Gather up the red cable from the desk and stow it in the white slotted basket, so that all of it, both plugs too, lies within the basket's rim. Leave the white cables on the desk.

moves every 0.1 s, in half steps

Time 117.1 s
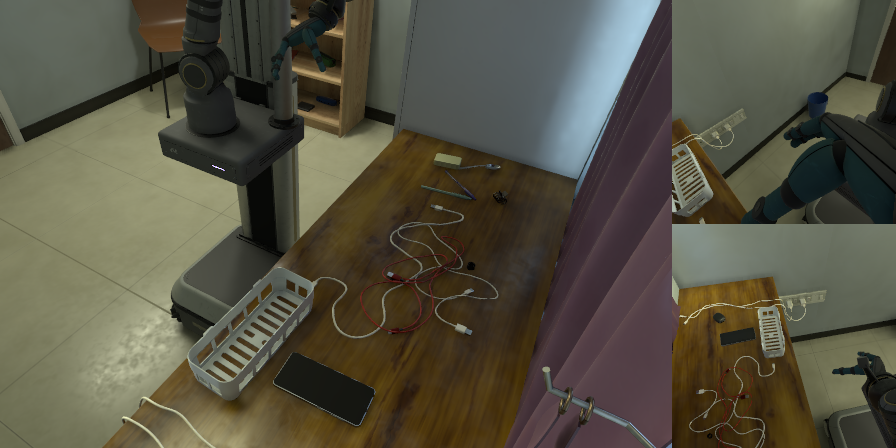C541 R484593478507568427403520510080t513490603i518589604m503590605e432553532

R497498500
Rm500499500
Ri498500500m500484499
Ri496500500m500463488
Ri496500500m501453468
R496500498i497500500m502464463
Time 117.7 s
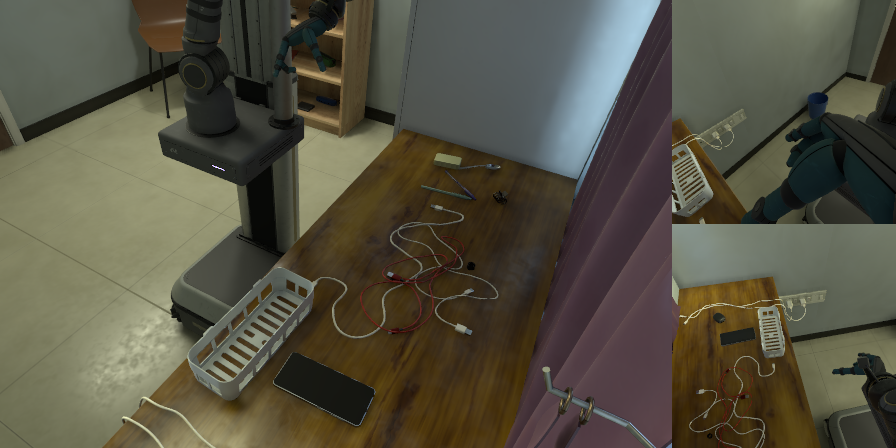C541 R484593478507568427402520510065t513490603i514589604m504546585e432553532

Rm501483472
hold
Rm500498494
Rm500500496
R500500494500498500500
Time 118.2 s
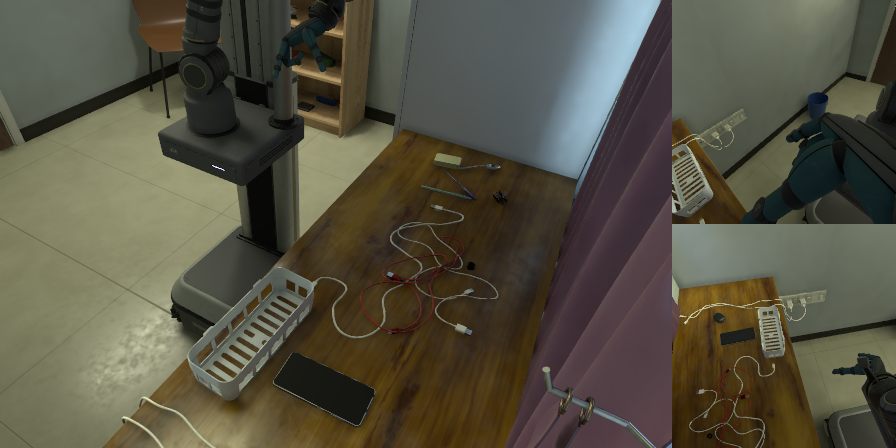C541 R484593478507568427402520510060t513489603i513589604m505536563e432553532

R513506478496492501500
R536518447491480505500
R562536407484462512500
R593560367480442520500e562522455
R619586333481420527500e571534432
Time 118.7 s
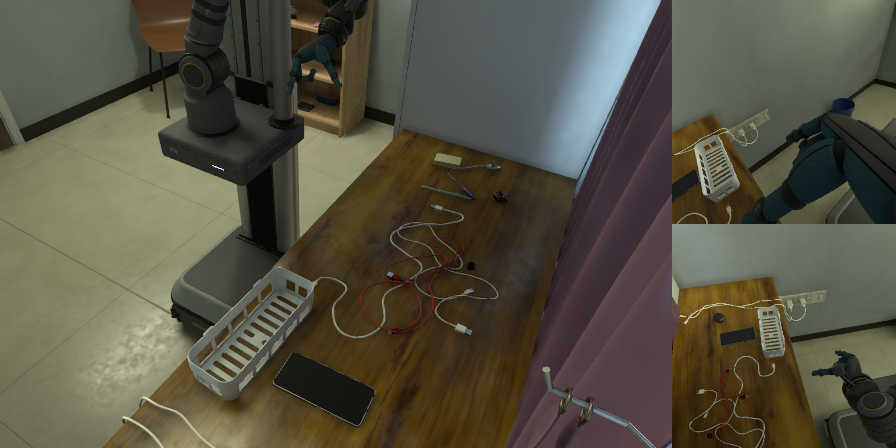C541 R494598464516563424401514490061t513489603i513589604m505537563e438555530

R638618313485400535500e571546405
R646654309495384539500e562560383
R643688324505372541500e545572367
R628710354515366541500e521582355
R607716392519366534500e495588352
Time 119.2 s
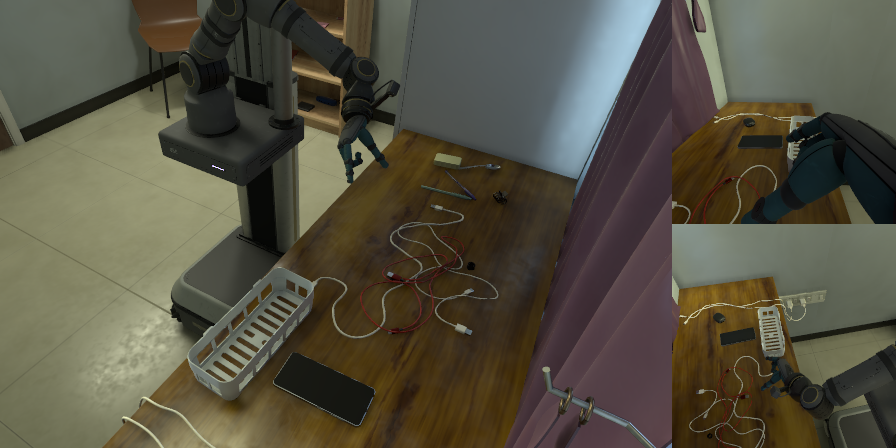C541 R522629432548571448433492426061t513489603i513589604m505537562e450566509

R581704431521372524500e471590359
R554678465520384514500e453586375
R533642489518400505500e447578398
R517602501514420501500e448566420
R507564505510444496500
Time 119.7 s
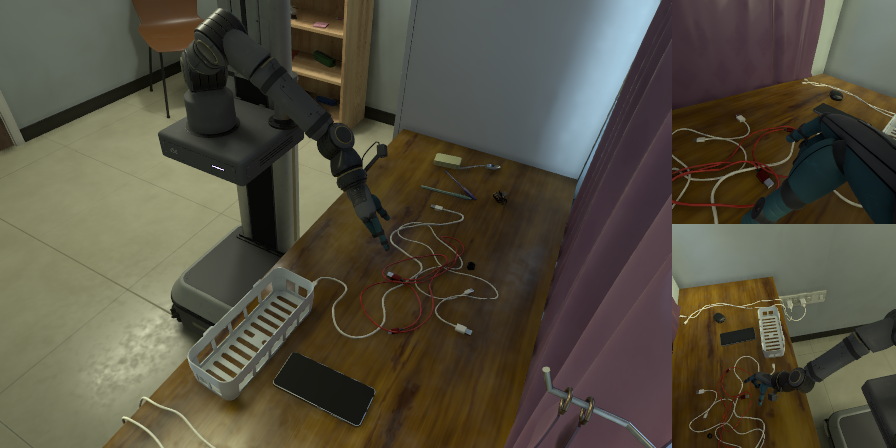C541 R532659428560580495494498400061t513489603i513589604m505537562e444581487

R501534504
hold
hold
R499500501
R499498501500498500500
hold
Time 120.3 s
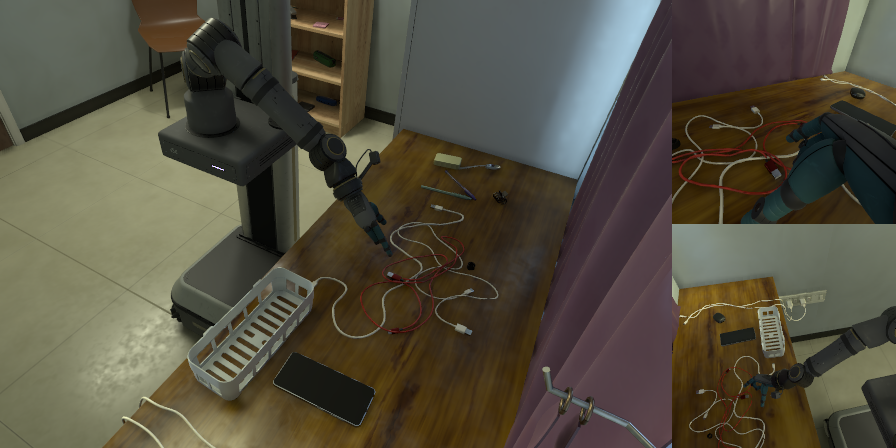C541 R533662428561579502504500400061t513489603i513589604m505537562e441585483

Rt500501500i500499500
R503502500499496501500t500507501i500493501
R507508499500490503500t500510499i500489496
R516522497500482508500t500513494i500485489
R523534496499474511500t500513488i500487487
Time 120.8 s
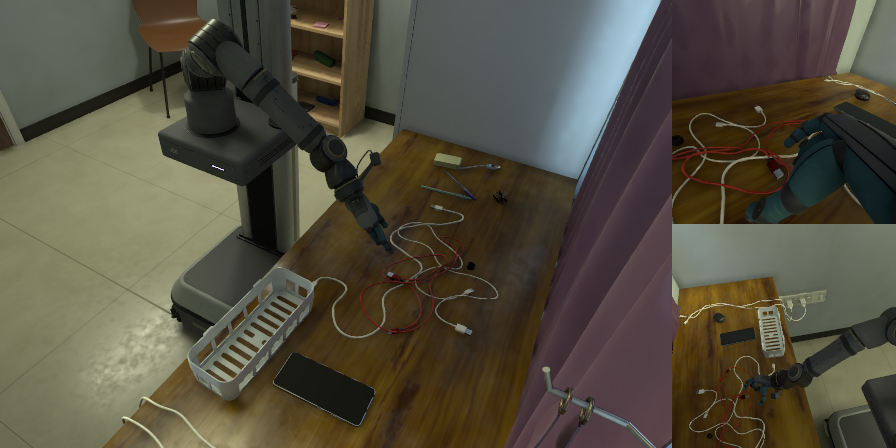C541 R534663428560580505508500400043t513500603i513576601m505537562e442585483

R527544495498472513500t500510488i500490491
R530550498498476510500t500510491i500490496
R528554499498484507500t501510496i501490499
R525558501t501510499i501495500
R521556503t501504500i501495500
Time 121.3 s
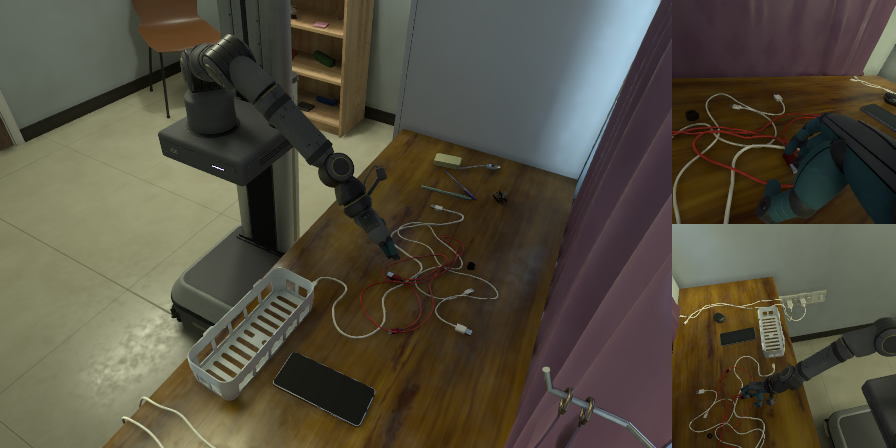C541 R539673428553584512521500402019t514516591i514560592m505537562e449593482

R518548502t500501500
R511534501i500497500
Rt500501500
Rt500504500
Rt500502499i500497499
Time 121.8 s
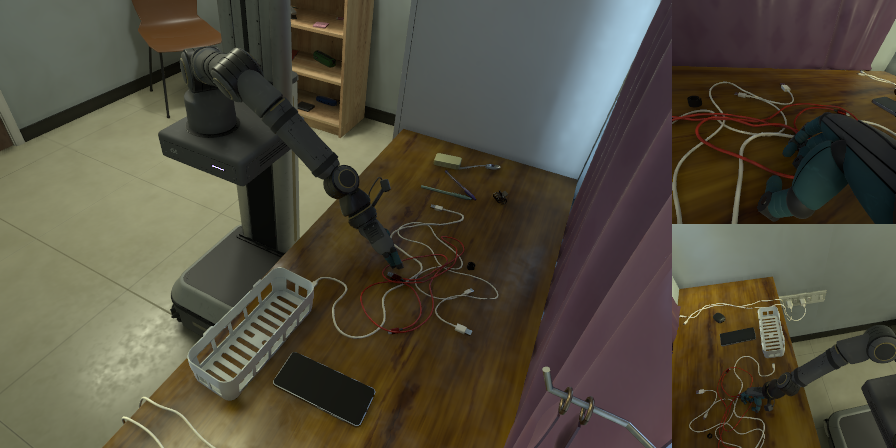C541 R541679428553584512522500402015t514519591i514557592m505537562e452598482

Rt500501500i500499500
Rt500501499i500498499
Rt500502500i500501500
hold
hold
R496496501
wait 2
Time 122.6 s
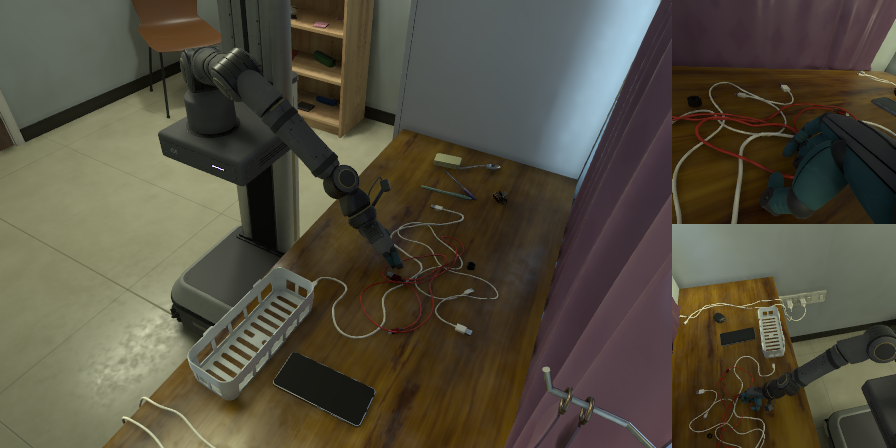C541 R541679428553584512522500402012t514522590i514557591m505537562e452598482

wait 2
R499500499
R500504500
R503508500
R504512502
R503512500
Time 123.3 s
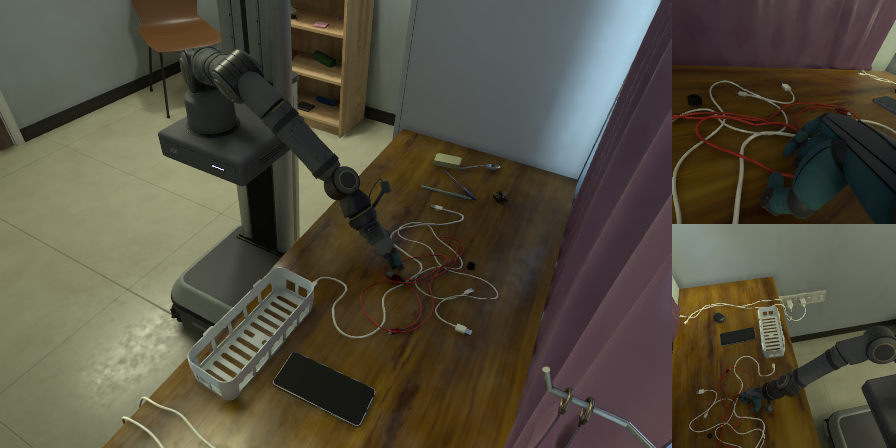C541 R542680428553584512522500402012t514522590i514557591m505537562e452599482

R503514500
R501512499
R501512499
R500512500
R499514501
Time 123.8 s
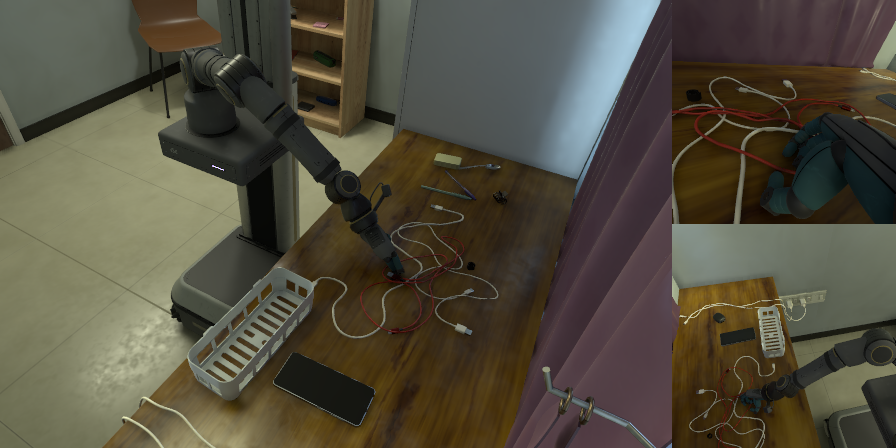C541 R542682428553584512522500402012t514522590i514557591m505537562e453601481

R499498501
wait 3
Rt500499501
hold
Rt500501501i500498500
R499500501t500505500i500495500
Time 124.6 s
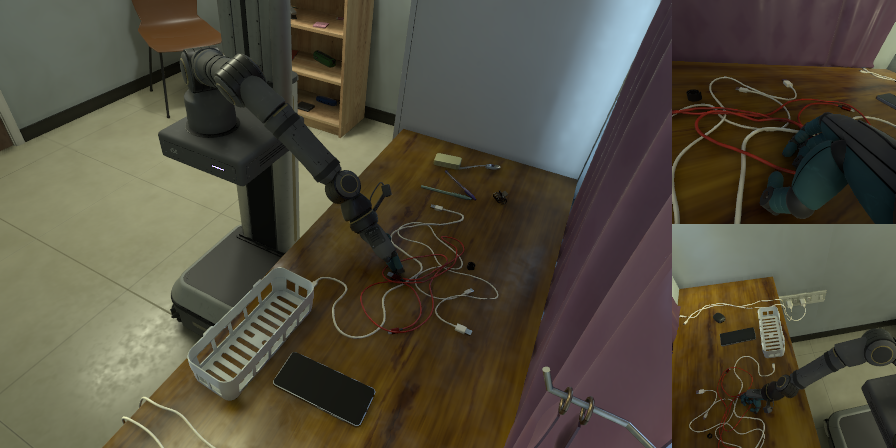C541 R542682428553584512522500402012t514522591i514557591m505537562e453601482

R499502501
R499504501i500495500
Ri501495500
Ri501495500
Rt500501500i501495500
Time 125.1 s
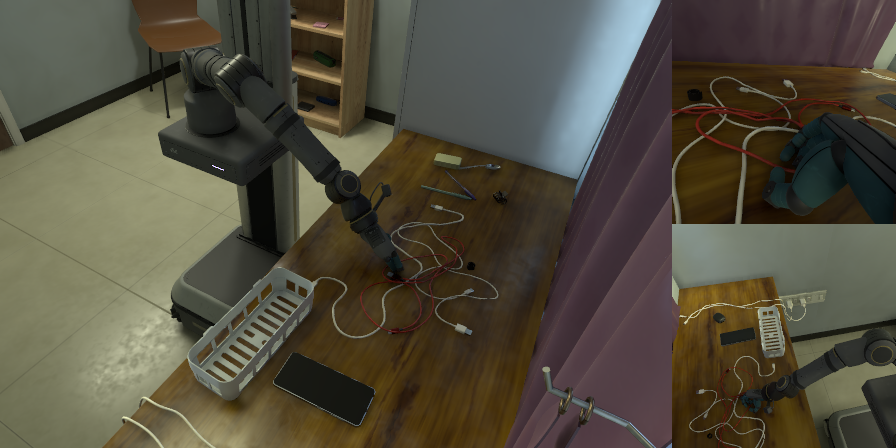C541 R542683428553584512522500402003t515527590i515550592m505537562e453601481

Rt499502500i500495500
Rt499503500i500495500
Rt499504500i500495500
hold
Rt499504501
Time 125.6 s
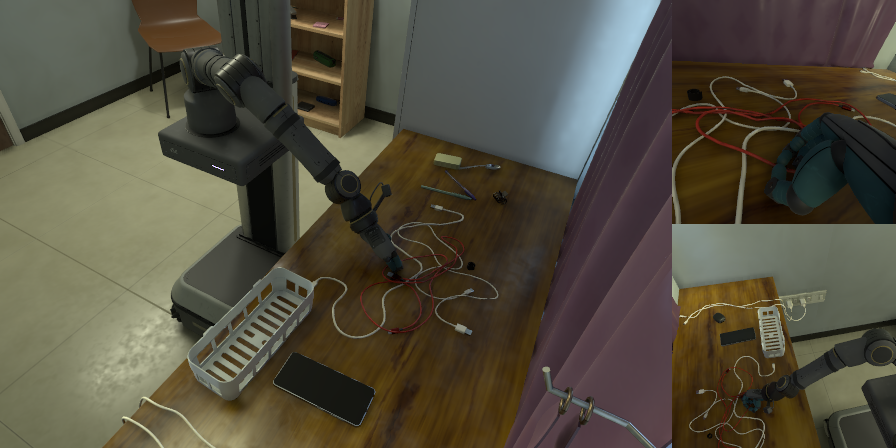C541 R542683428553584512522500402000t515531590i516543592m505537562e453601481

Ri501496499
Rt500504501
Rt500504500
Rt499501499i500498498
R499502499t499503498i500496497m500500499
R499494499t500505497i501494496m501500497
R497486500
R497476500m500500497
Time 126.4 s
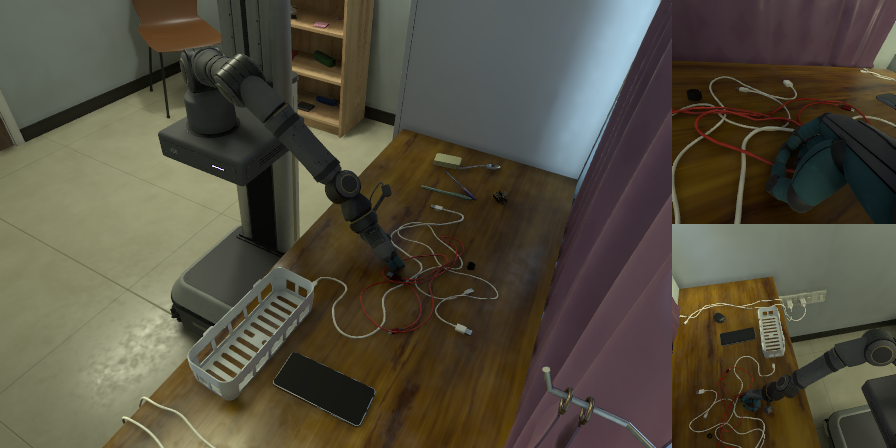C541 R542682428553584512522500402000t516532591i518542592m505537560e453601482

R496466498t499504498i499496497m500500497
R490454495t498503499i498497498
R485444492m500500498
R484442491
R485448492
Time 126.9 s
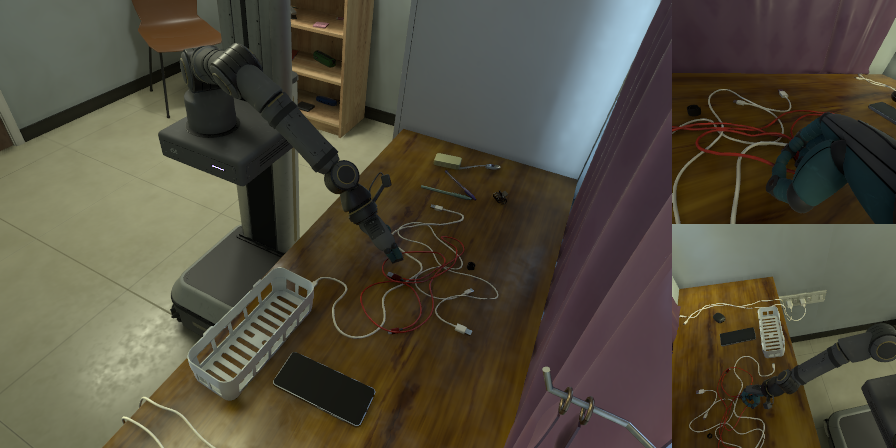C541 R541674427553584512522500402000t515532591i516542592m505537557e451596482

R489464494
hold
Rm500500501
hold
hold
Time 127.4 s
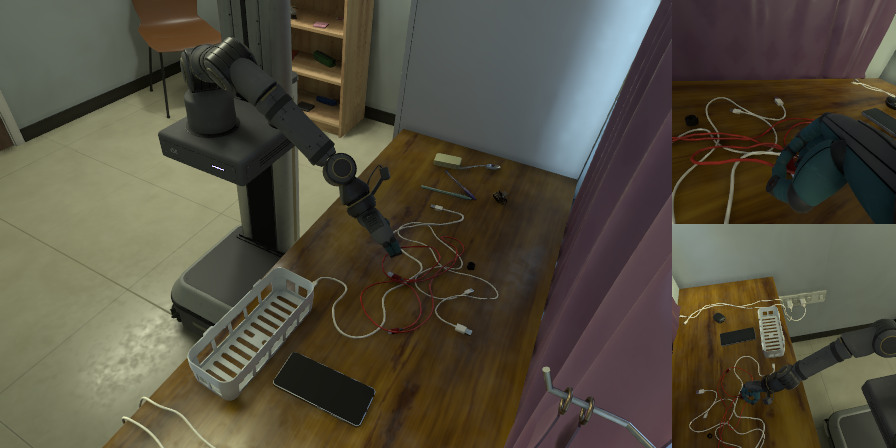C541 R540670427553584512522500402000t515532591i516542592m505537557e449593482

R492486497500504497500
R485474492498510494500
R473450484496520490500
R463430477494528487500
R451412469492538485500
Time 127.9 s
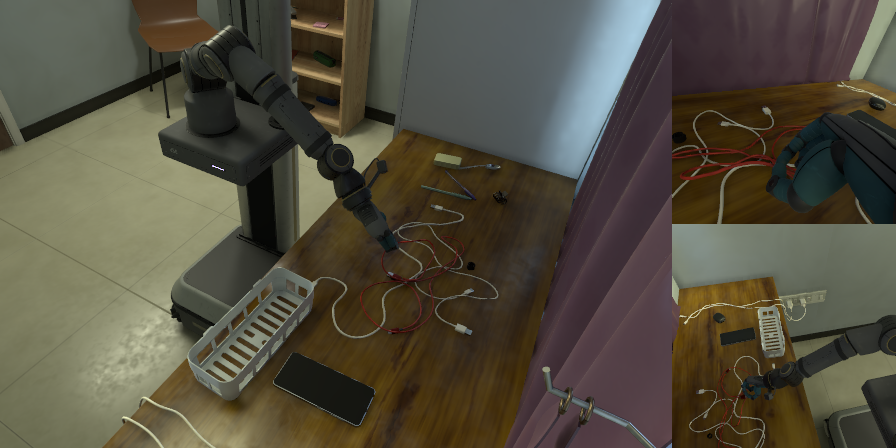C541 R537663424558581505512497401000t515532591i516542592m505537557e448588484

R444400464493542483500
R441392461491546481500
R440388460490548480500
R440388460490548480500
R440388460490548480500
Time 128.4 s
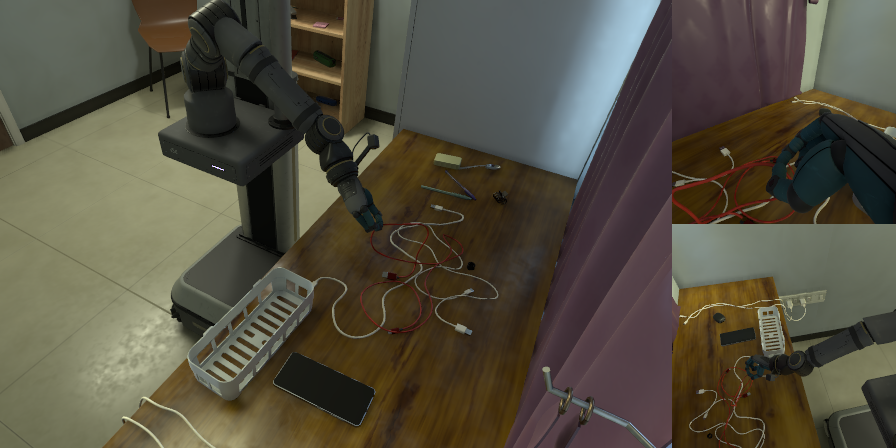C541 R526643416565573482482492402000t515532591i516542592m505537557e442577489

R440390460490548480500t500503498
R439392458490548480500
R436396455490548480500
R435402454493548480500
R431408452493548480500
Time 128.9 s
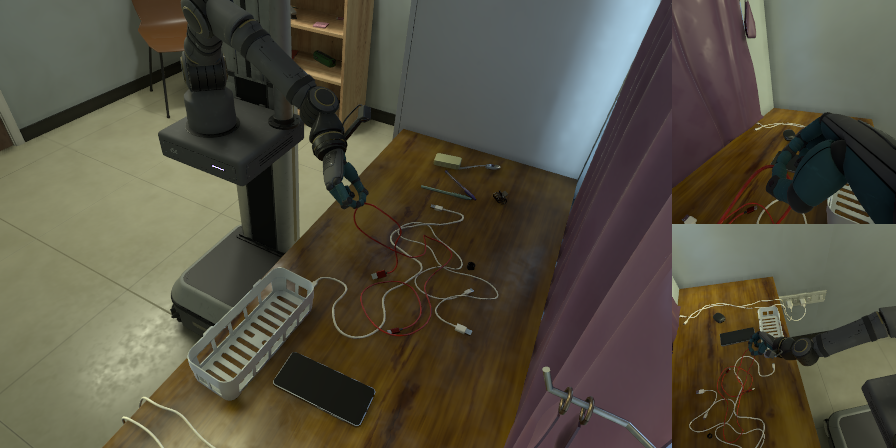C541 R515624407565563458452491413000t515532591i516542592m505537557e438570494

R428412449491548481500
R425418446491544481500
R423422443491540484500
R419428439492534485500
R416430436494530490500
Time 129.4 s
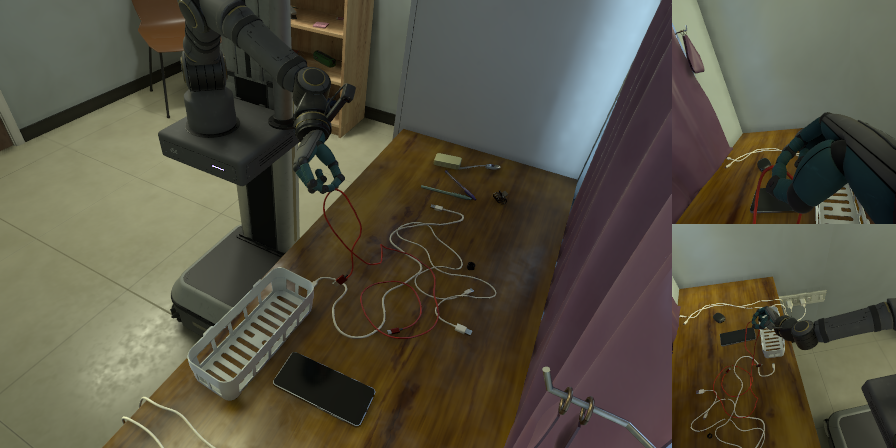C541 R502609396558554439430494428000t515532591i516542592m505537557e436568496

R413436433495526491500
R410442432496524493500
R409448431496522493500
R406454428495522491500
R405460426495522491500
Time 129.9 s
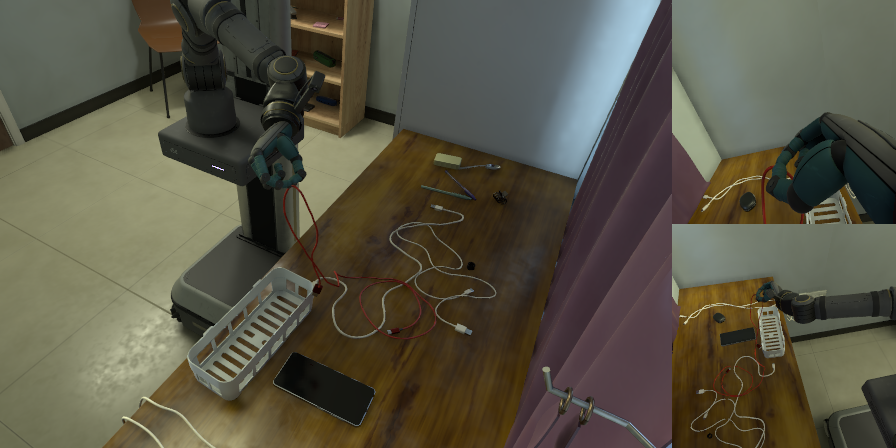C541 R485598382551549429420496440000t515532591i516542592m505537557e433569493

R404464425495522491500
R404466425496522493500
R404466425496520493500
R408470429496520493500
R413472435496518493500
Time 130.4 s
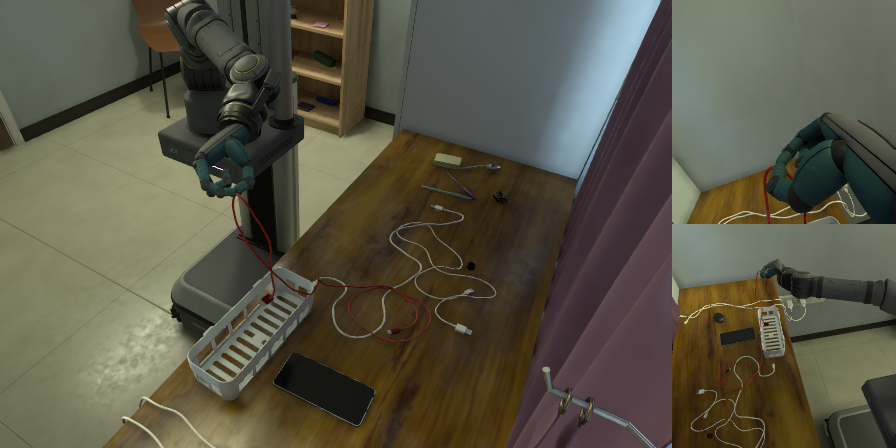C541 R468592368543545422413499451000t515532591i516542592m505537557e431575487

R431478449498516494500
R450482462496512496500
R469488477
hold
hold
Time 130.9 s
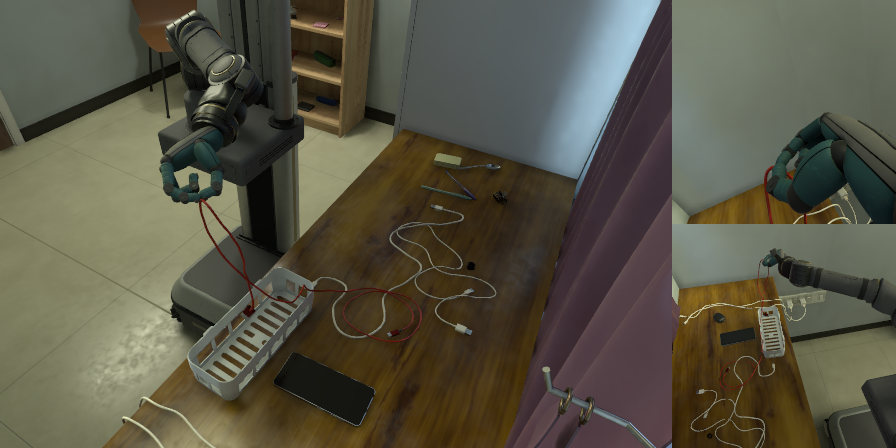C541 R460590361539543419410500457000t515532591i516542592m505537557e431581482

hold
hold
hold
hold
hold
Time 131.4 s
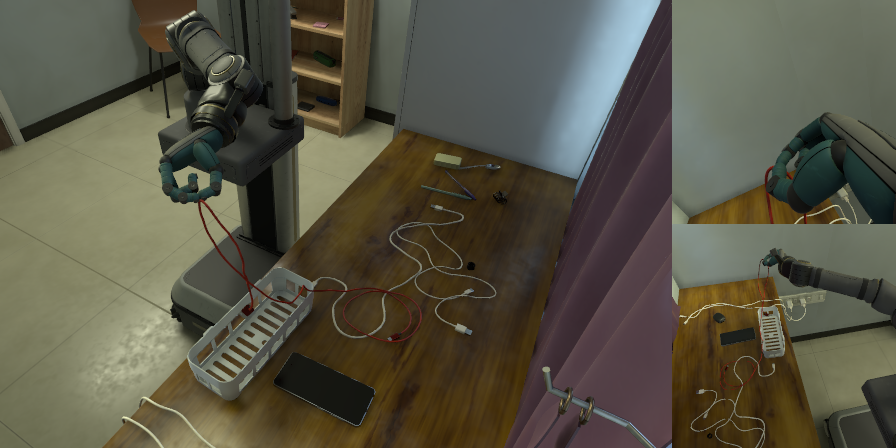C541 R460590361539543418410500457000t515532591i516542592m505537557e431581482

hold
hold
hold
R497502500
R493510495
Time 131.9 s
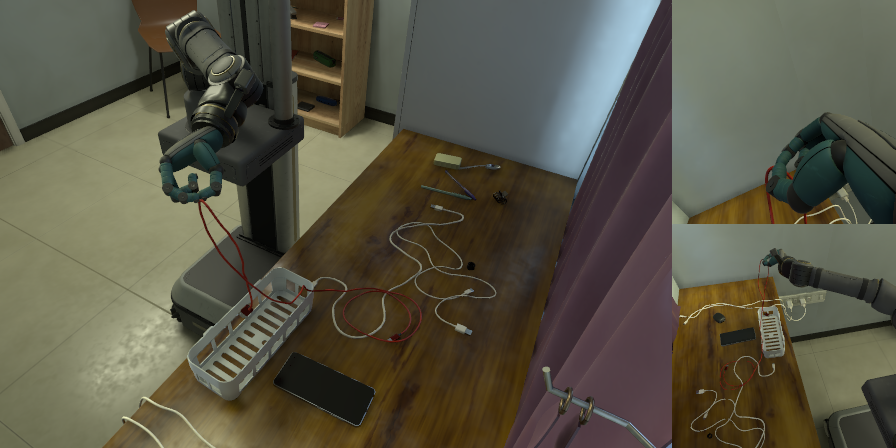C541 R460590361539543418410500457000t515532591i516542592m505537557e431581482

R488524489
R483544481499502499500
R479560476499504499500
R479576479500510500500
R481586485504514502500
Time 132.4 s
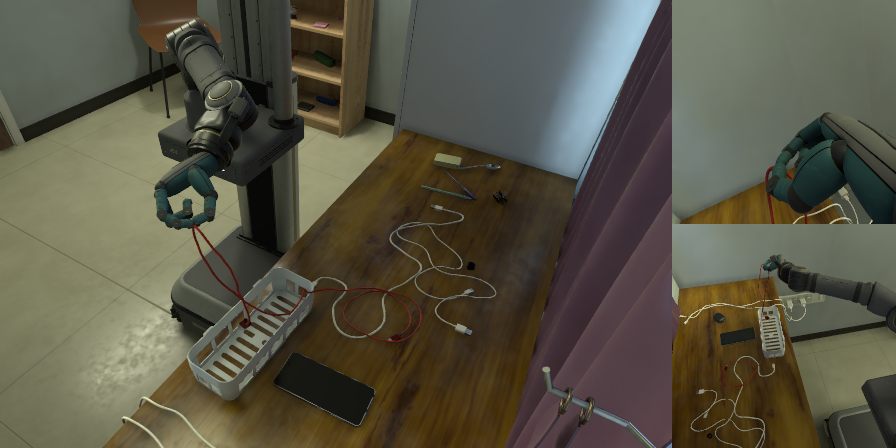C541 R457599358537543417409500459000t515532591i516542592m505537557e431584480

R487590498505520503500
R497590511508524503500
R505588530511528503500
R517584549517532504500
R530578567521536503500
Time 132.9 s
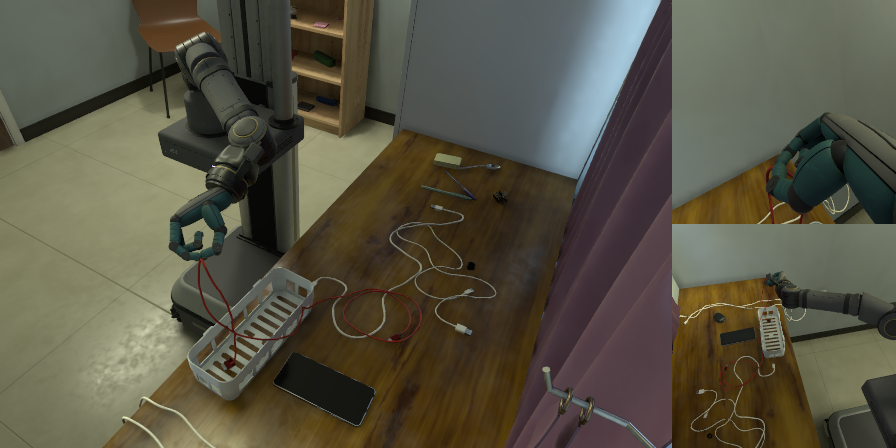C541 R457616361522549416403500475000t515532591i516542592m505537557e435590478

R539572580524540503500
R546572591525542504500
R548572594525542504500t500504498i501496497m500500499
R553574592521536503500i501495497m500500498
R556578587518528502500t500505498
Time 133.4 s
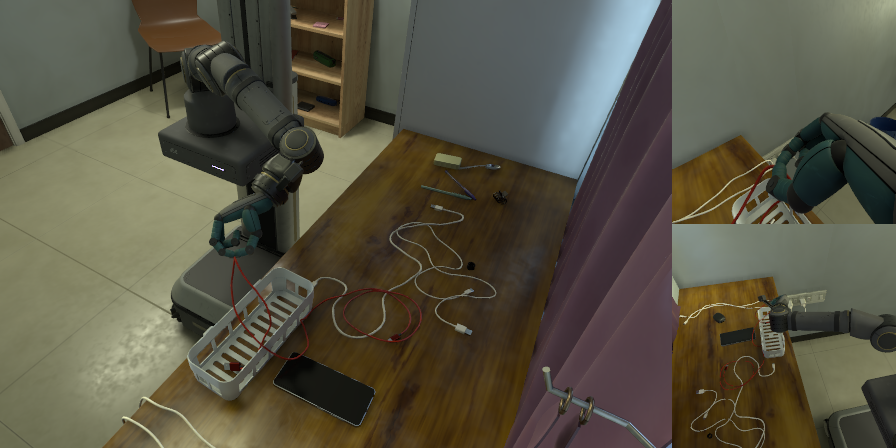C541 R465630377501561421400500499000t515532591i516542592m505537556e444594480

R557582583514520501500t500505497i501494496m500500498
R559586579511516501500m500501498
R560590570508512500500
R559592560507510499500t500504498i501496497
R546592534510496499500t500503499i501497498m500500501
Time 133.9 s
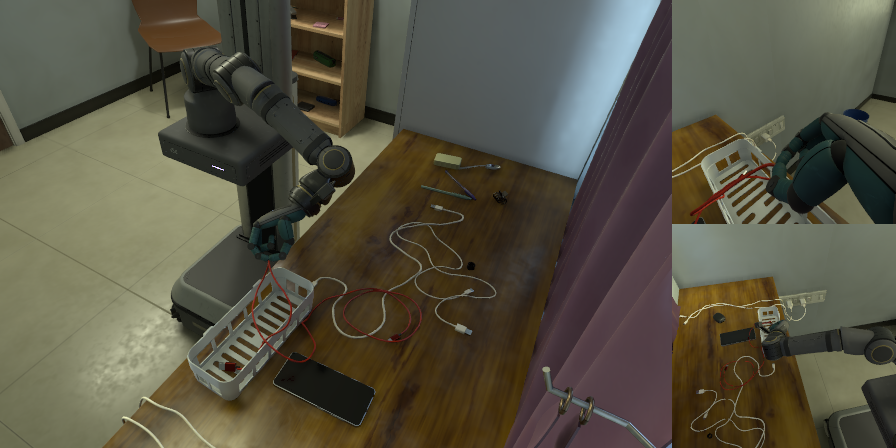C541 R476647391493566425400500508000t515532591i516542592m505538554e452600481

R529590506516482499500m500499502
R512586481518470500500
R501584465518466500500m500500502
R495580461516466499500
R494576466513468499500t500503498i500496497
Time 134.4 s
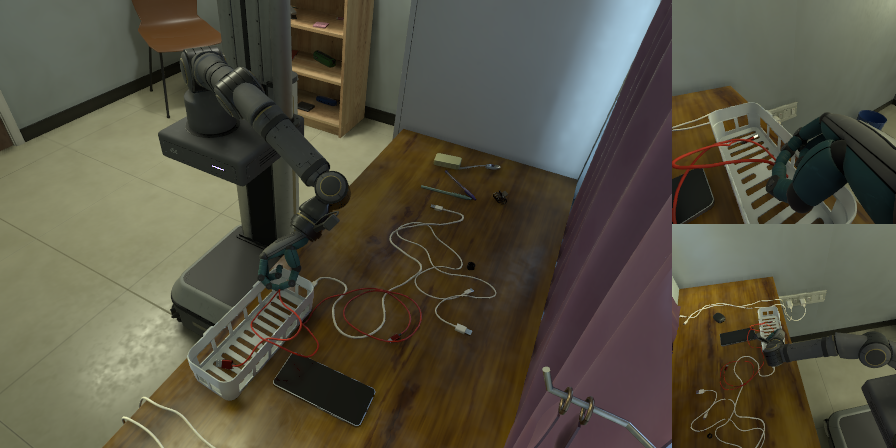C541 R479663387506573432400499491000t515532591i517542592m505537557e452607480

R492566473510472499500t500504498
R494552481508478500500i501495497m500500499
R495534488t500505498m500500498
Rt500503498i501496497
Ri499497498m500499500
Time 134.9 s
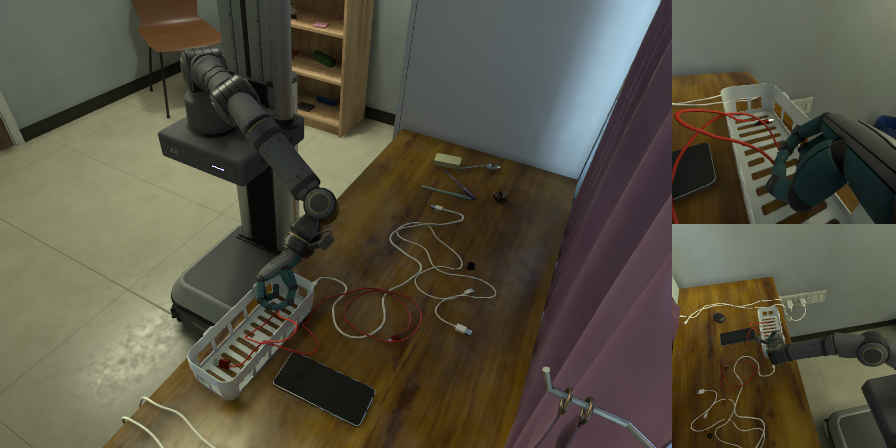C541 R478671384513576437402500480000t515532591i517542592m506537555e450611478

Rt499503499m500500501
Rm500500502
hold
hold
hold
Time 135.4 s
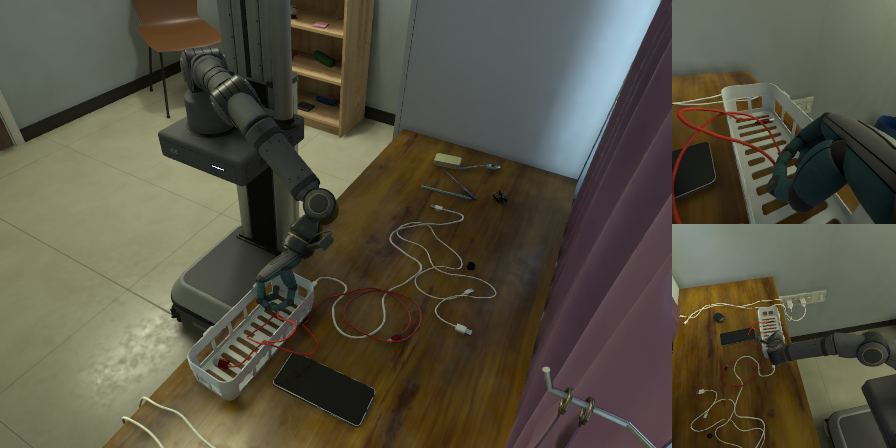C541 R478672384513576437402500480000t515532591i516542592m506537557e450611478

hold
hold
hold
hold
hold
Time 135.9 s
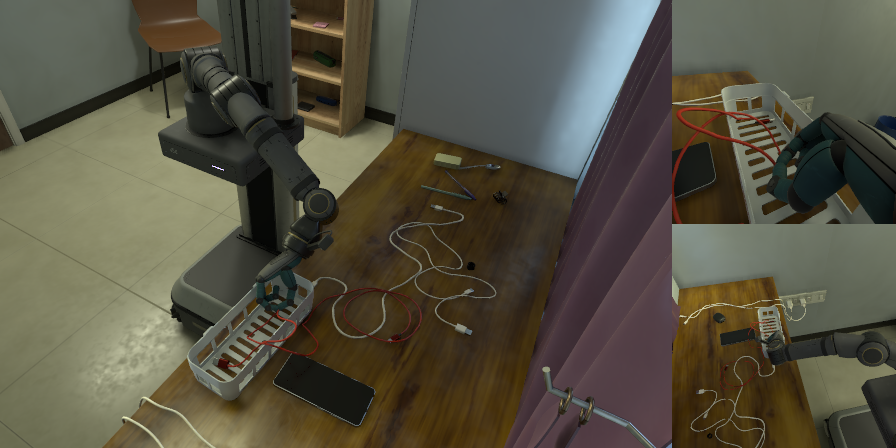C541 R478672384513576437402500480000t515532591i516542592m506537557e450611478

Rt500501499i500499498m500500501
Rt500497499i499505499m500499503
Rt500493500i499511500m500500504
Rt500492500i499512500m500500505
Rm500500502
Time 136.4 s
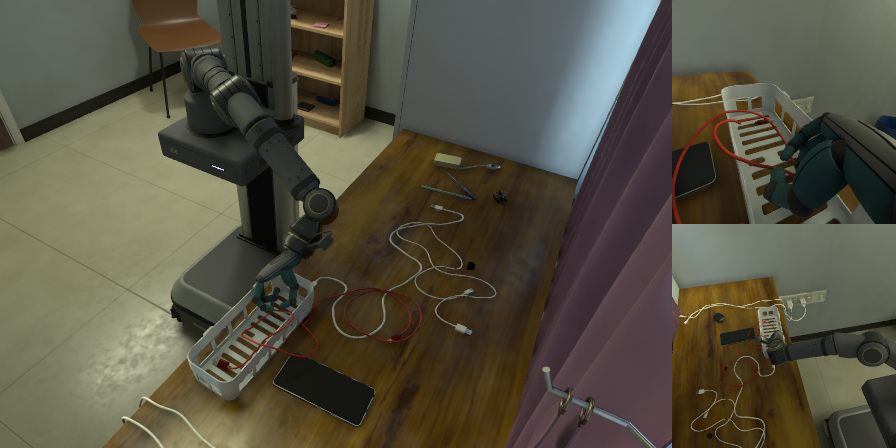C541 R478672384513576437402500480006t514526590i515553591m506537562e450611478

Ri499504500m500500502
hold
hold
hold
hold
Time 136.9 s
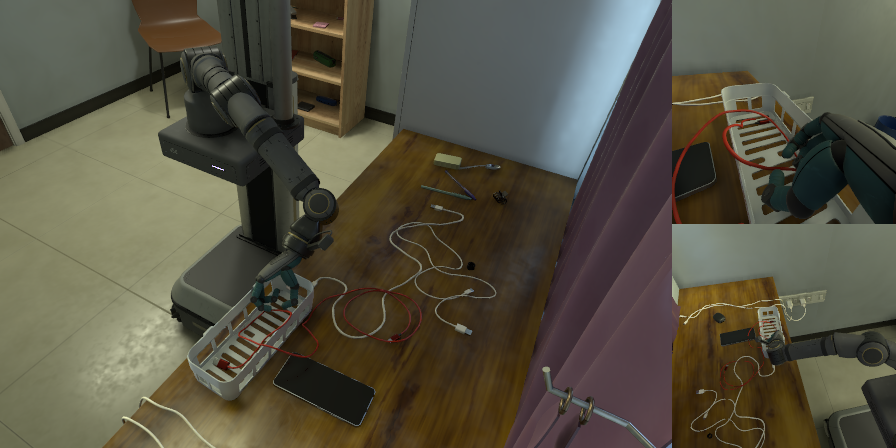C541 R478672384513576437402500480009t514524590i514555592m506537563e450611478

hold
hold
R499488501
R500474503
R501448504
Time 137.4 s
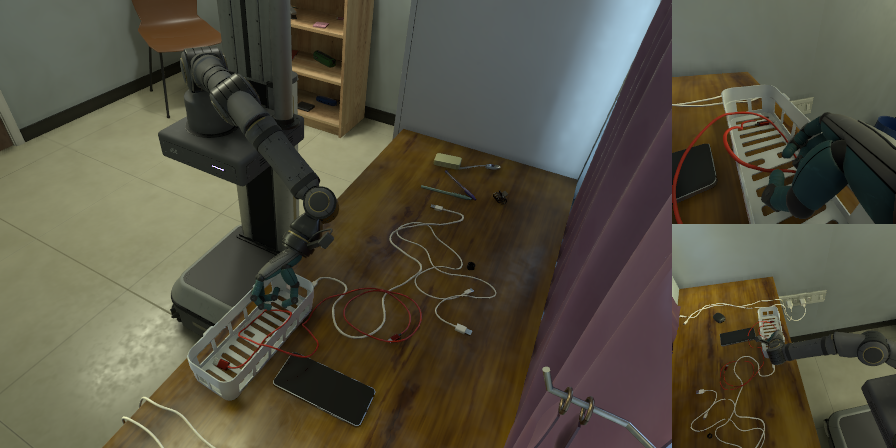C541 R479670384513576437402500480009t514524590i514555592m506537563e450610478

R502424509
R509416513501496499500
R517420517500488500500
R527440519501478501500
R534462520503464503500e485436513
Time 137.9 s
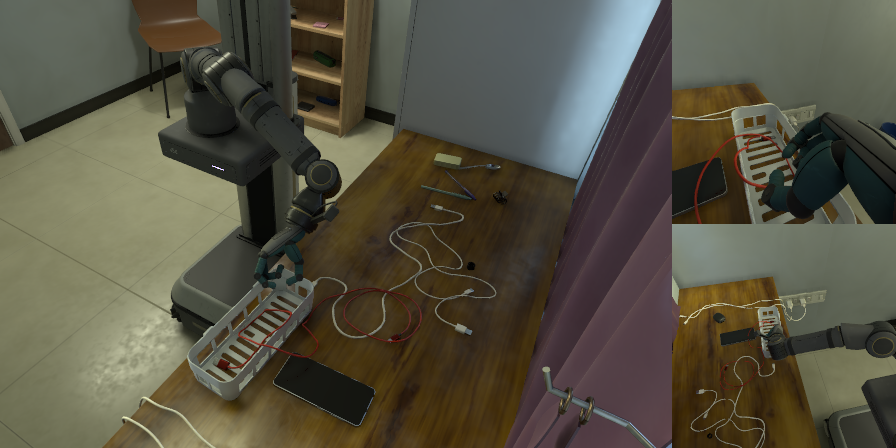C541 R482657387517577438404500473009t514524590i514555592m506537563e447600479

R540484521504456504500
R544500522504450504500
R545512524504448504500
R549518526505446503500
R551518527505446503500
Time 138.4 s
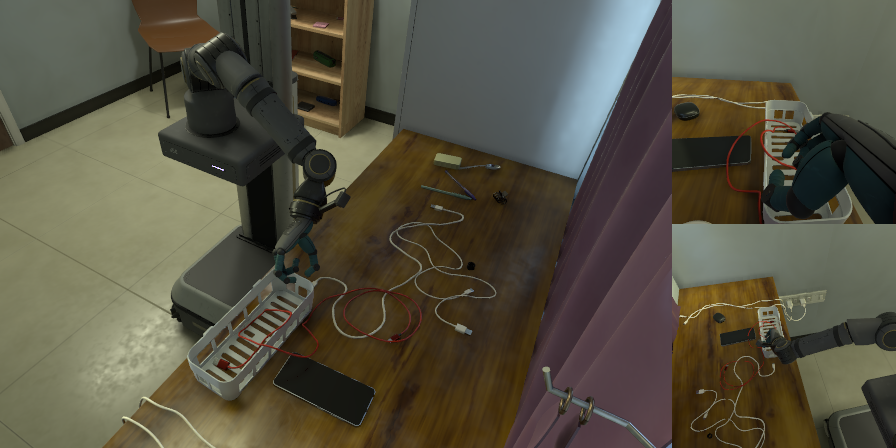C541 R491657391533579448417498445009t514524590i514555592m506537563e444591481

R552518526505446503500
R552518526504446504500
R552518526504446504500
R552518526503446503500
R552518526503446503500
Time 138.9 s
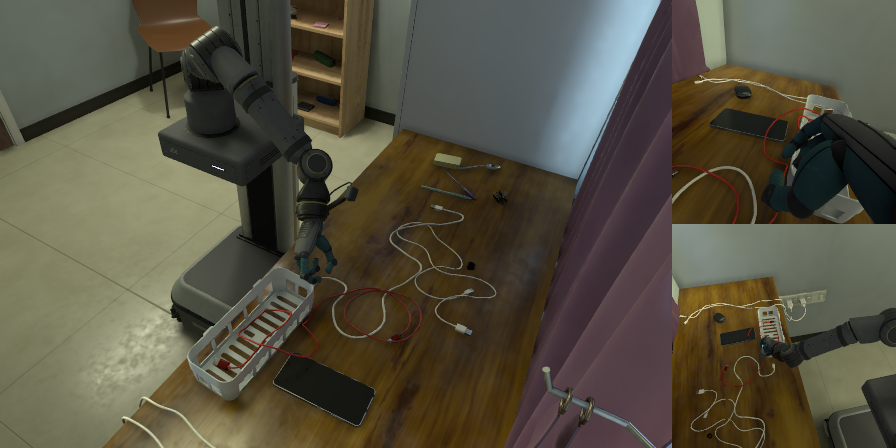C541 R501661397546581464441497420009t514524590i514555592m506537563e442588482

R554520524504448504500
R552518523504448504500
R554520524505448503500
R552518523504446502500
R552520523504446502500
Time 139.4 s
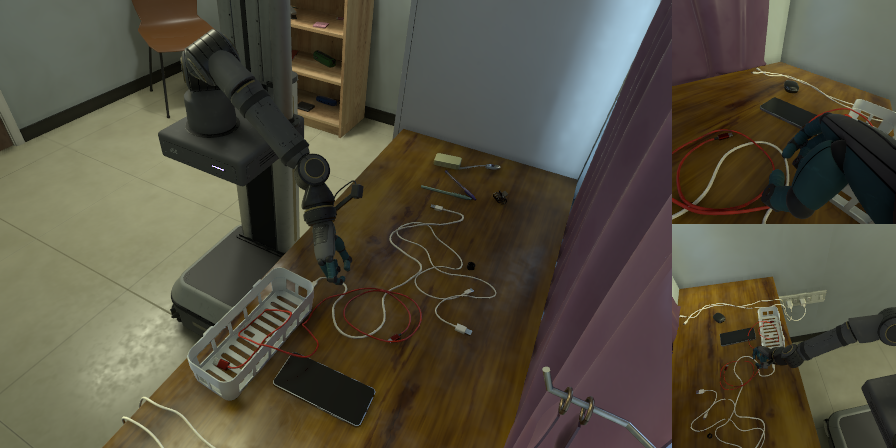C541 R512665402553583483471499404009t514524590i514555592m506537563e441589480

R550524520504446504500
R546528515503450503500
R542530514503458503500
R538538512501470501500
R536548511
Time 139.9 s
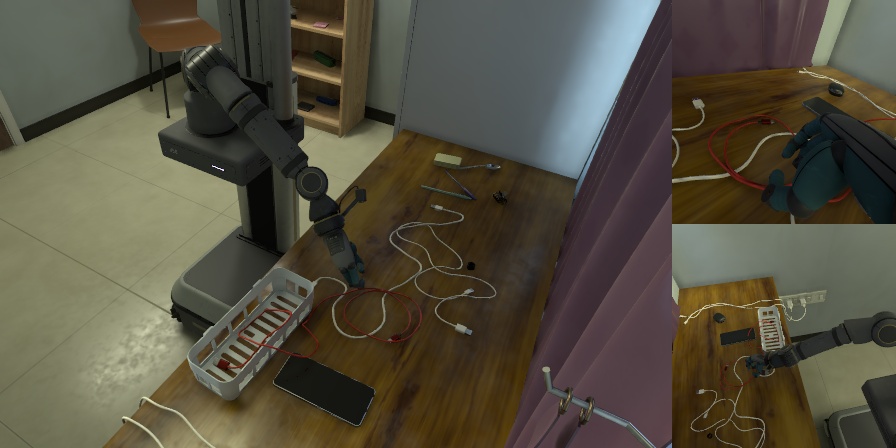C541 R520671405553585499498500400009t514524590i514555592m506537563e440596477

R532554509
R527552506
R518540502
R510524502
hold
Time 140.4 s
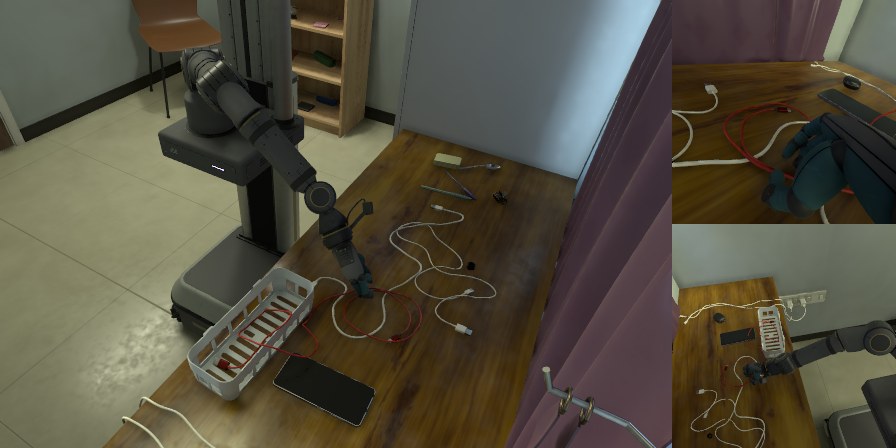C541 R525679406553585500501500400009t514524590i514555592m506537563e444603477

hold
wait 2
Rt500498500i500502500
R500502497
R502506496500498500500t500498500
R504510496
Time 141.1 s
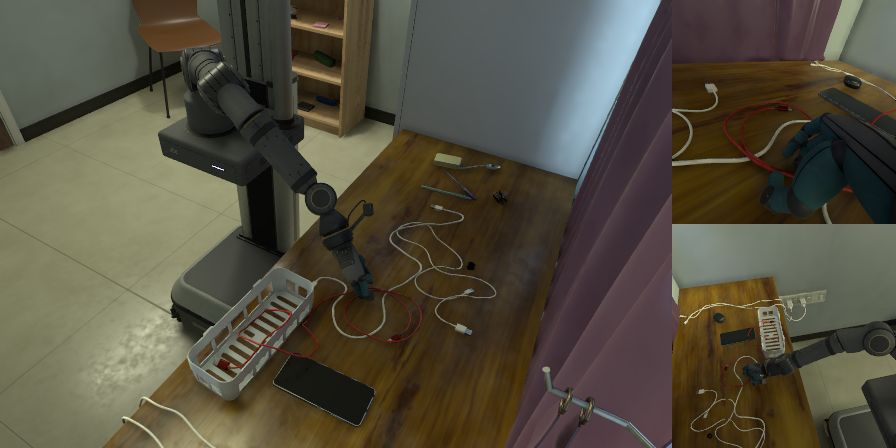C541 R525680406553585500501500400011t514523590i514557592m506537563e445604477

R504512496
R503514497
R501514499
R500512500
R499512501
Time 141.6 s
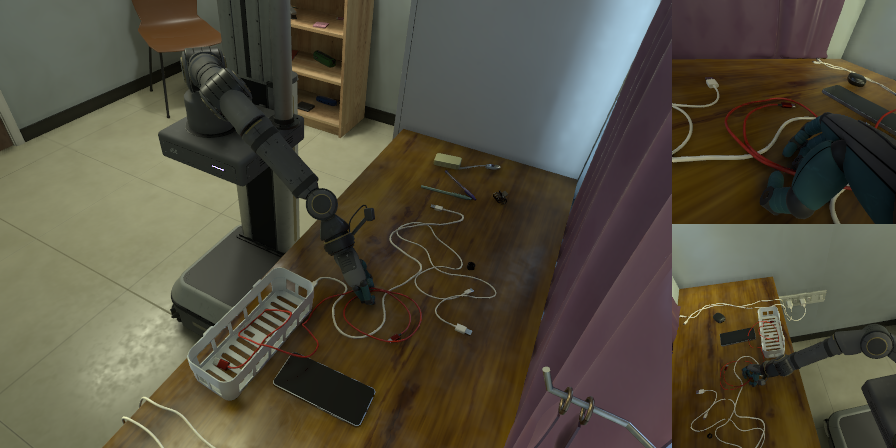C541 R526682405553585501501500400012t514522590i514557592m506537563e446607476

R497514500
R499498501
hold
Ri499500501
Rt499499501
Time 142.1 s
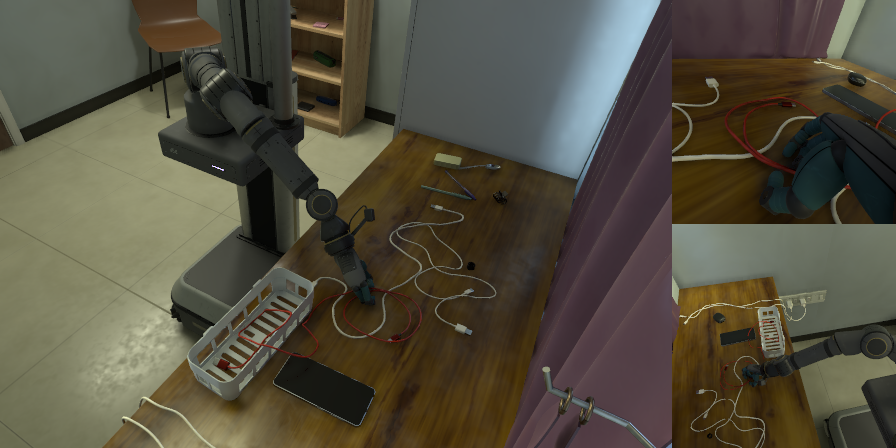C541 R526682405553585501501500400012t515522590i514557591m506537563e446607476

hold
hold
R497502500t500504500i500496500
R497504500t500505500i500495500
hold
Ri501495500
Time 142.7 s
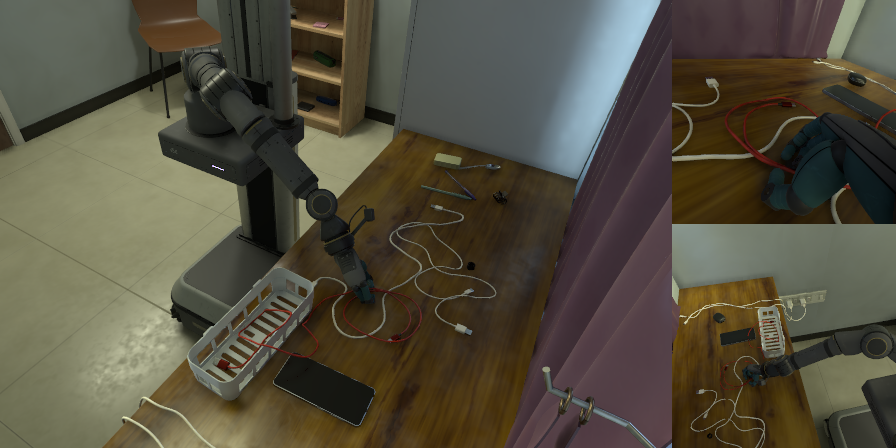C541 R526683405553585501501500400006t515526590i515552592m506537563e446607476

Ri501495500
Rt500502500i501495500
Rt499502500i500495500
Rt499503500i500495500
Rt499503500i500495500
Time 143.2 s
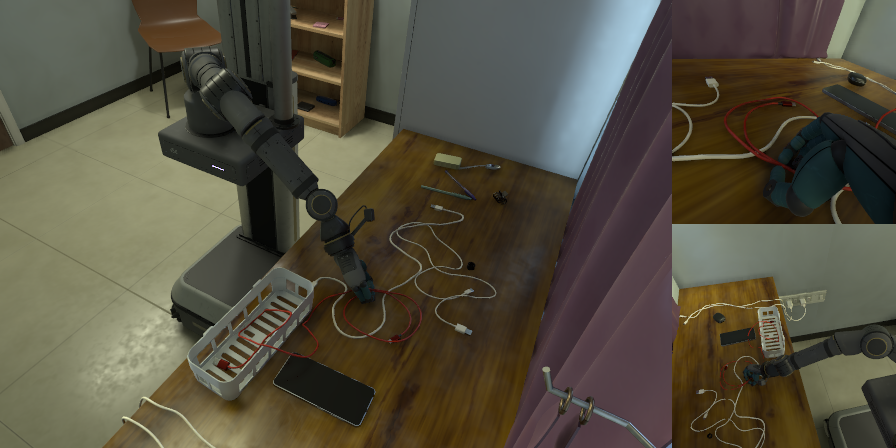C541 R526683405553585501501500400000t515528590i516545592m506537563e446607476

Rt500504500i501496499
Rt500504500i501496499
Rt500504500i501496499
Rt499504500
Rt499502499i500498498m500500499
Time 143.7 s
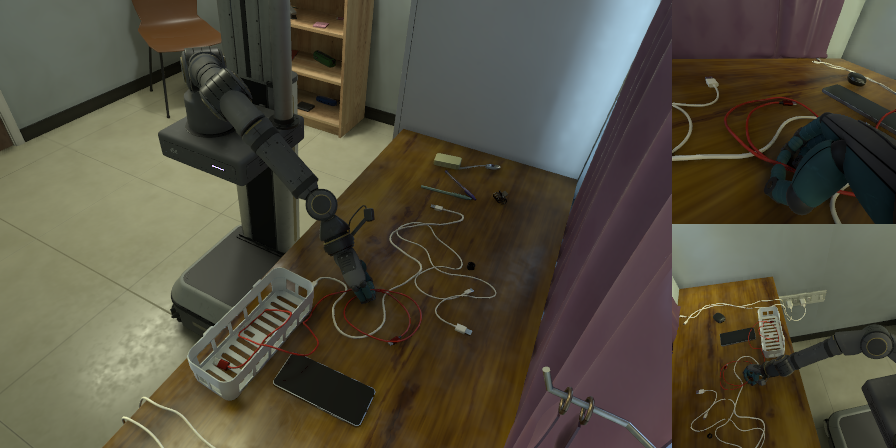C541 R526683405553585501501500400000t515530591i517543592m506537563e445607476

Rt500505498i501495497m500500497
Ri501495496
R497494500t500505498m500500497
R497486500i499495497m500500497
R497476500
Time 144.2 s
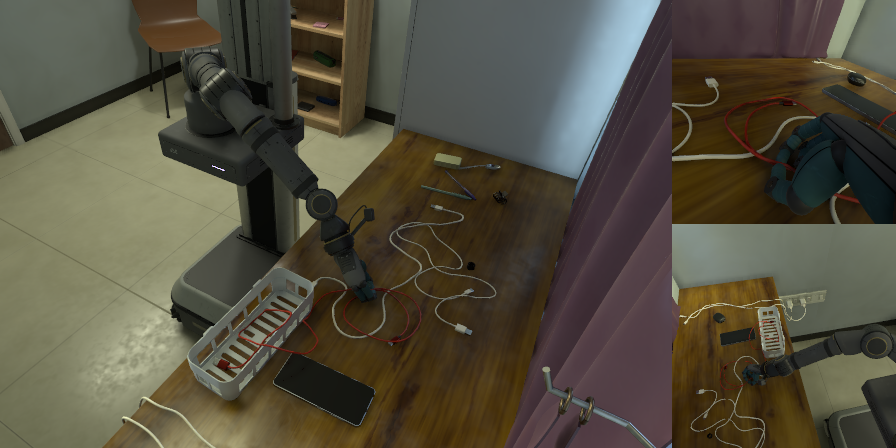C541 R526682405553585501501500400000t515530590i517542592m506537558e445607476

R496468498m500500497
R492460497t500503499i501497498
R488456495m500500498
R483456493
R483460493m500500501
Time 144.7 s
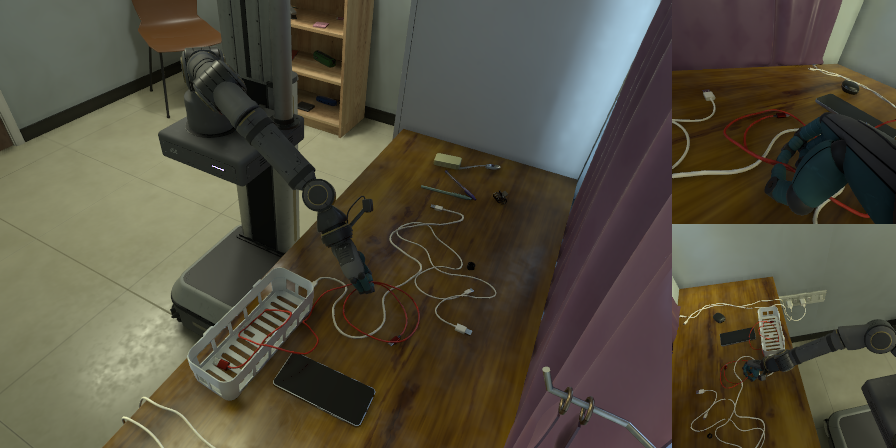C541 R524675404553585501501500400000t515530590i517543592m506537556e443603476

R489472497
R492484497
hold
hold
hold
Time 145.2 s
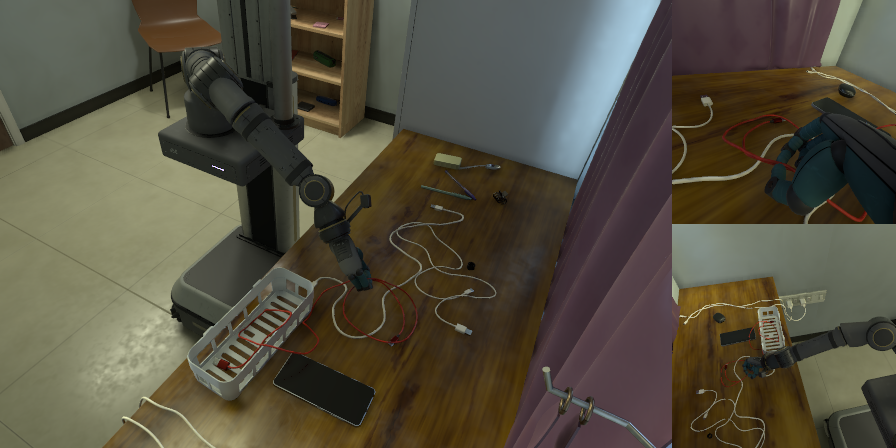C541 R523673404553585501501500400000t515530590i517543592m506537557e441601476

hold
hold
hold
R494484500500504497500
R489468497498510494500
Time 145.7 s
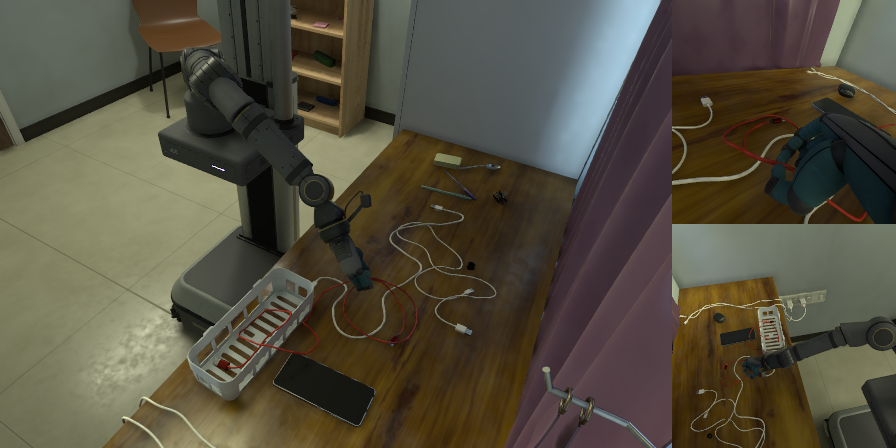C541 R523672404553585500501500400000t515530590i517543592m506537557e441601476

R479440495496518493500
R472416493494526490500
R465388491492534488500
R460368488490540485500
R455356486490544482500
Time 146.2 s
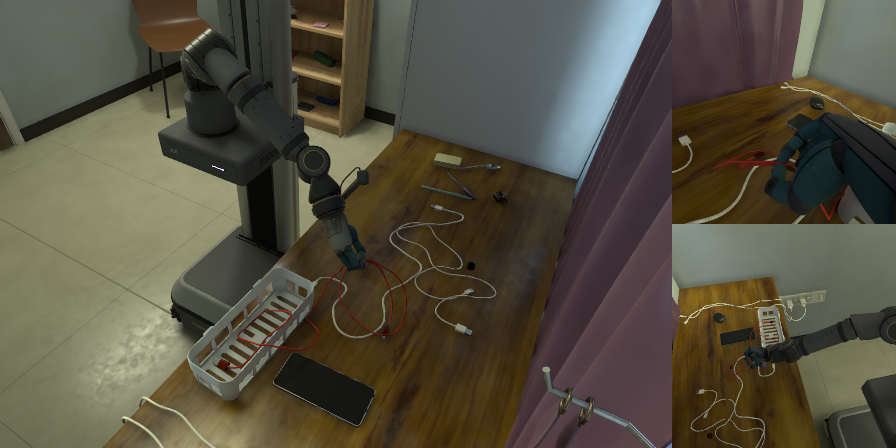C541 R518654402558580486482496402000t515530590i517543592m506537557e439589480

R454350485490546482500
R451348484490548482500i500496498m500500499
R451348484490548482500t500504498
R449348481488548481500i501495497m500500498
R446350481488548481500t500505498m500500498
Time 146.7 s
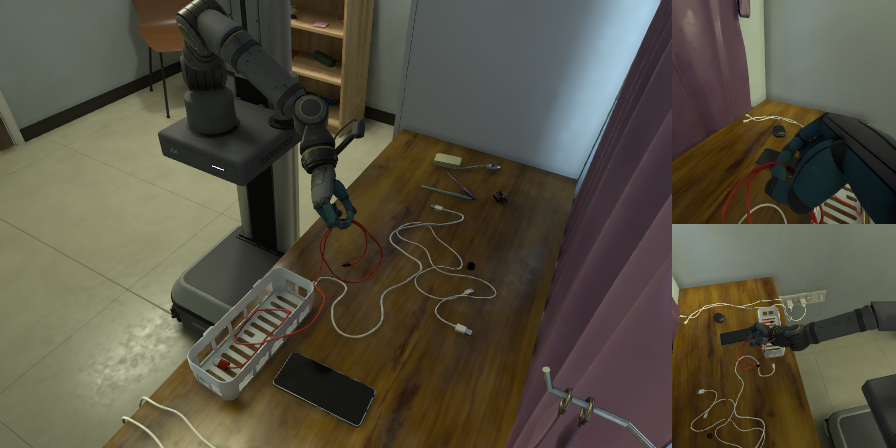C541 R510626397559571463453494412000t515530590i517542592m506537556e436575488

R439356477487550482500m500500498
R434362473487550482500t500504498m500501498
R429372472490548482500t500505498i499495497
R427382469491544484500
R424394469491540487500
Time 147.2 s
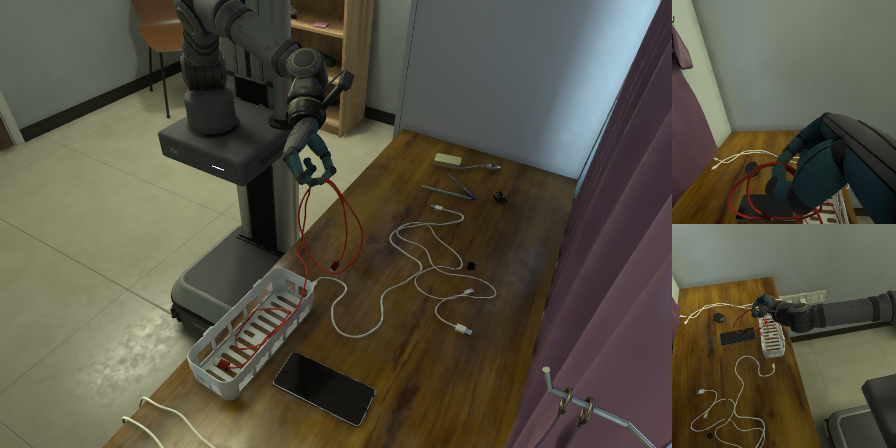C541 R497602391552562441428495431000t515531590i516542592m506538553e435570493

R424406469492536488500t500503499i501496498
R423414467494532490500t500502499i501497498m500499501
R420420464494530490500m500499502
R417424461493530493500m500499503
R414430461493530493500
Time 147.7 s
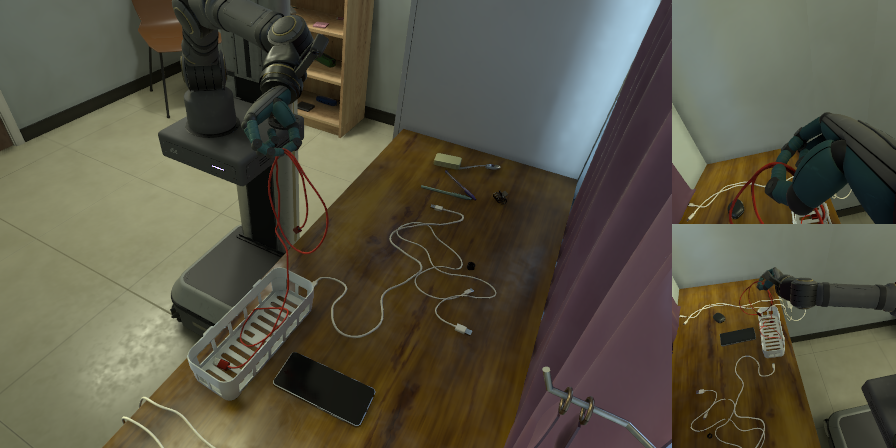C541 R483586384543556429415498447000t515530590i517542592m506537556e434569493

R414436461493528493500
R416444462495526491500
R430454469496522493500m500500501
R446468476496516496500
R465478485497510497500
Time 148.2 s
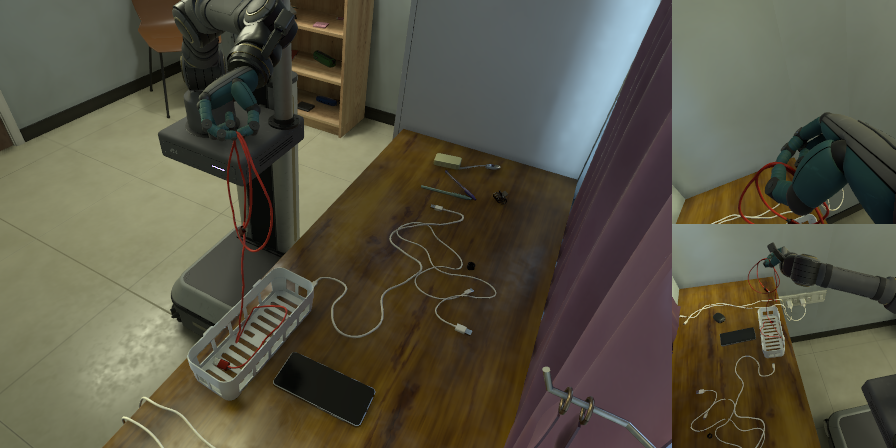C541 R470577378534552422408500460000t515530590i517542592m506537557e434573490

hold
hold
hold
hold
hold
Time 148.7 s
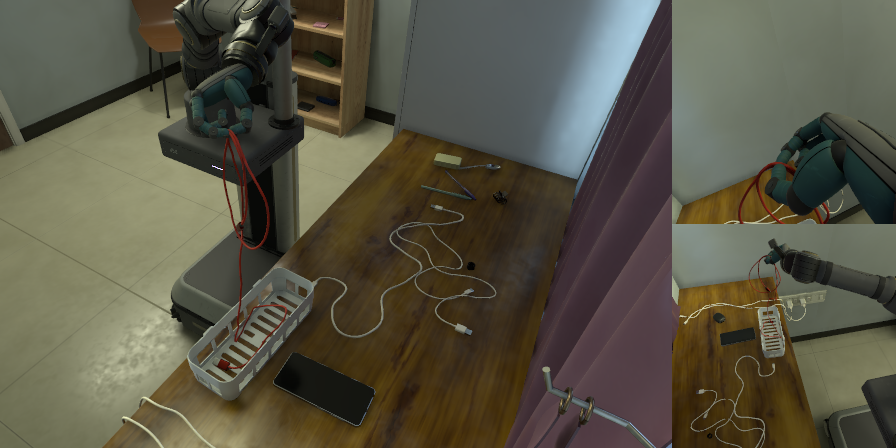C541 R468576377533552421408501461000t515530590i517542592m506537557e435574489

hold
hold
hold
hold
hold
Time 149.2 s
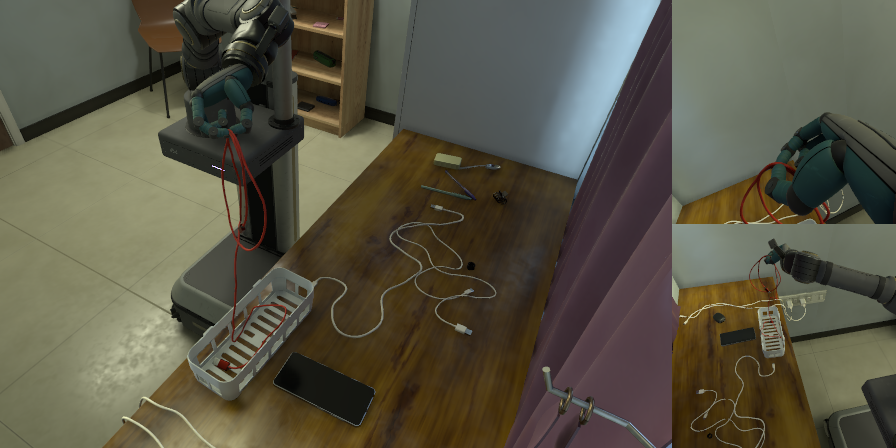C541 R468576377533552421408501461000t515530590i517542592m506537557e435574489

hold
hold
hold
hold
hold
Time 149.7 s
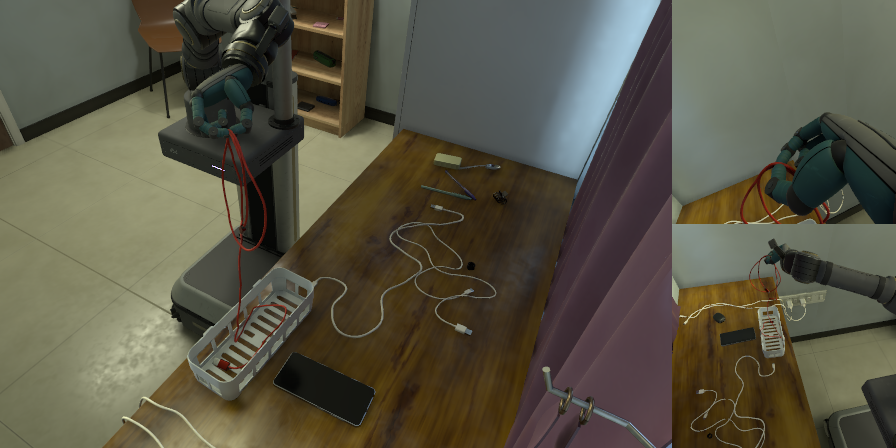C541 R468576377533552421408501461000t515530590i517542592m506537557e435574489

hold
hold
hold
R502508509500506500500
R506520519501512501500
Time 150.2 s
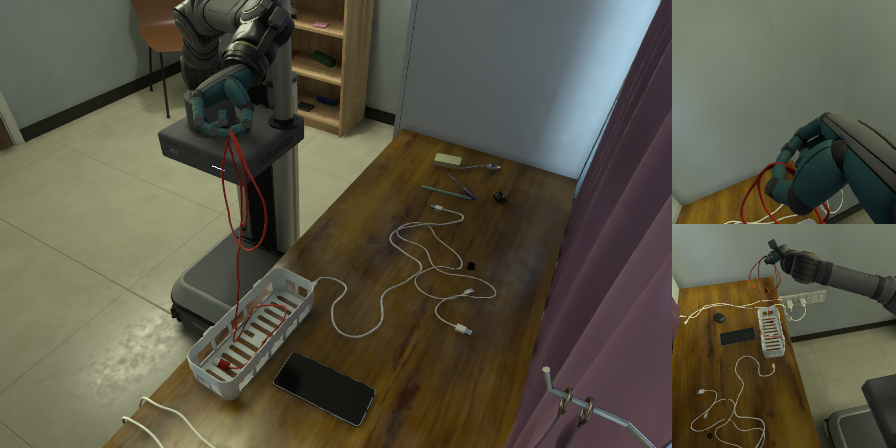C541 R468576377532552421407501462000t515530590i517542592m506537557e435574489

R515538535503520500500
R521554548506528500500
R528566558507536502500
R530574564507540502500t500503499
R533580567508544503500
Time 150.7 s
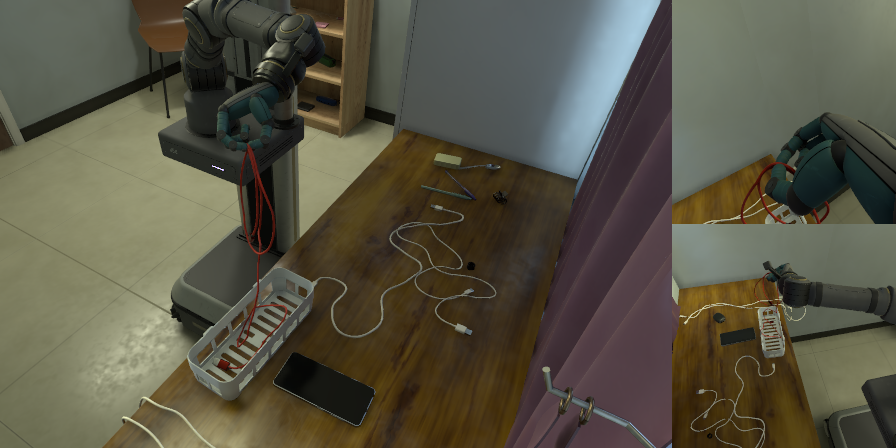C541 R472587386517555418402501481000t515530590i517542592m506537557e439574491

R533582564508544503500t500504499i500496498m500500499
R529586557507542502500t500504498m500501498
R528586547504536502500t500505498i501495497m500500498
R522586534500532500500m500500498
R518584524497526500500m500500498
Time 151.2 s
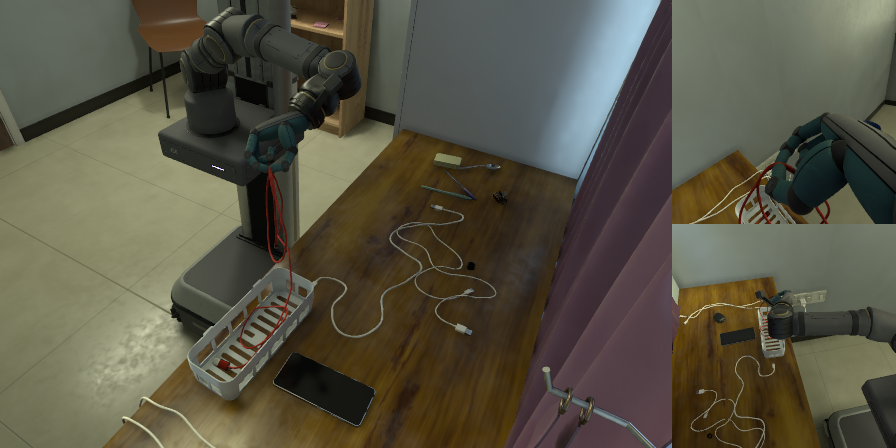C541 R477603396496557418400500505000t515531590i518542592m506537555e448581489

R516586515496522501500t500503499i500496498
R512582508496520501500t500502499i499497498m500500501
R510572505496518501500
R507556502496514501500m500500502
R504536502m500500502
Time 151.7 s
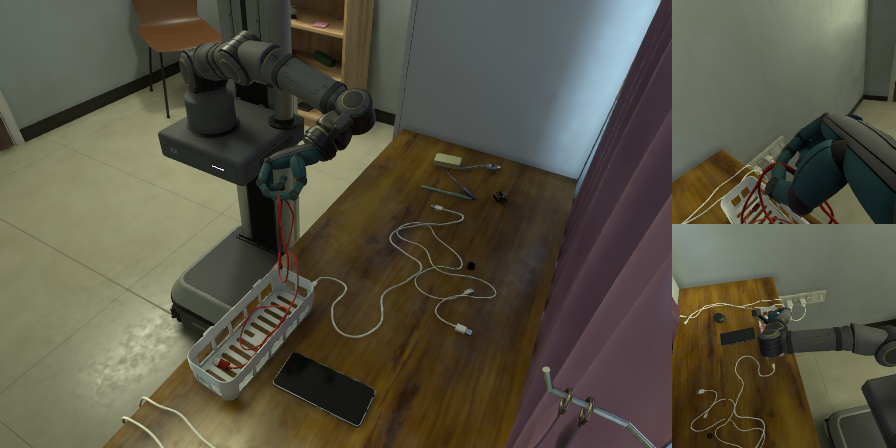C541 R479617397486555417401500517000t515530590i516542592m506537556e455591487

hold
hold
hold
hold
hold
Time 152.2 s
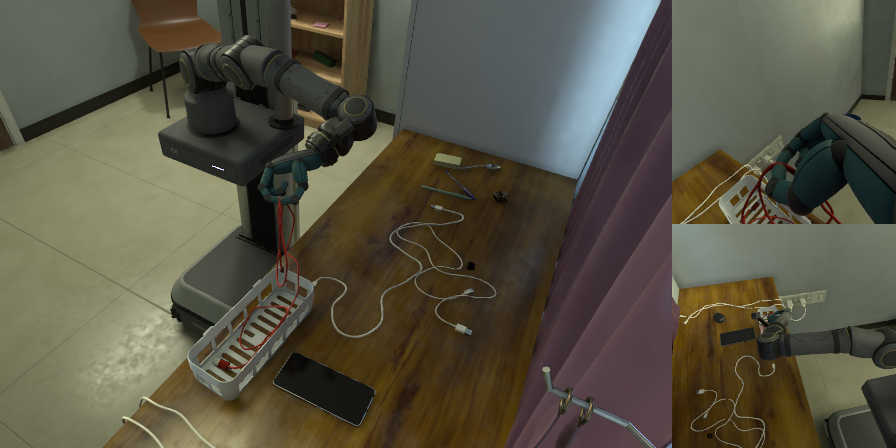C541 R480618397485554417402500518000t515530590i516542592m506537557e456594487

hold
hold
hold
hold
hold
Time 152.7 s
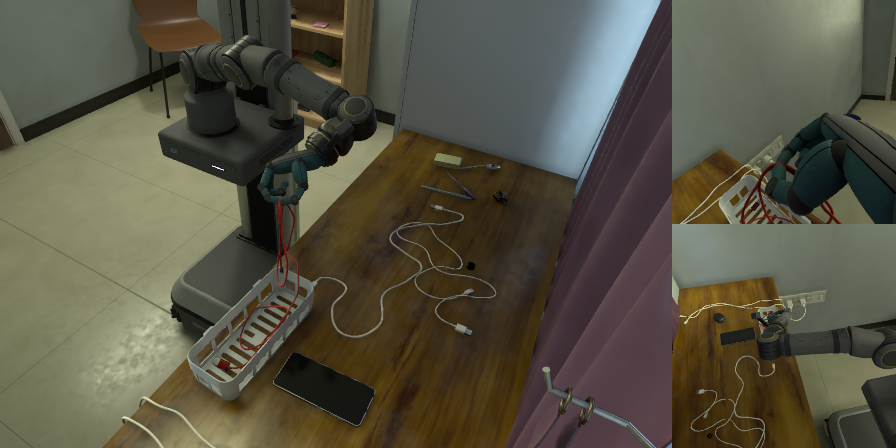C541 R480618397485554417402500518000t515530590i516542592m506537557e456594487

R491506492501498499500
R484516482501496499500
R472530469503494497500
R467540460506492498500
R467552460506490498500
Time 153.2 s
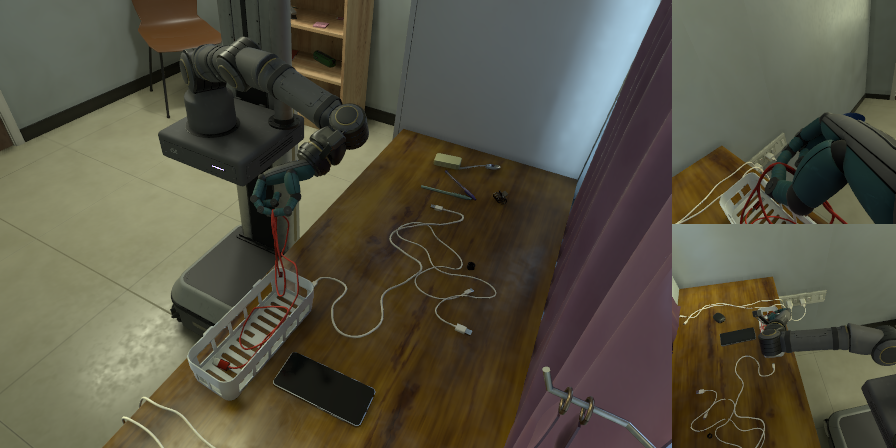C541 R476623393488556418401500515000t515530590i516542592m506537557e454594485

R472562466506490498500
R482570476504492499500
R490572485504494499500
R495564491
R497554497
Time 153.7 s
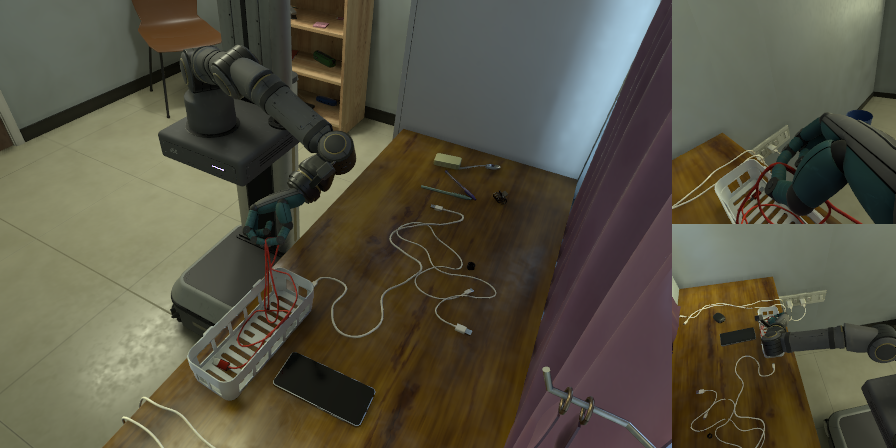C541 R474635388491558419401500511000t515530590i516542592m506537557e452597482

R497534500501498499500
hold
hold
hold
hold
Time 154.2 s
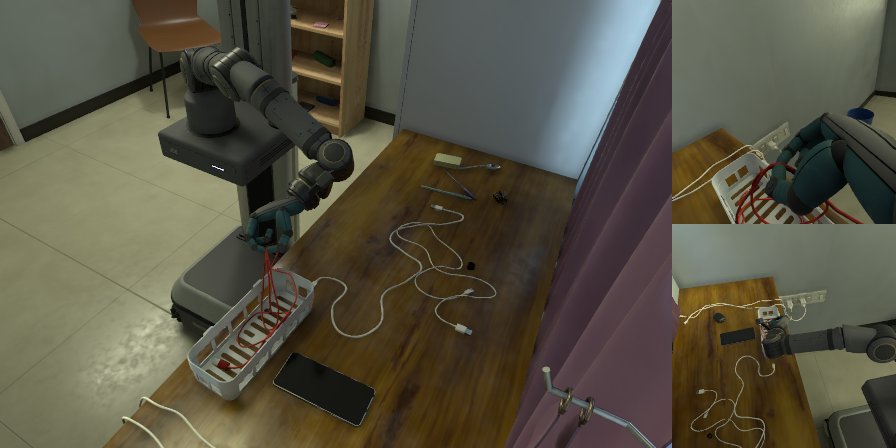C541 R474639388492559419400501510000t515530590i516542592m506537557e451598482

hold
R494500487500496500500
R490502474497490500500
R482506452496482501500
R477510438493476501500
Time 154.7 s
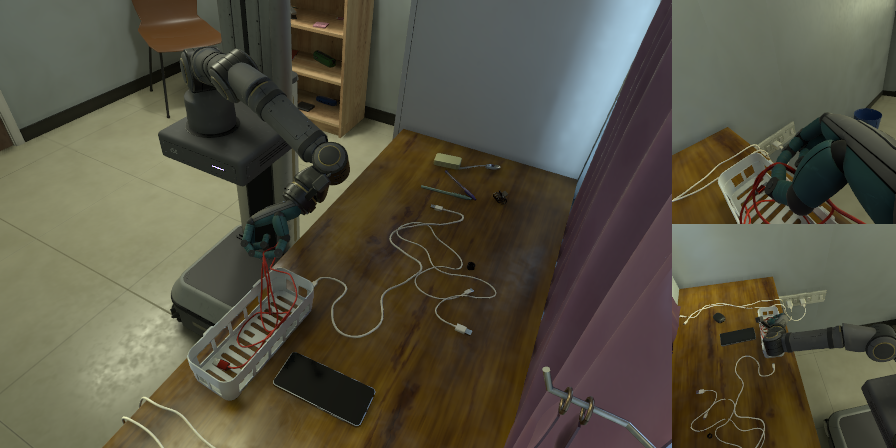C541 R473639384496558418400500505000t515530590i516542592m506537557e451599481

R473514428493472501500
R470520425493470501500t500503499
R469526426494468500500
R469532432497468500500t500504499i501496498m500500499
R470536439500468500500t500504498i501496497
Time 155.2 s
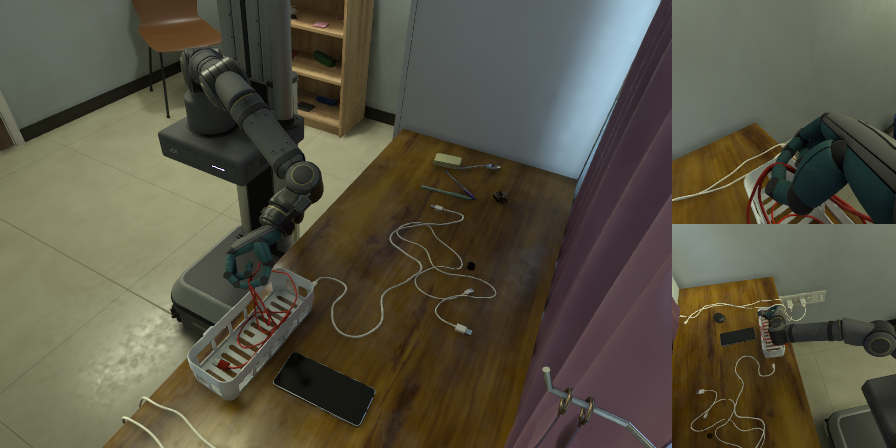C541 R468643371512555417401500486000t515530590i516543592m506537556e446601478

R471542443501468501500t500505498i501495497m500500498
R470548449503468500500m500500498
R470548452503468500500m500500498
R474544459503472500500m500501498
R479534468501478499500
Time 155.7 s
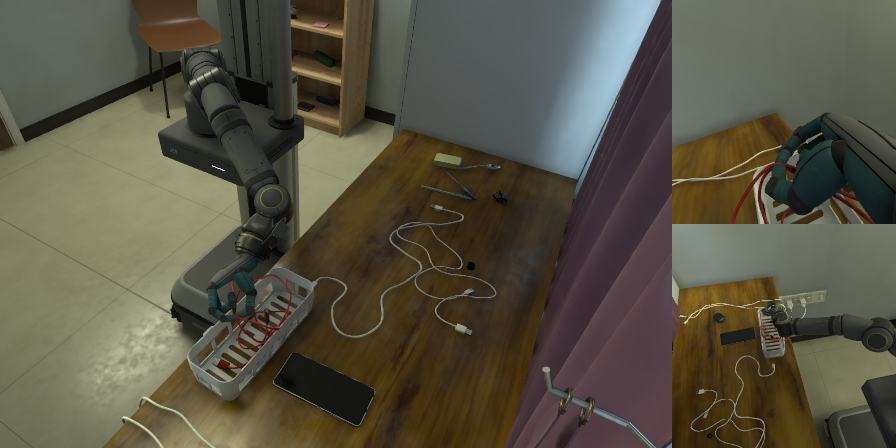C541 R464652361527556422406500467000t515531590i517542592m506538553e440606474

R486522481500486500500
Rt500503499i500496498
R495504497500496500500t500502499i500497498m500499502
Rm500499503
hold
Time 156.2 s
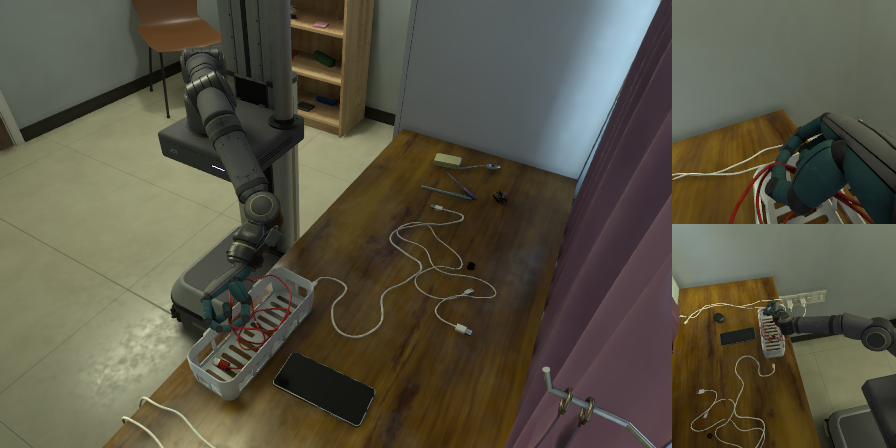C541 R463654359531557423407500463000t515530590i517542592m506537555e438607474

Rm500500502
hold
hold
hold
hold
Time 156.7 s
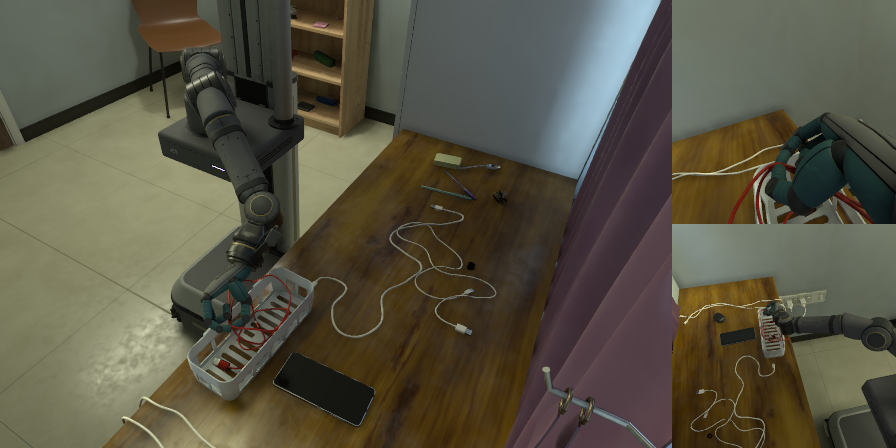C541 R463654360531557424407500463000t515530590i517542592m506537556e438607474

R497484500
R496468501497502500500m500500501
R492440500496504498500
R487414501492506497500e497450511
R483390499490506495500
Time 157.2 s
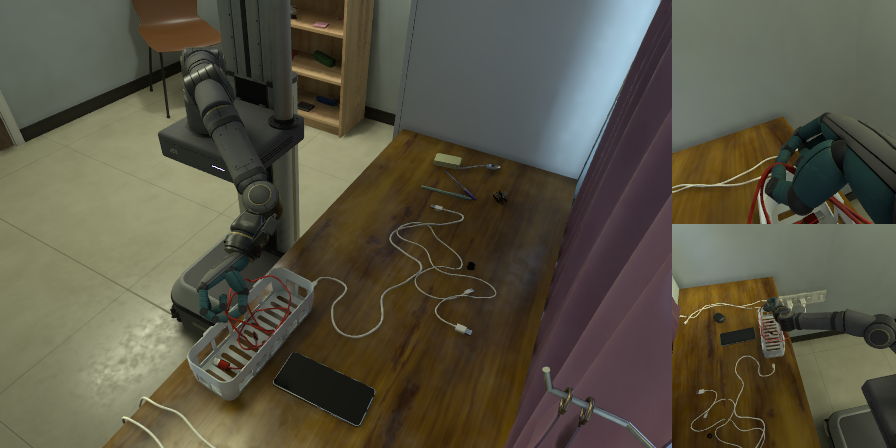C541 R462646359530555422407500464000t515530590i517542592m506537557e437604474

R482372500490506495500
R482362500490506495500
R480360499489506497500
R479360497489506497500
R478364496489502497500
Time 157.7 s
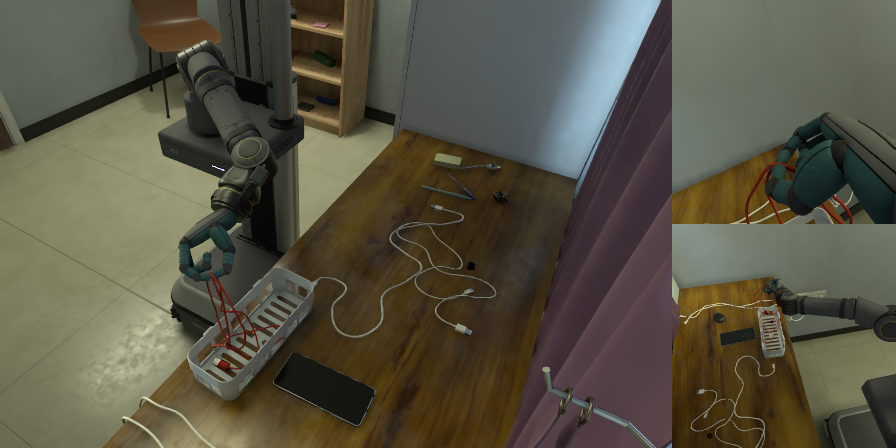C541 R459621359528548417405500468000t515530590i517542592m506537557e436593477

R478370493488494495500
R476376492488484495500
R475380487488478495500
R474386486488474495500
R477396489490476495500
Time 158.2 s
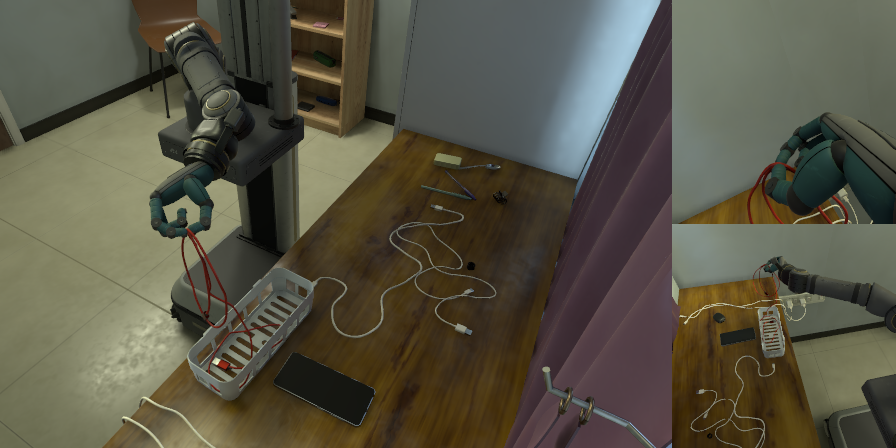C541 R455599356538541417409500458000t515530590i517542592m506537557e431586479

R483414496492482497500
R497452511500498500500
R510494526508514503500
R523528544517528507500
R533546559522536507500
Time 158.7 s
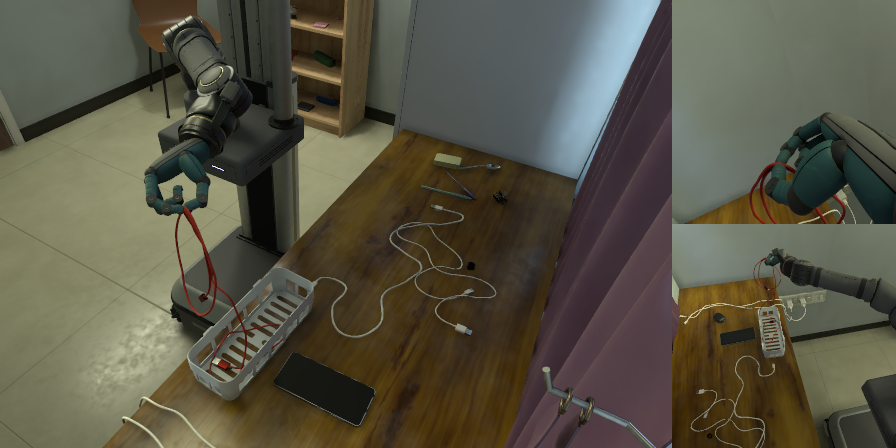C541 R456594360535544417408500461000t515530590i517542592m506537557e430583481

R538552573524540508500
R543556582525540507500t500503499
R546558588522540507500t500504499i500496498m500500499
R546560591520538504500t500504498m500500498
R547562592514536504500t500505498i500495497
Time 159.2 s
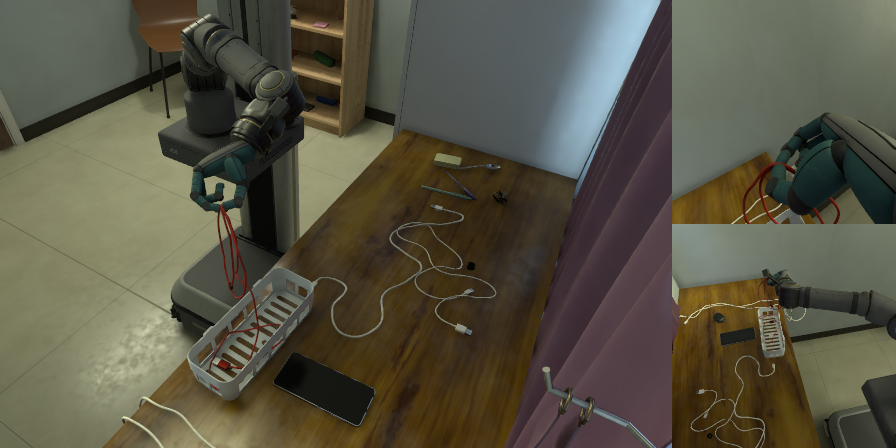C541 R463604374513556419401501484000t515530590i517542592m506537556e438583483

R547562592508534500500m500500498
R547562589504532502500m500500498
R547564586501532501500
R545562575500528500500m500501498
R544558565500526500500
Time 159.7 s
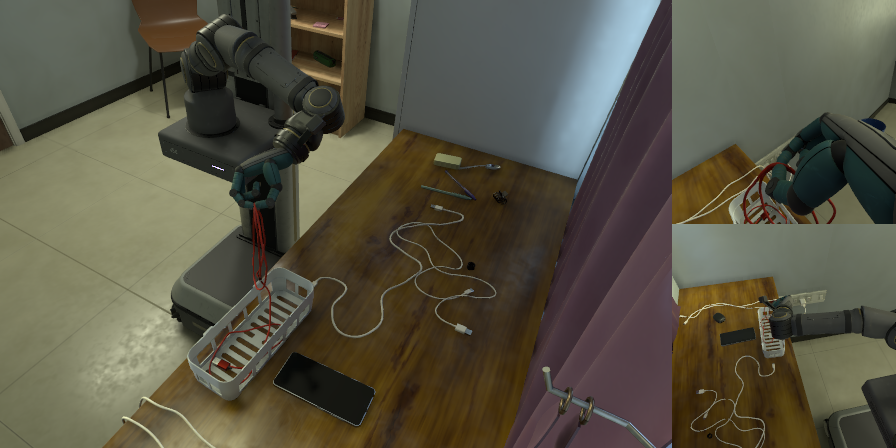C541 R472616390497558419400500504000t515530590i516542592m506538553e445583486

R544556552500524500500
R543552545499522501500t500504499i501496498
R538546533499518501500t500503499i500497498m500499502
R530538527497514500500m500499503
R519524518
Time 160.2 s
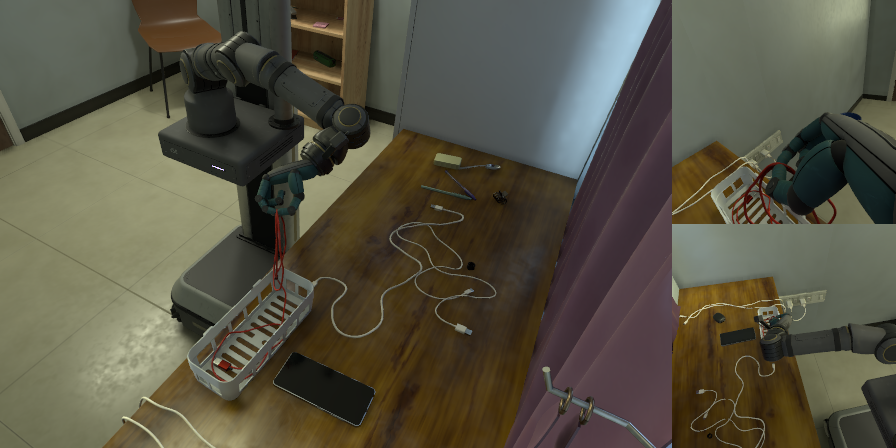C541 R479625397487557419401500516000t515530591i516543592m506537555e454591486

Ri501497498m500500502
R502504506500502500500
R499500501
Rm500500501
hold
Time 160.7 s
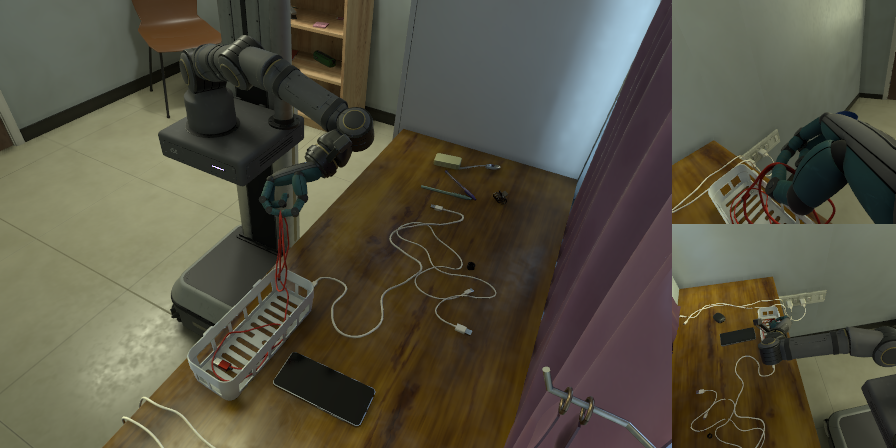C541 R480626398486557419402500518000t515530591i517543592m506537557e455593486

hold
hold
hold
R498510491500498500500
R498522483500494500500
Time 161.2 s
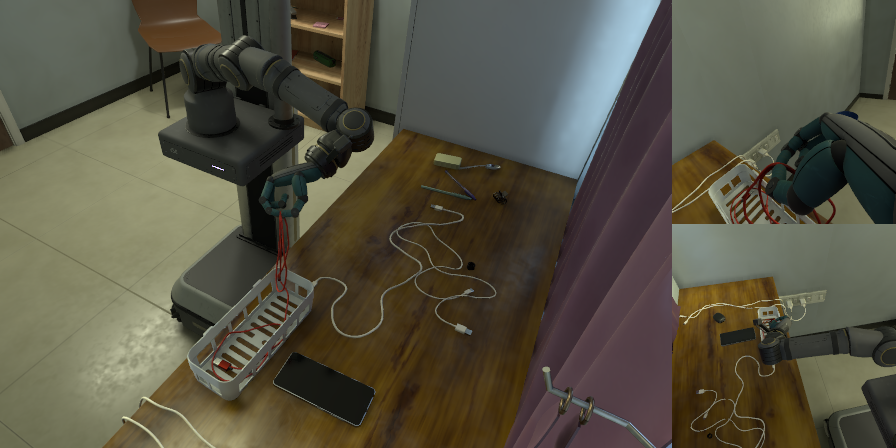C541 R480627398486557419401500517000t515530591i517543592m506537557e455593486

R497540473500490500500
R496552469503488500500
R496564474504488499500
R496574480509490498500
R493576483511490498500
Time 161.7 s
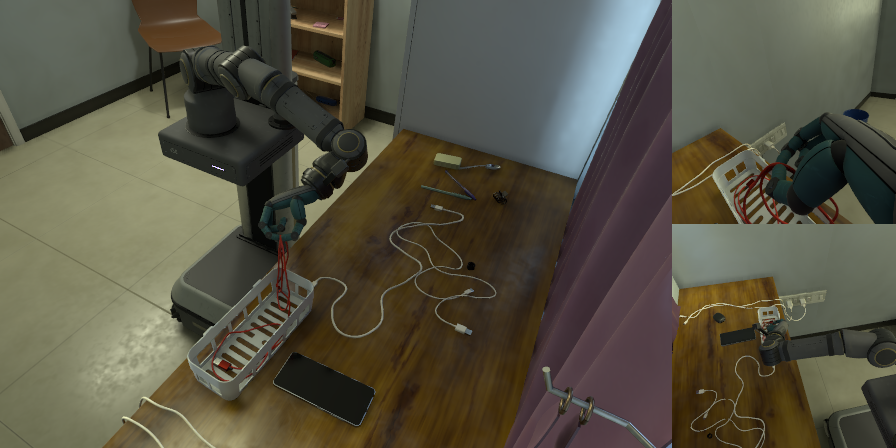C541 R480637393491559420401500511000t515530591i517543592m506537557e455598484

R487574477514490498500
R474562462513486499500
R462552445510482499500
R454542434507480499500
R450536426504478499500
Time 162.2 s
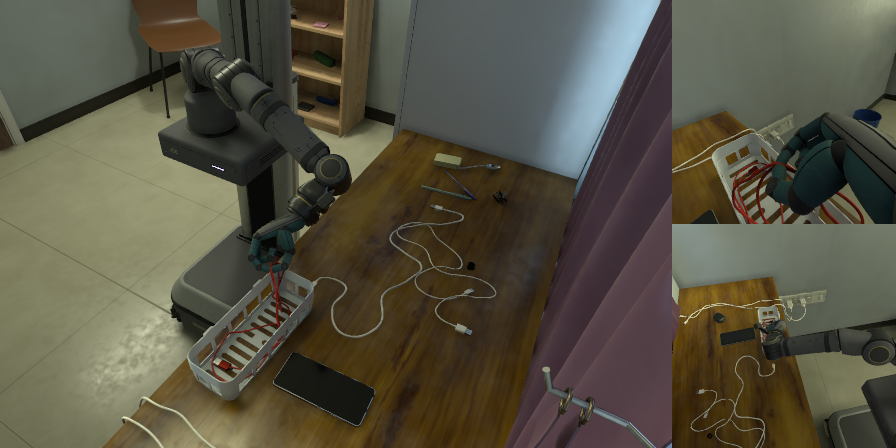C541 R475649385499565424400500501000t515530591i517543592m506537557e452603480

R450534426504474499500
R453534429506468500500i500496498
R453534432506464500500t500504498i500496497m500500499
R456538435506462500500i501495497m500500498
R457538437504460502500t501505498
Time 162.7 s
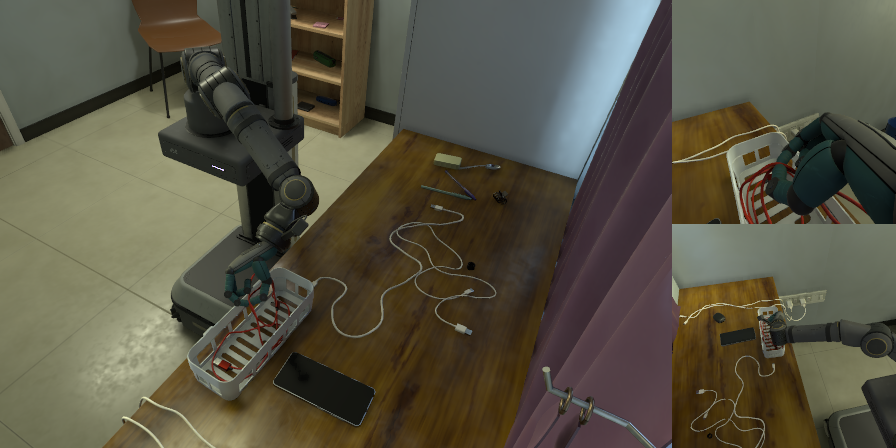C541 R467656372514568428402500481000t515531590i517542592m506537556e445606476

R460536440503462500500m500500498
R465530448503468500500m500500498
R473522460503476500500
R482514476501484499500
Rt500503499i499496498
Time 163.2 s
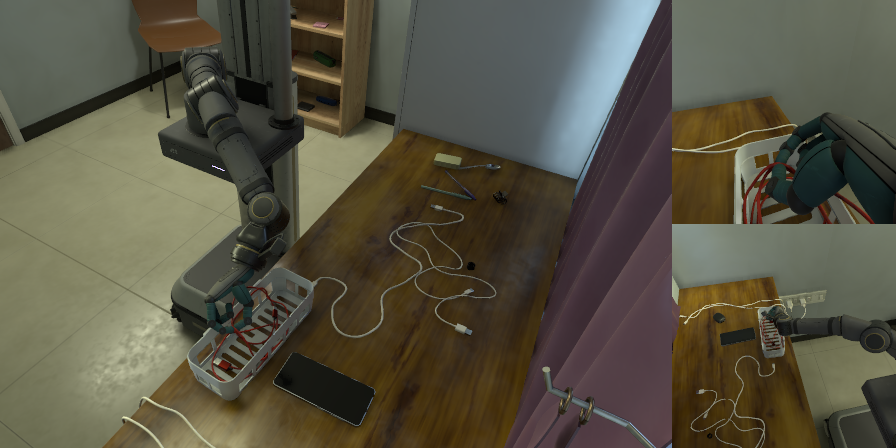C541 R462661363526569433407500464000t515531590i517542592m506537554e439610473

R493502495500496500500i499497498m500500501
Rm500500502
Rm500500503
hold
hold
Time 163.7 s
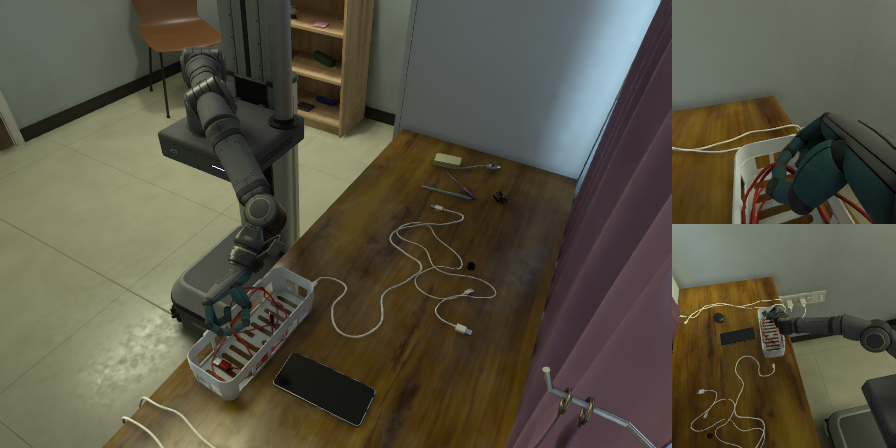C541 R462661363527569433407500463000t515531591i516543592m506537556e438610473

hold
R502502496499496499500
R503508492499490499500
R507516483499480499500
R510522478499474499500
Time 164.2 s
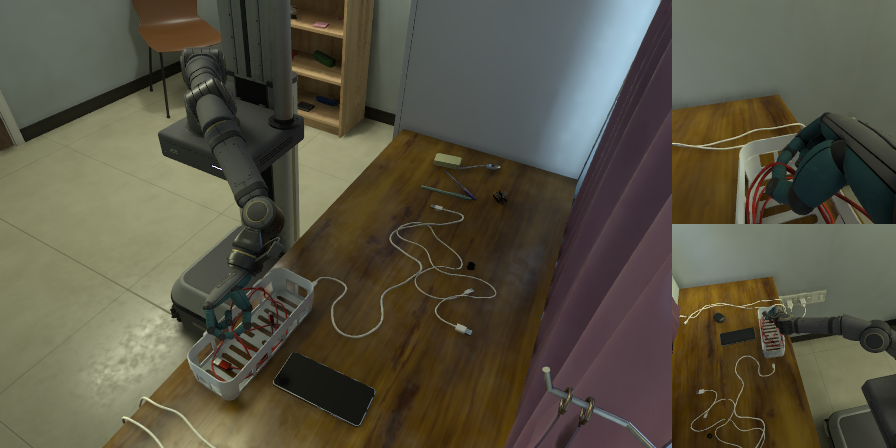C541 R463663362531569434409500458000t515531591i516543592m506537556e438611473

R508528479501468501500
R505534485504468504500
R505536493508468506500
R501536499508470506500
R500530503510474505500
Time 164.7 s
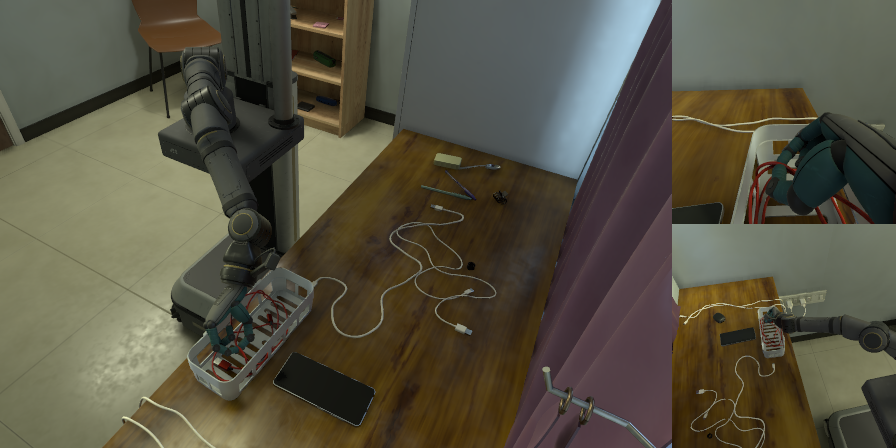C541 R464669359541572444419499441000t515531591i516543592m506537556e435615472

R498524504507480505500
hold
hold
hold
hold
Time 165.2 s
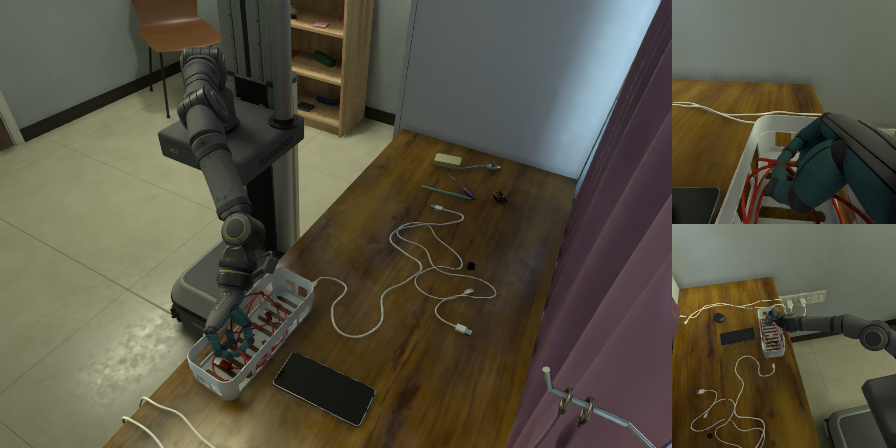C541 R465672360543574449424500435000t515531591i516543592m506537556e433615472

hold
hold
hold
hold
hold
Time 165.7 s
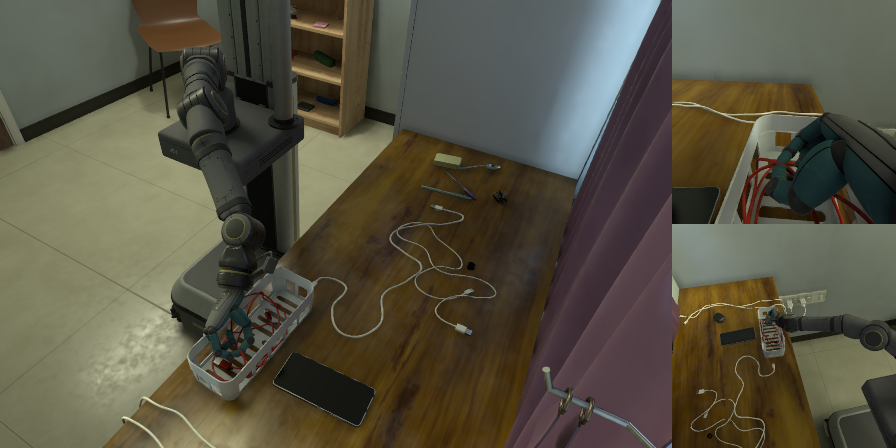C541 R465672360543574449424500435000t515531591i516543592m506537556e433615472

Rt500502499m500500501
Rt500498500i500504500m499500502
Rt499490501i498514500
Rt499486500i498516500m500500502
Rt499488501i498516500m500500502
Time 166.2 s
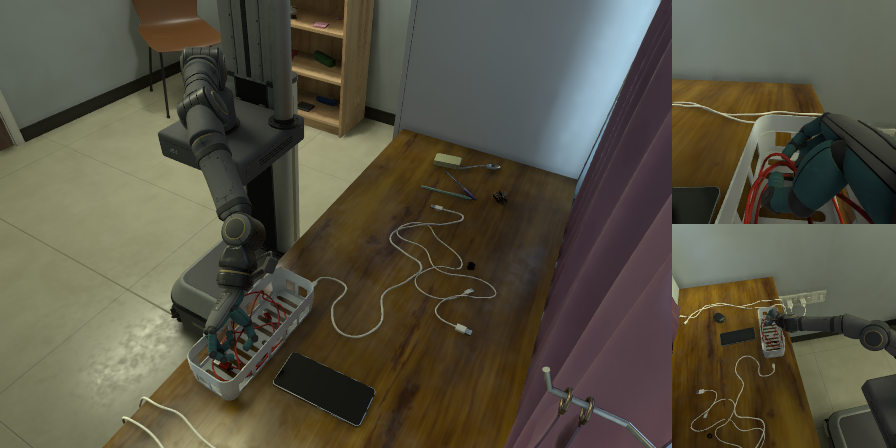C541 R465672360543574449424500435013t514520591i514556592m505537559e433615472

Rt500492501i499510500m500500504
Rt500496500
Rt500498499
hold
hold
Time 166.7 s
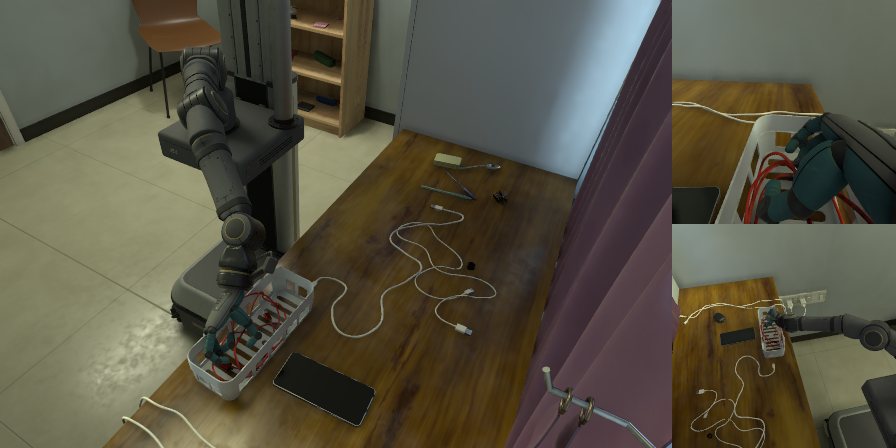C541 R465672360543574449424500435022t514515591i514563592m505537562e433615472

hold
hold
hold
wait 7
R499486501
R499470501
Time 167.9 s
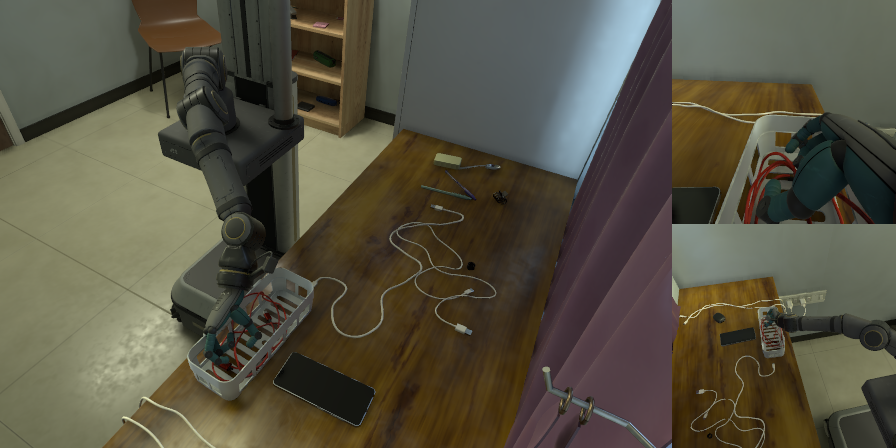C541 R465671360543574449424500435022t514515591i514563592m505537562e433615472

R497446503
R497426505
R497416508e487434506
R498410513e489426512
R500408524499500499500e483414517
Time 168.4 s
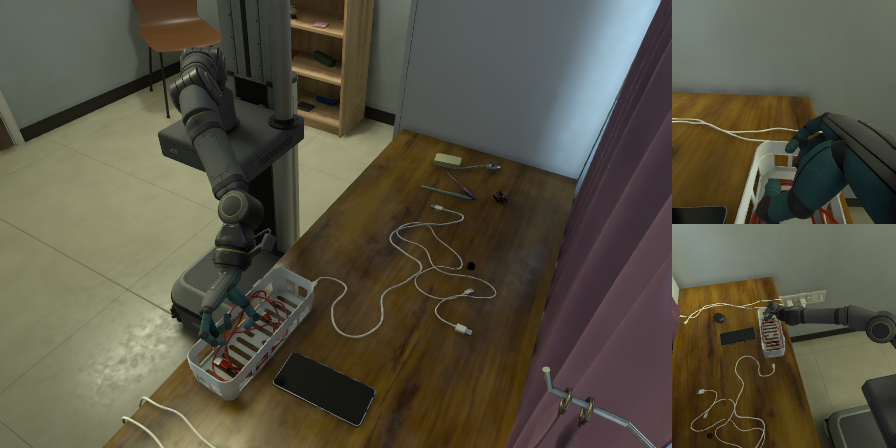C541 R465658361543574448424500435022t514515591i514563592m505537562e431606472

R499404538496500496500e477398526
R500400554495500494500e472384538
R499398568493500493500
R500402575492500491500
R500408575492500491500
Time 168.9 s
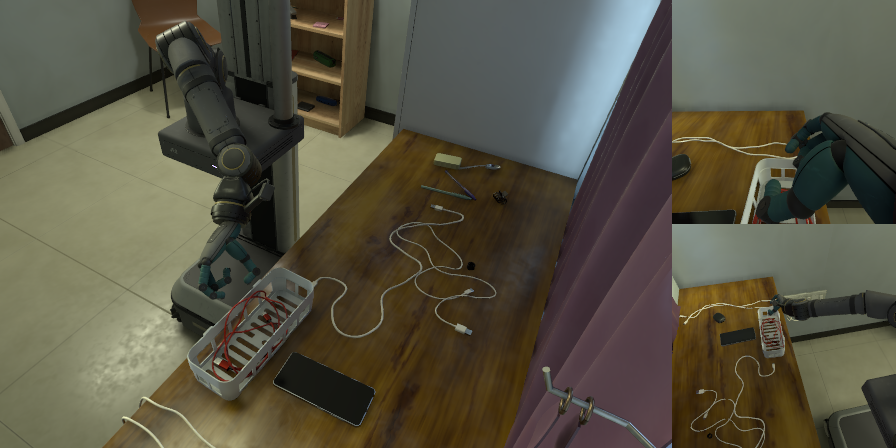C541 R465640371546570445424500435023t514515591i514563592m505537562e427585479

R499424562
R500442548496500496500
hold
R501482516
hold
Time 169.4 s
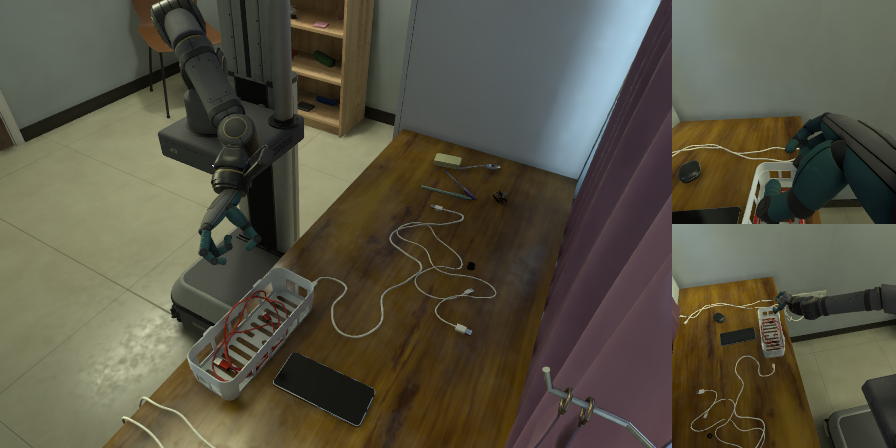C541 R465631378548567444424500435023t514515591i514563592m505537562e424574487

hold
hold
hold
hold
hold
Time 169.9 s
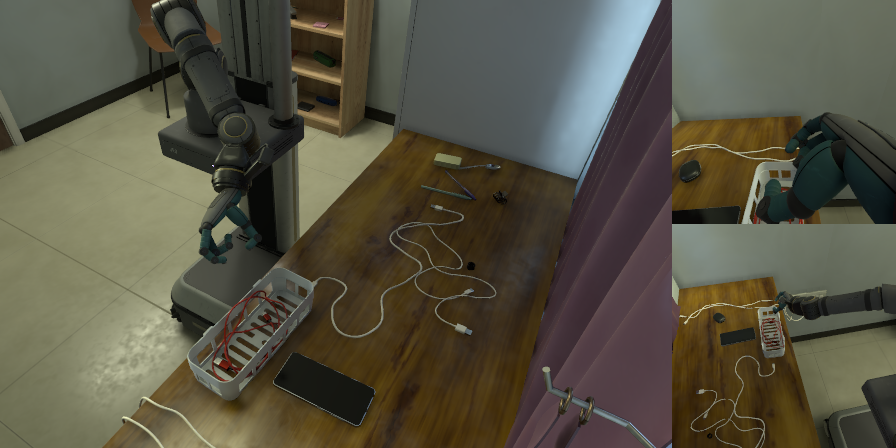C541 R465631379548567444424500435023t514515591i514563592m505537562e424574487

hold
hold
hold
hold
hold
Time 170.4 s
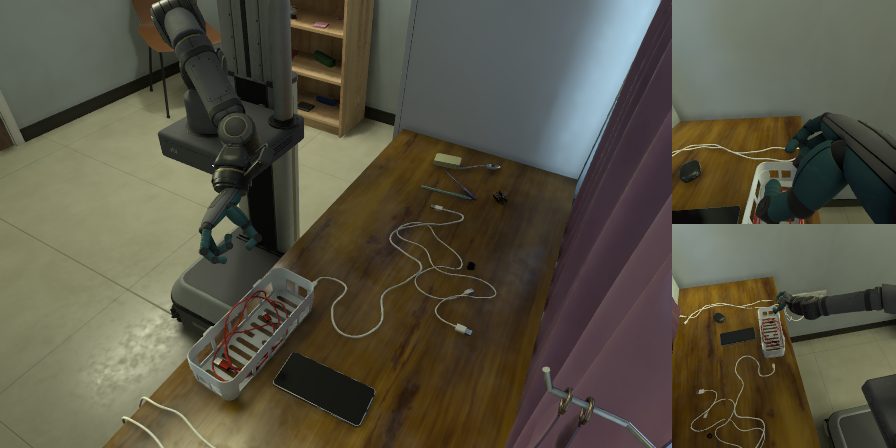C541 R465631379548567444424500435023t514515591i514563592m505537562e424574487

done
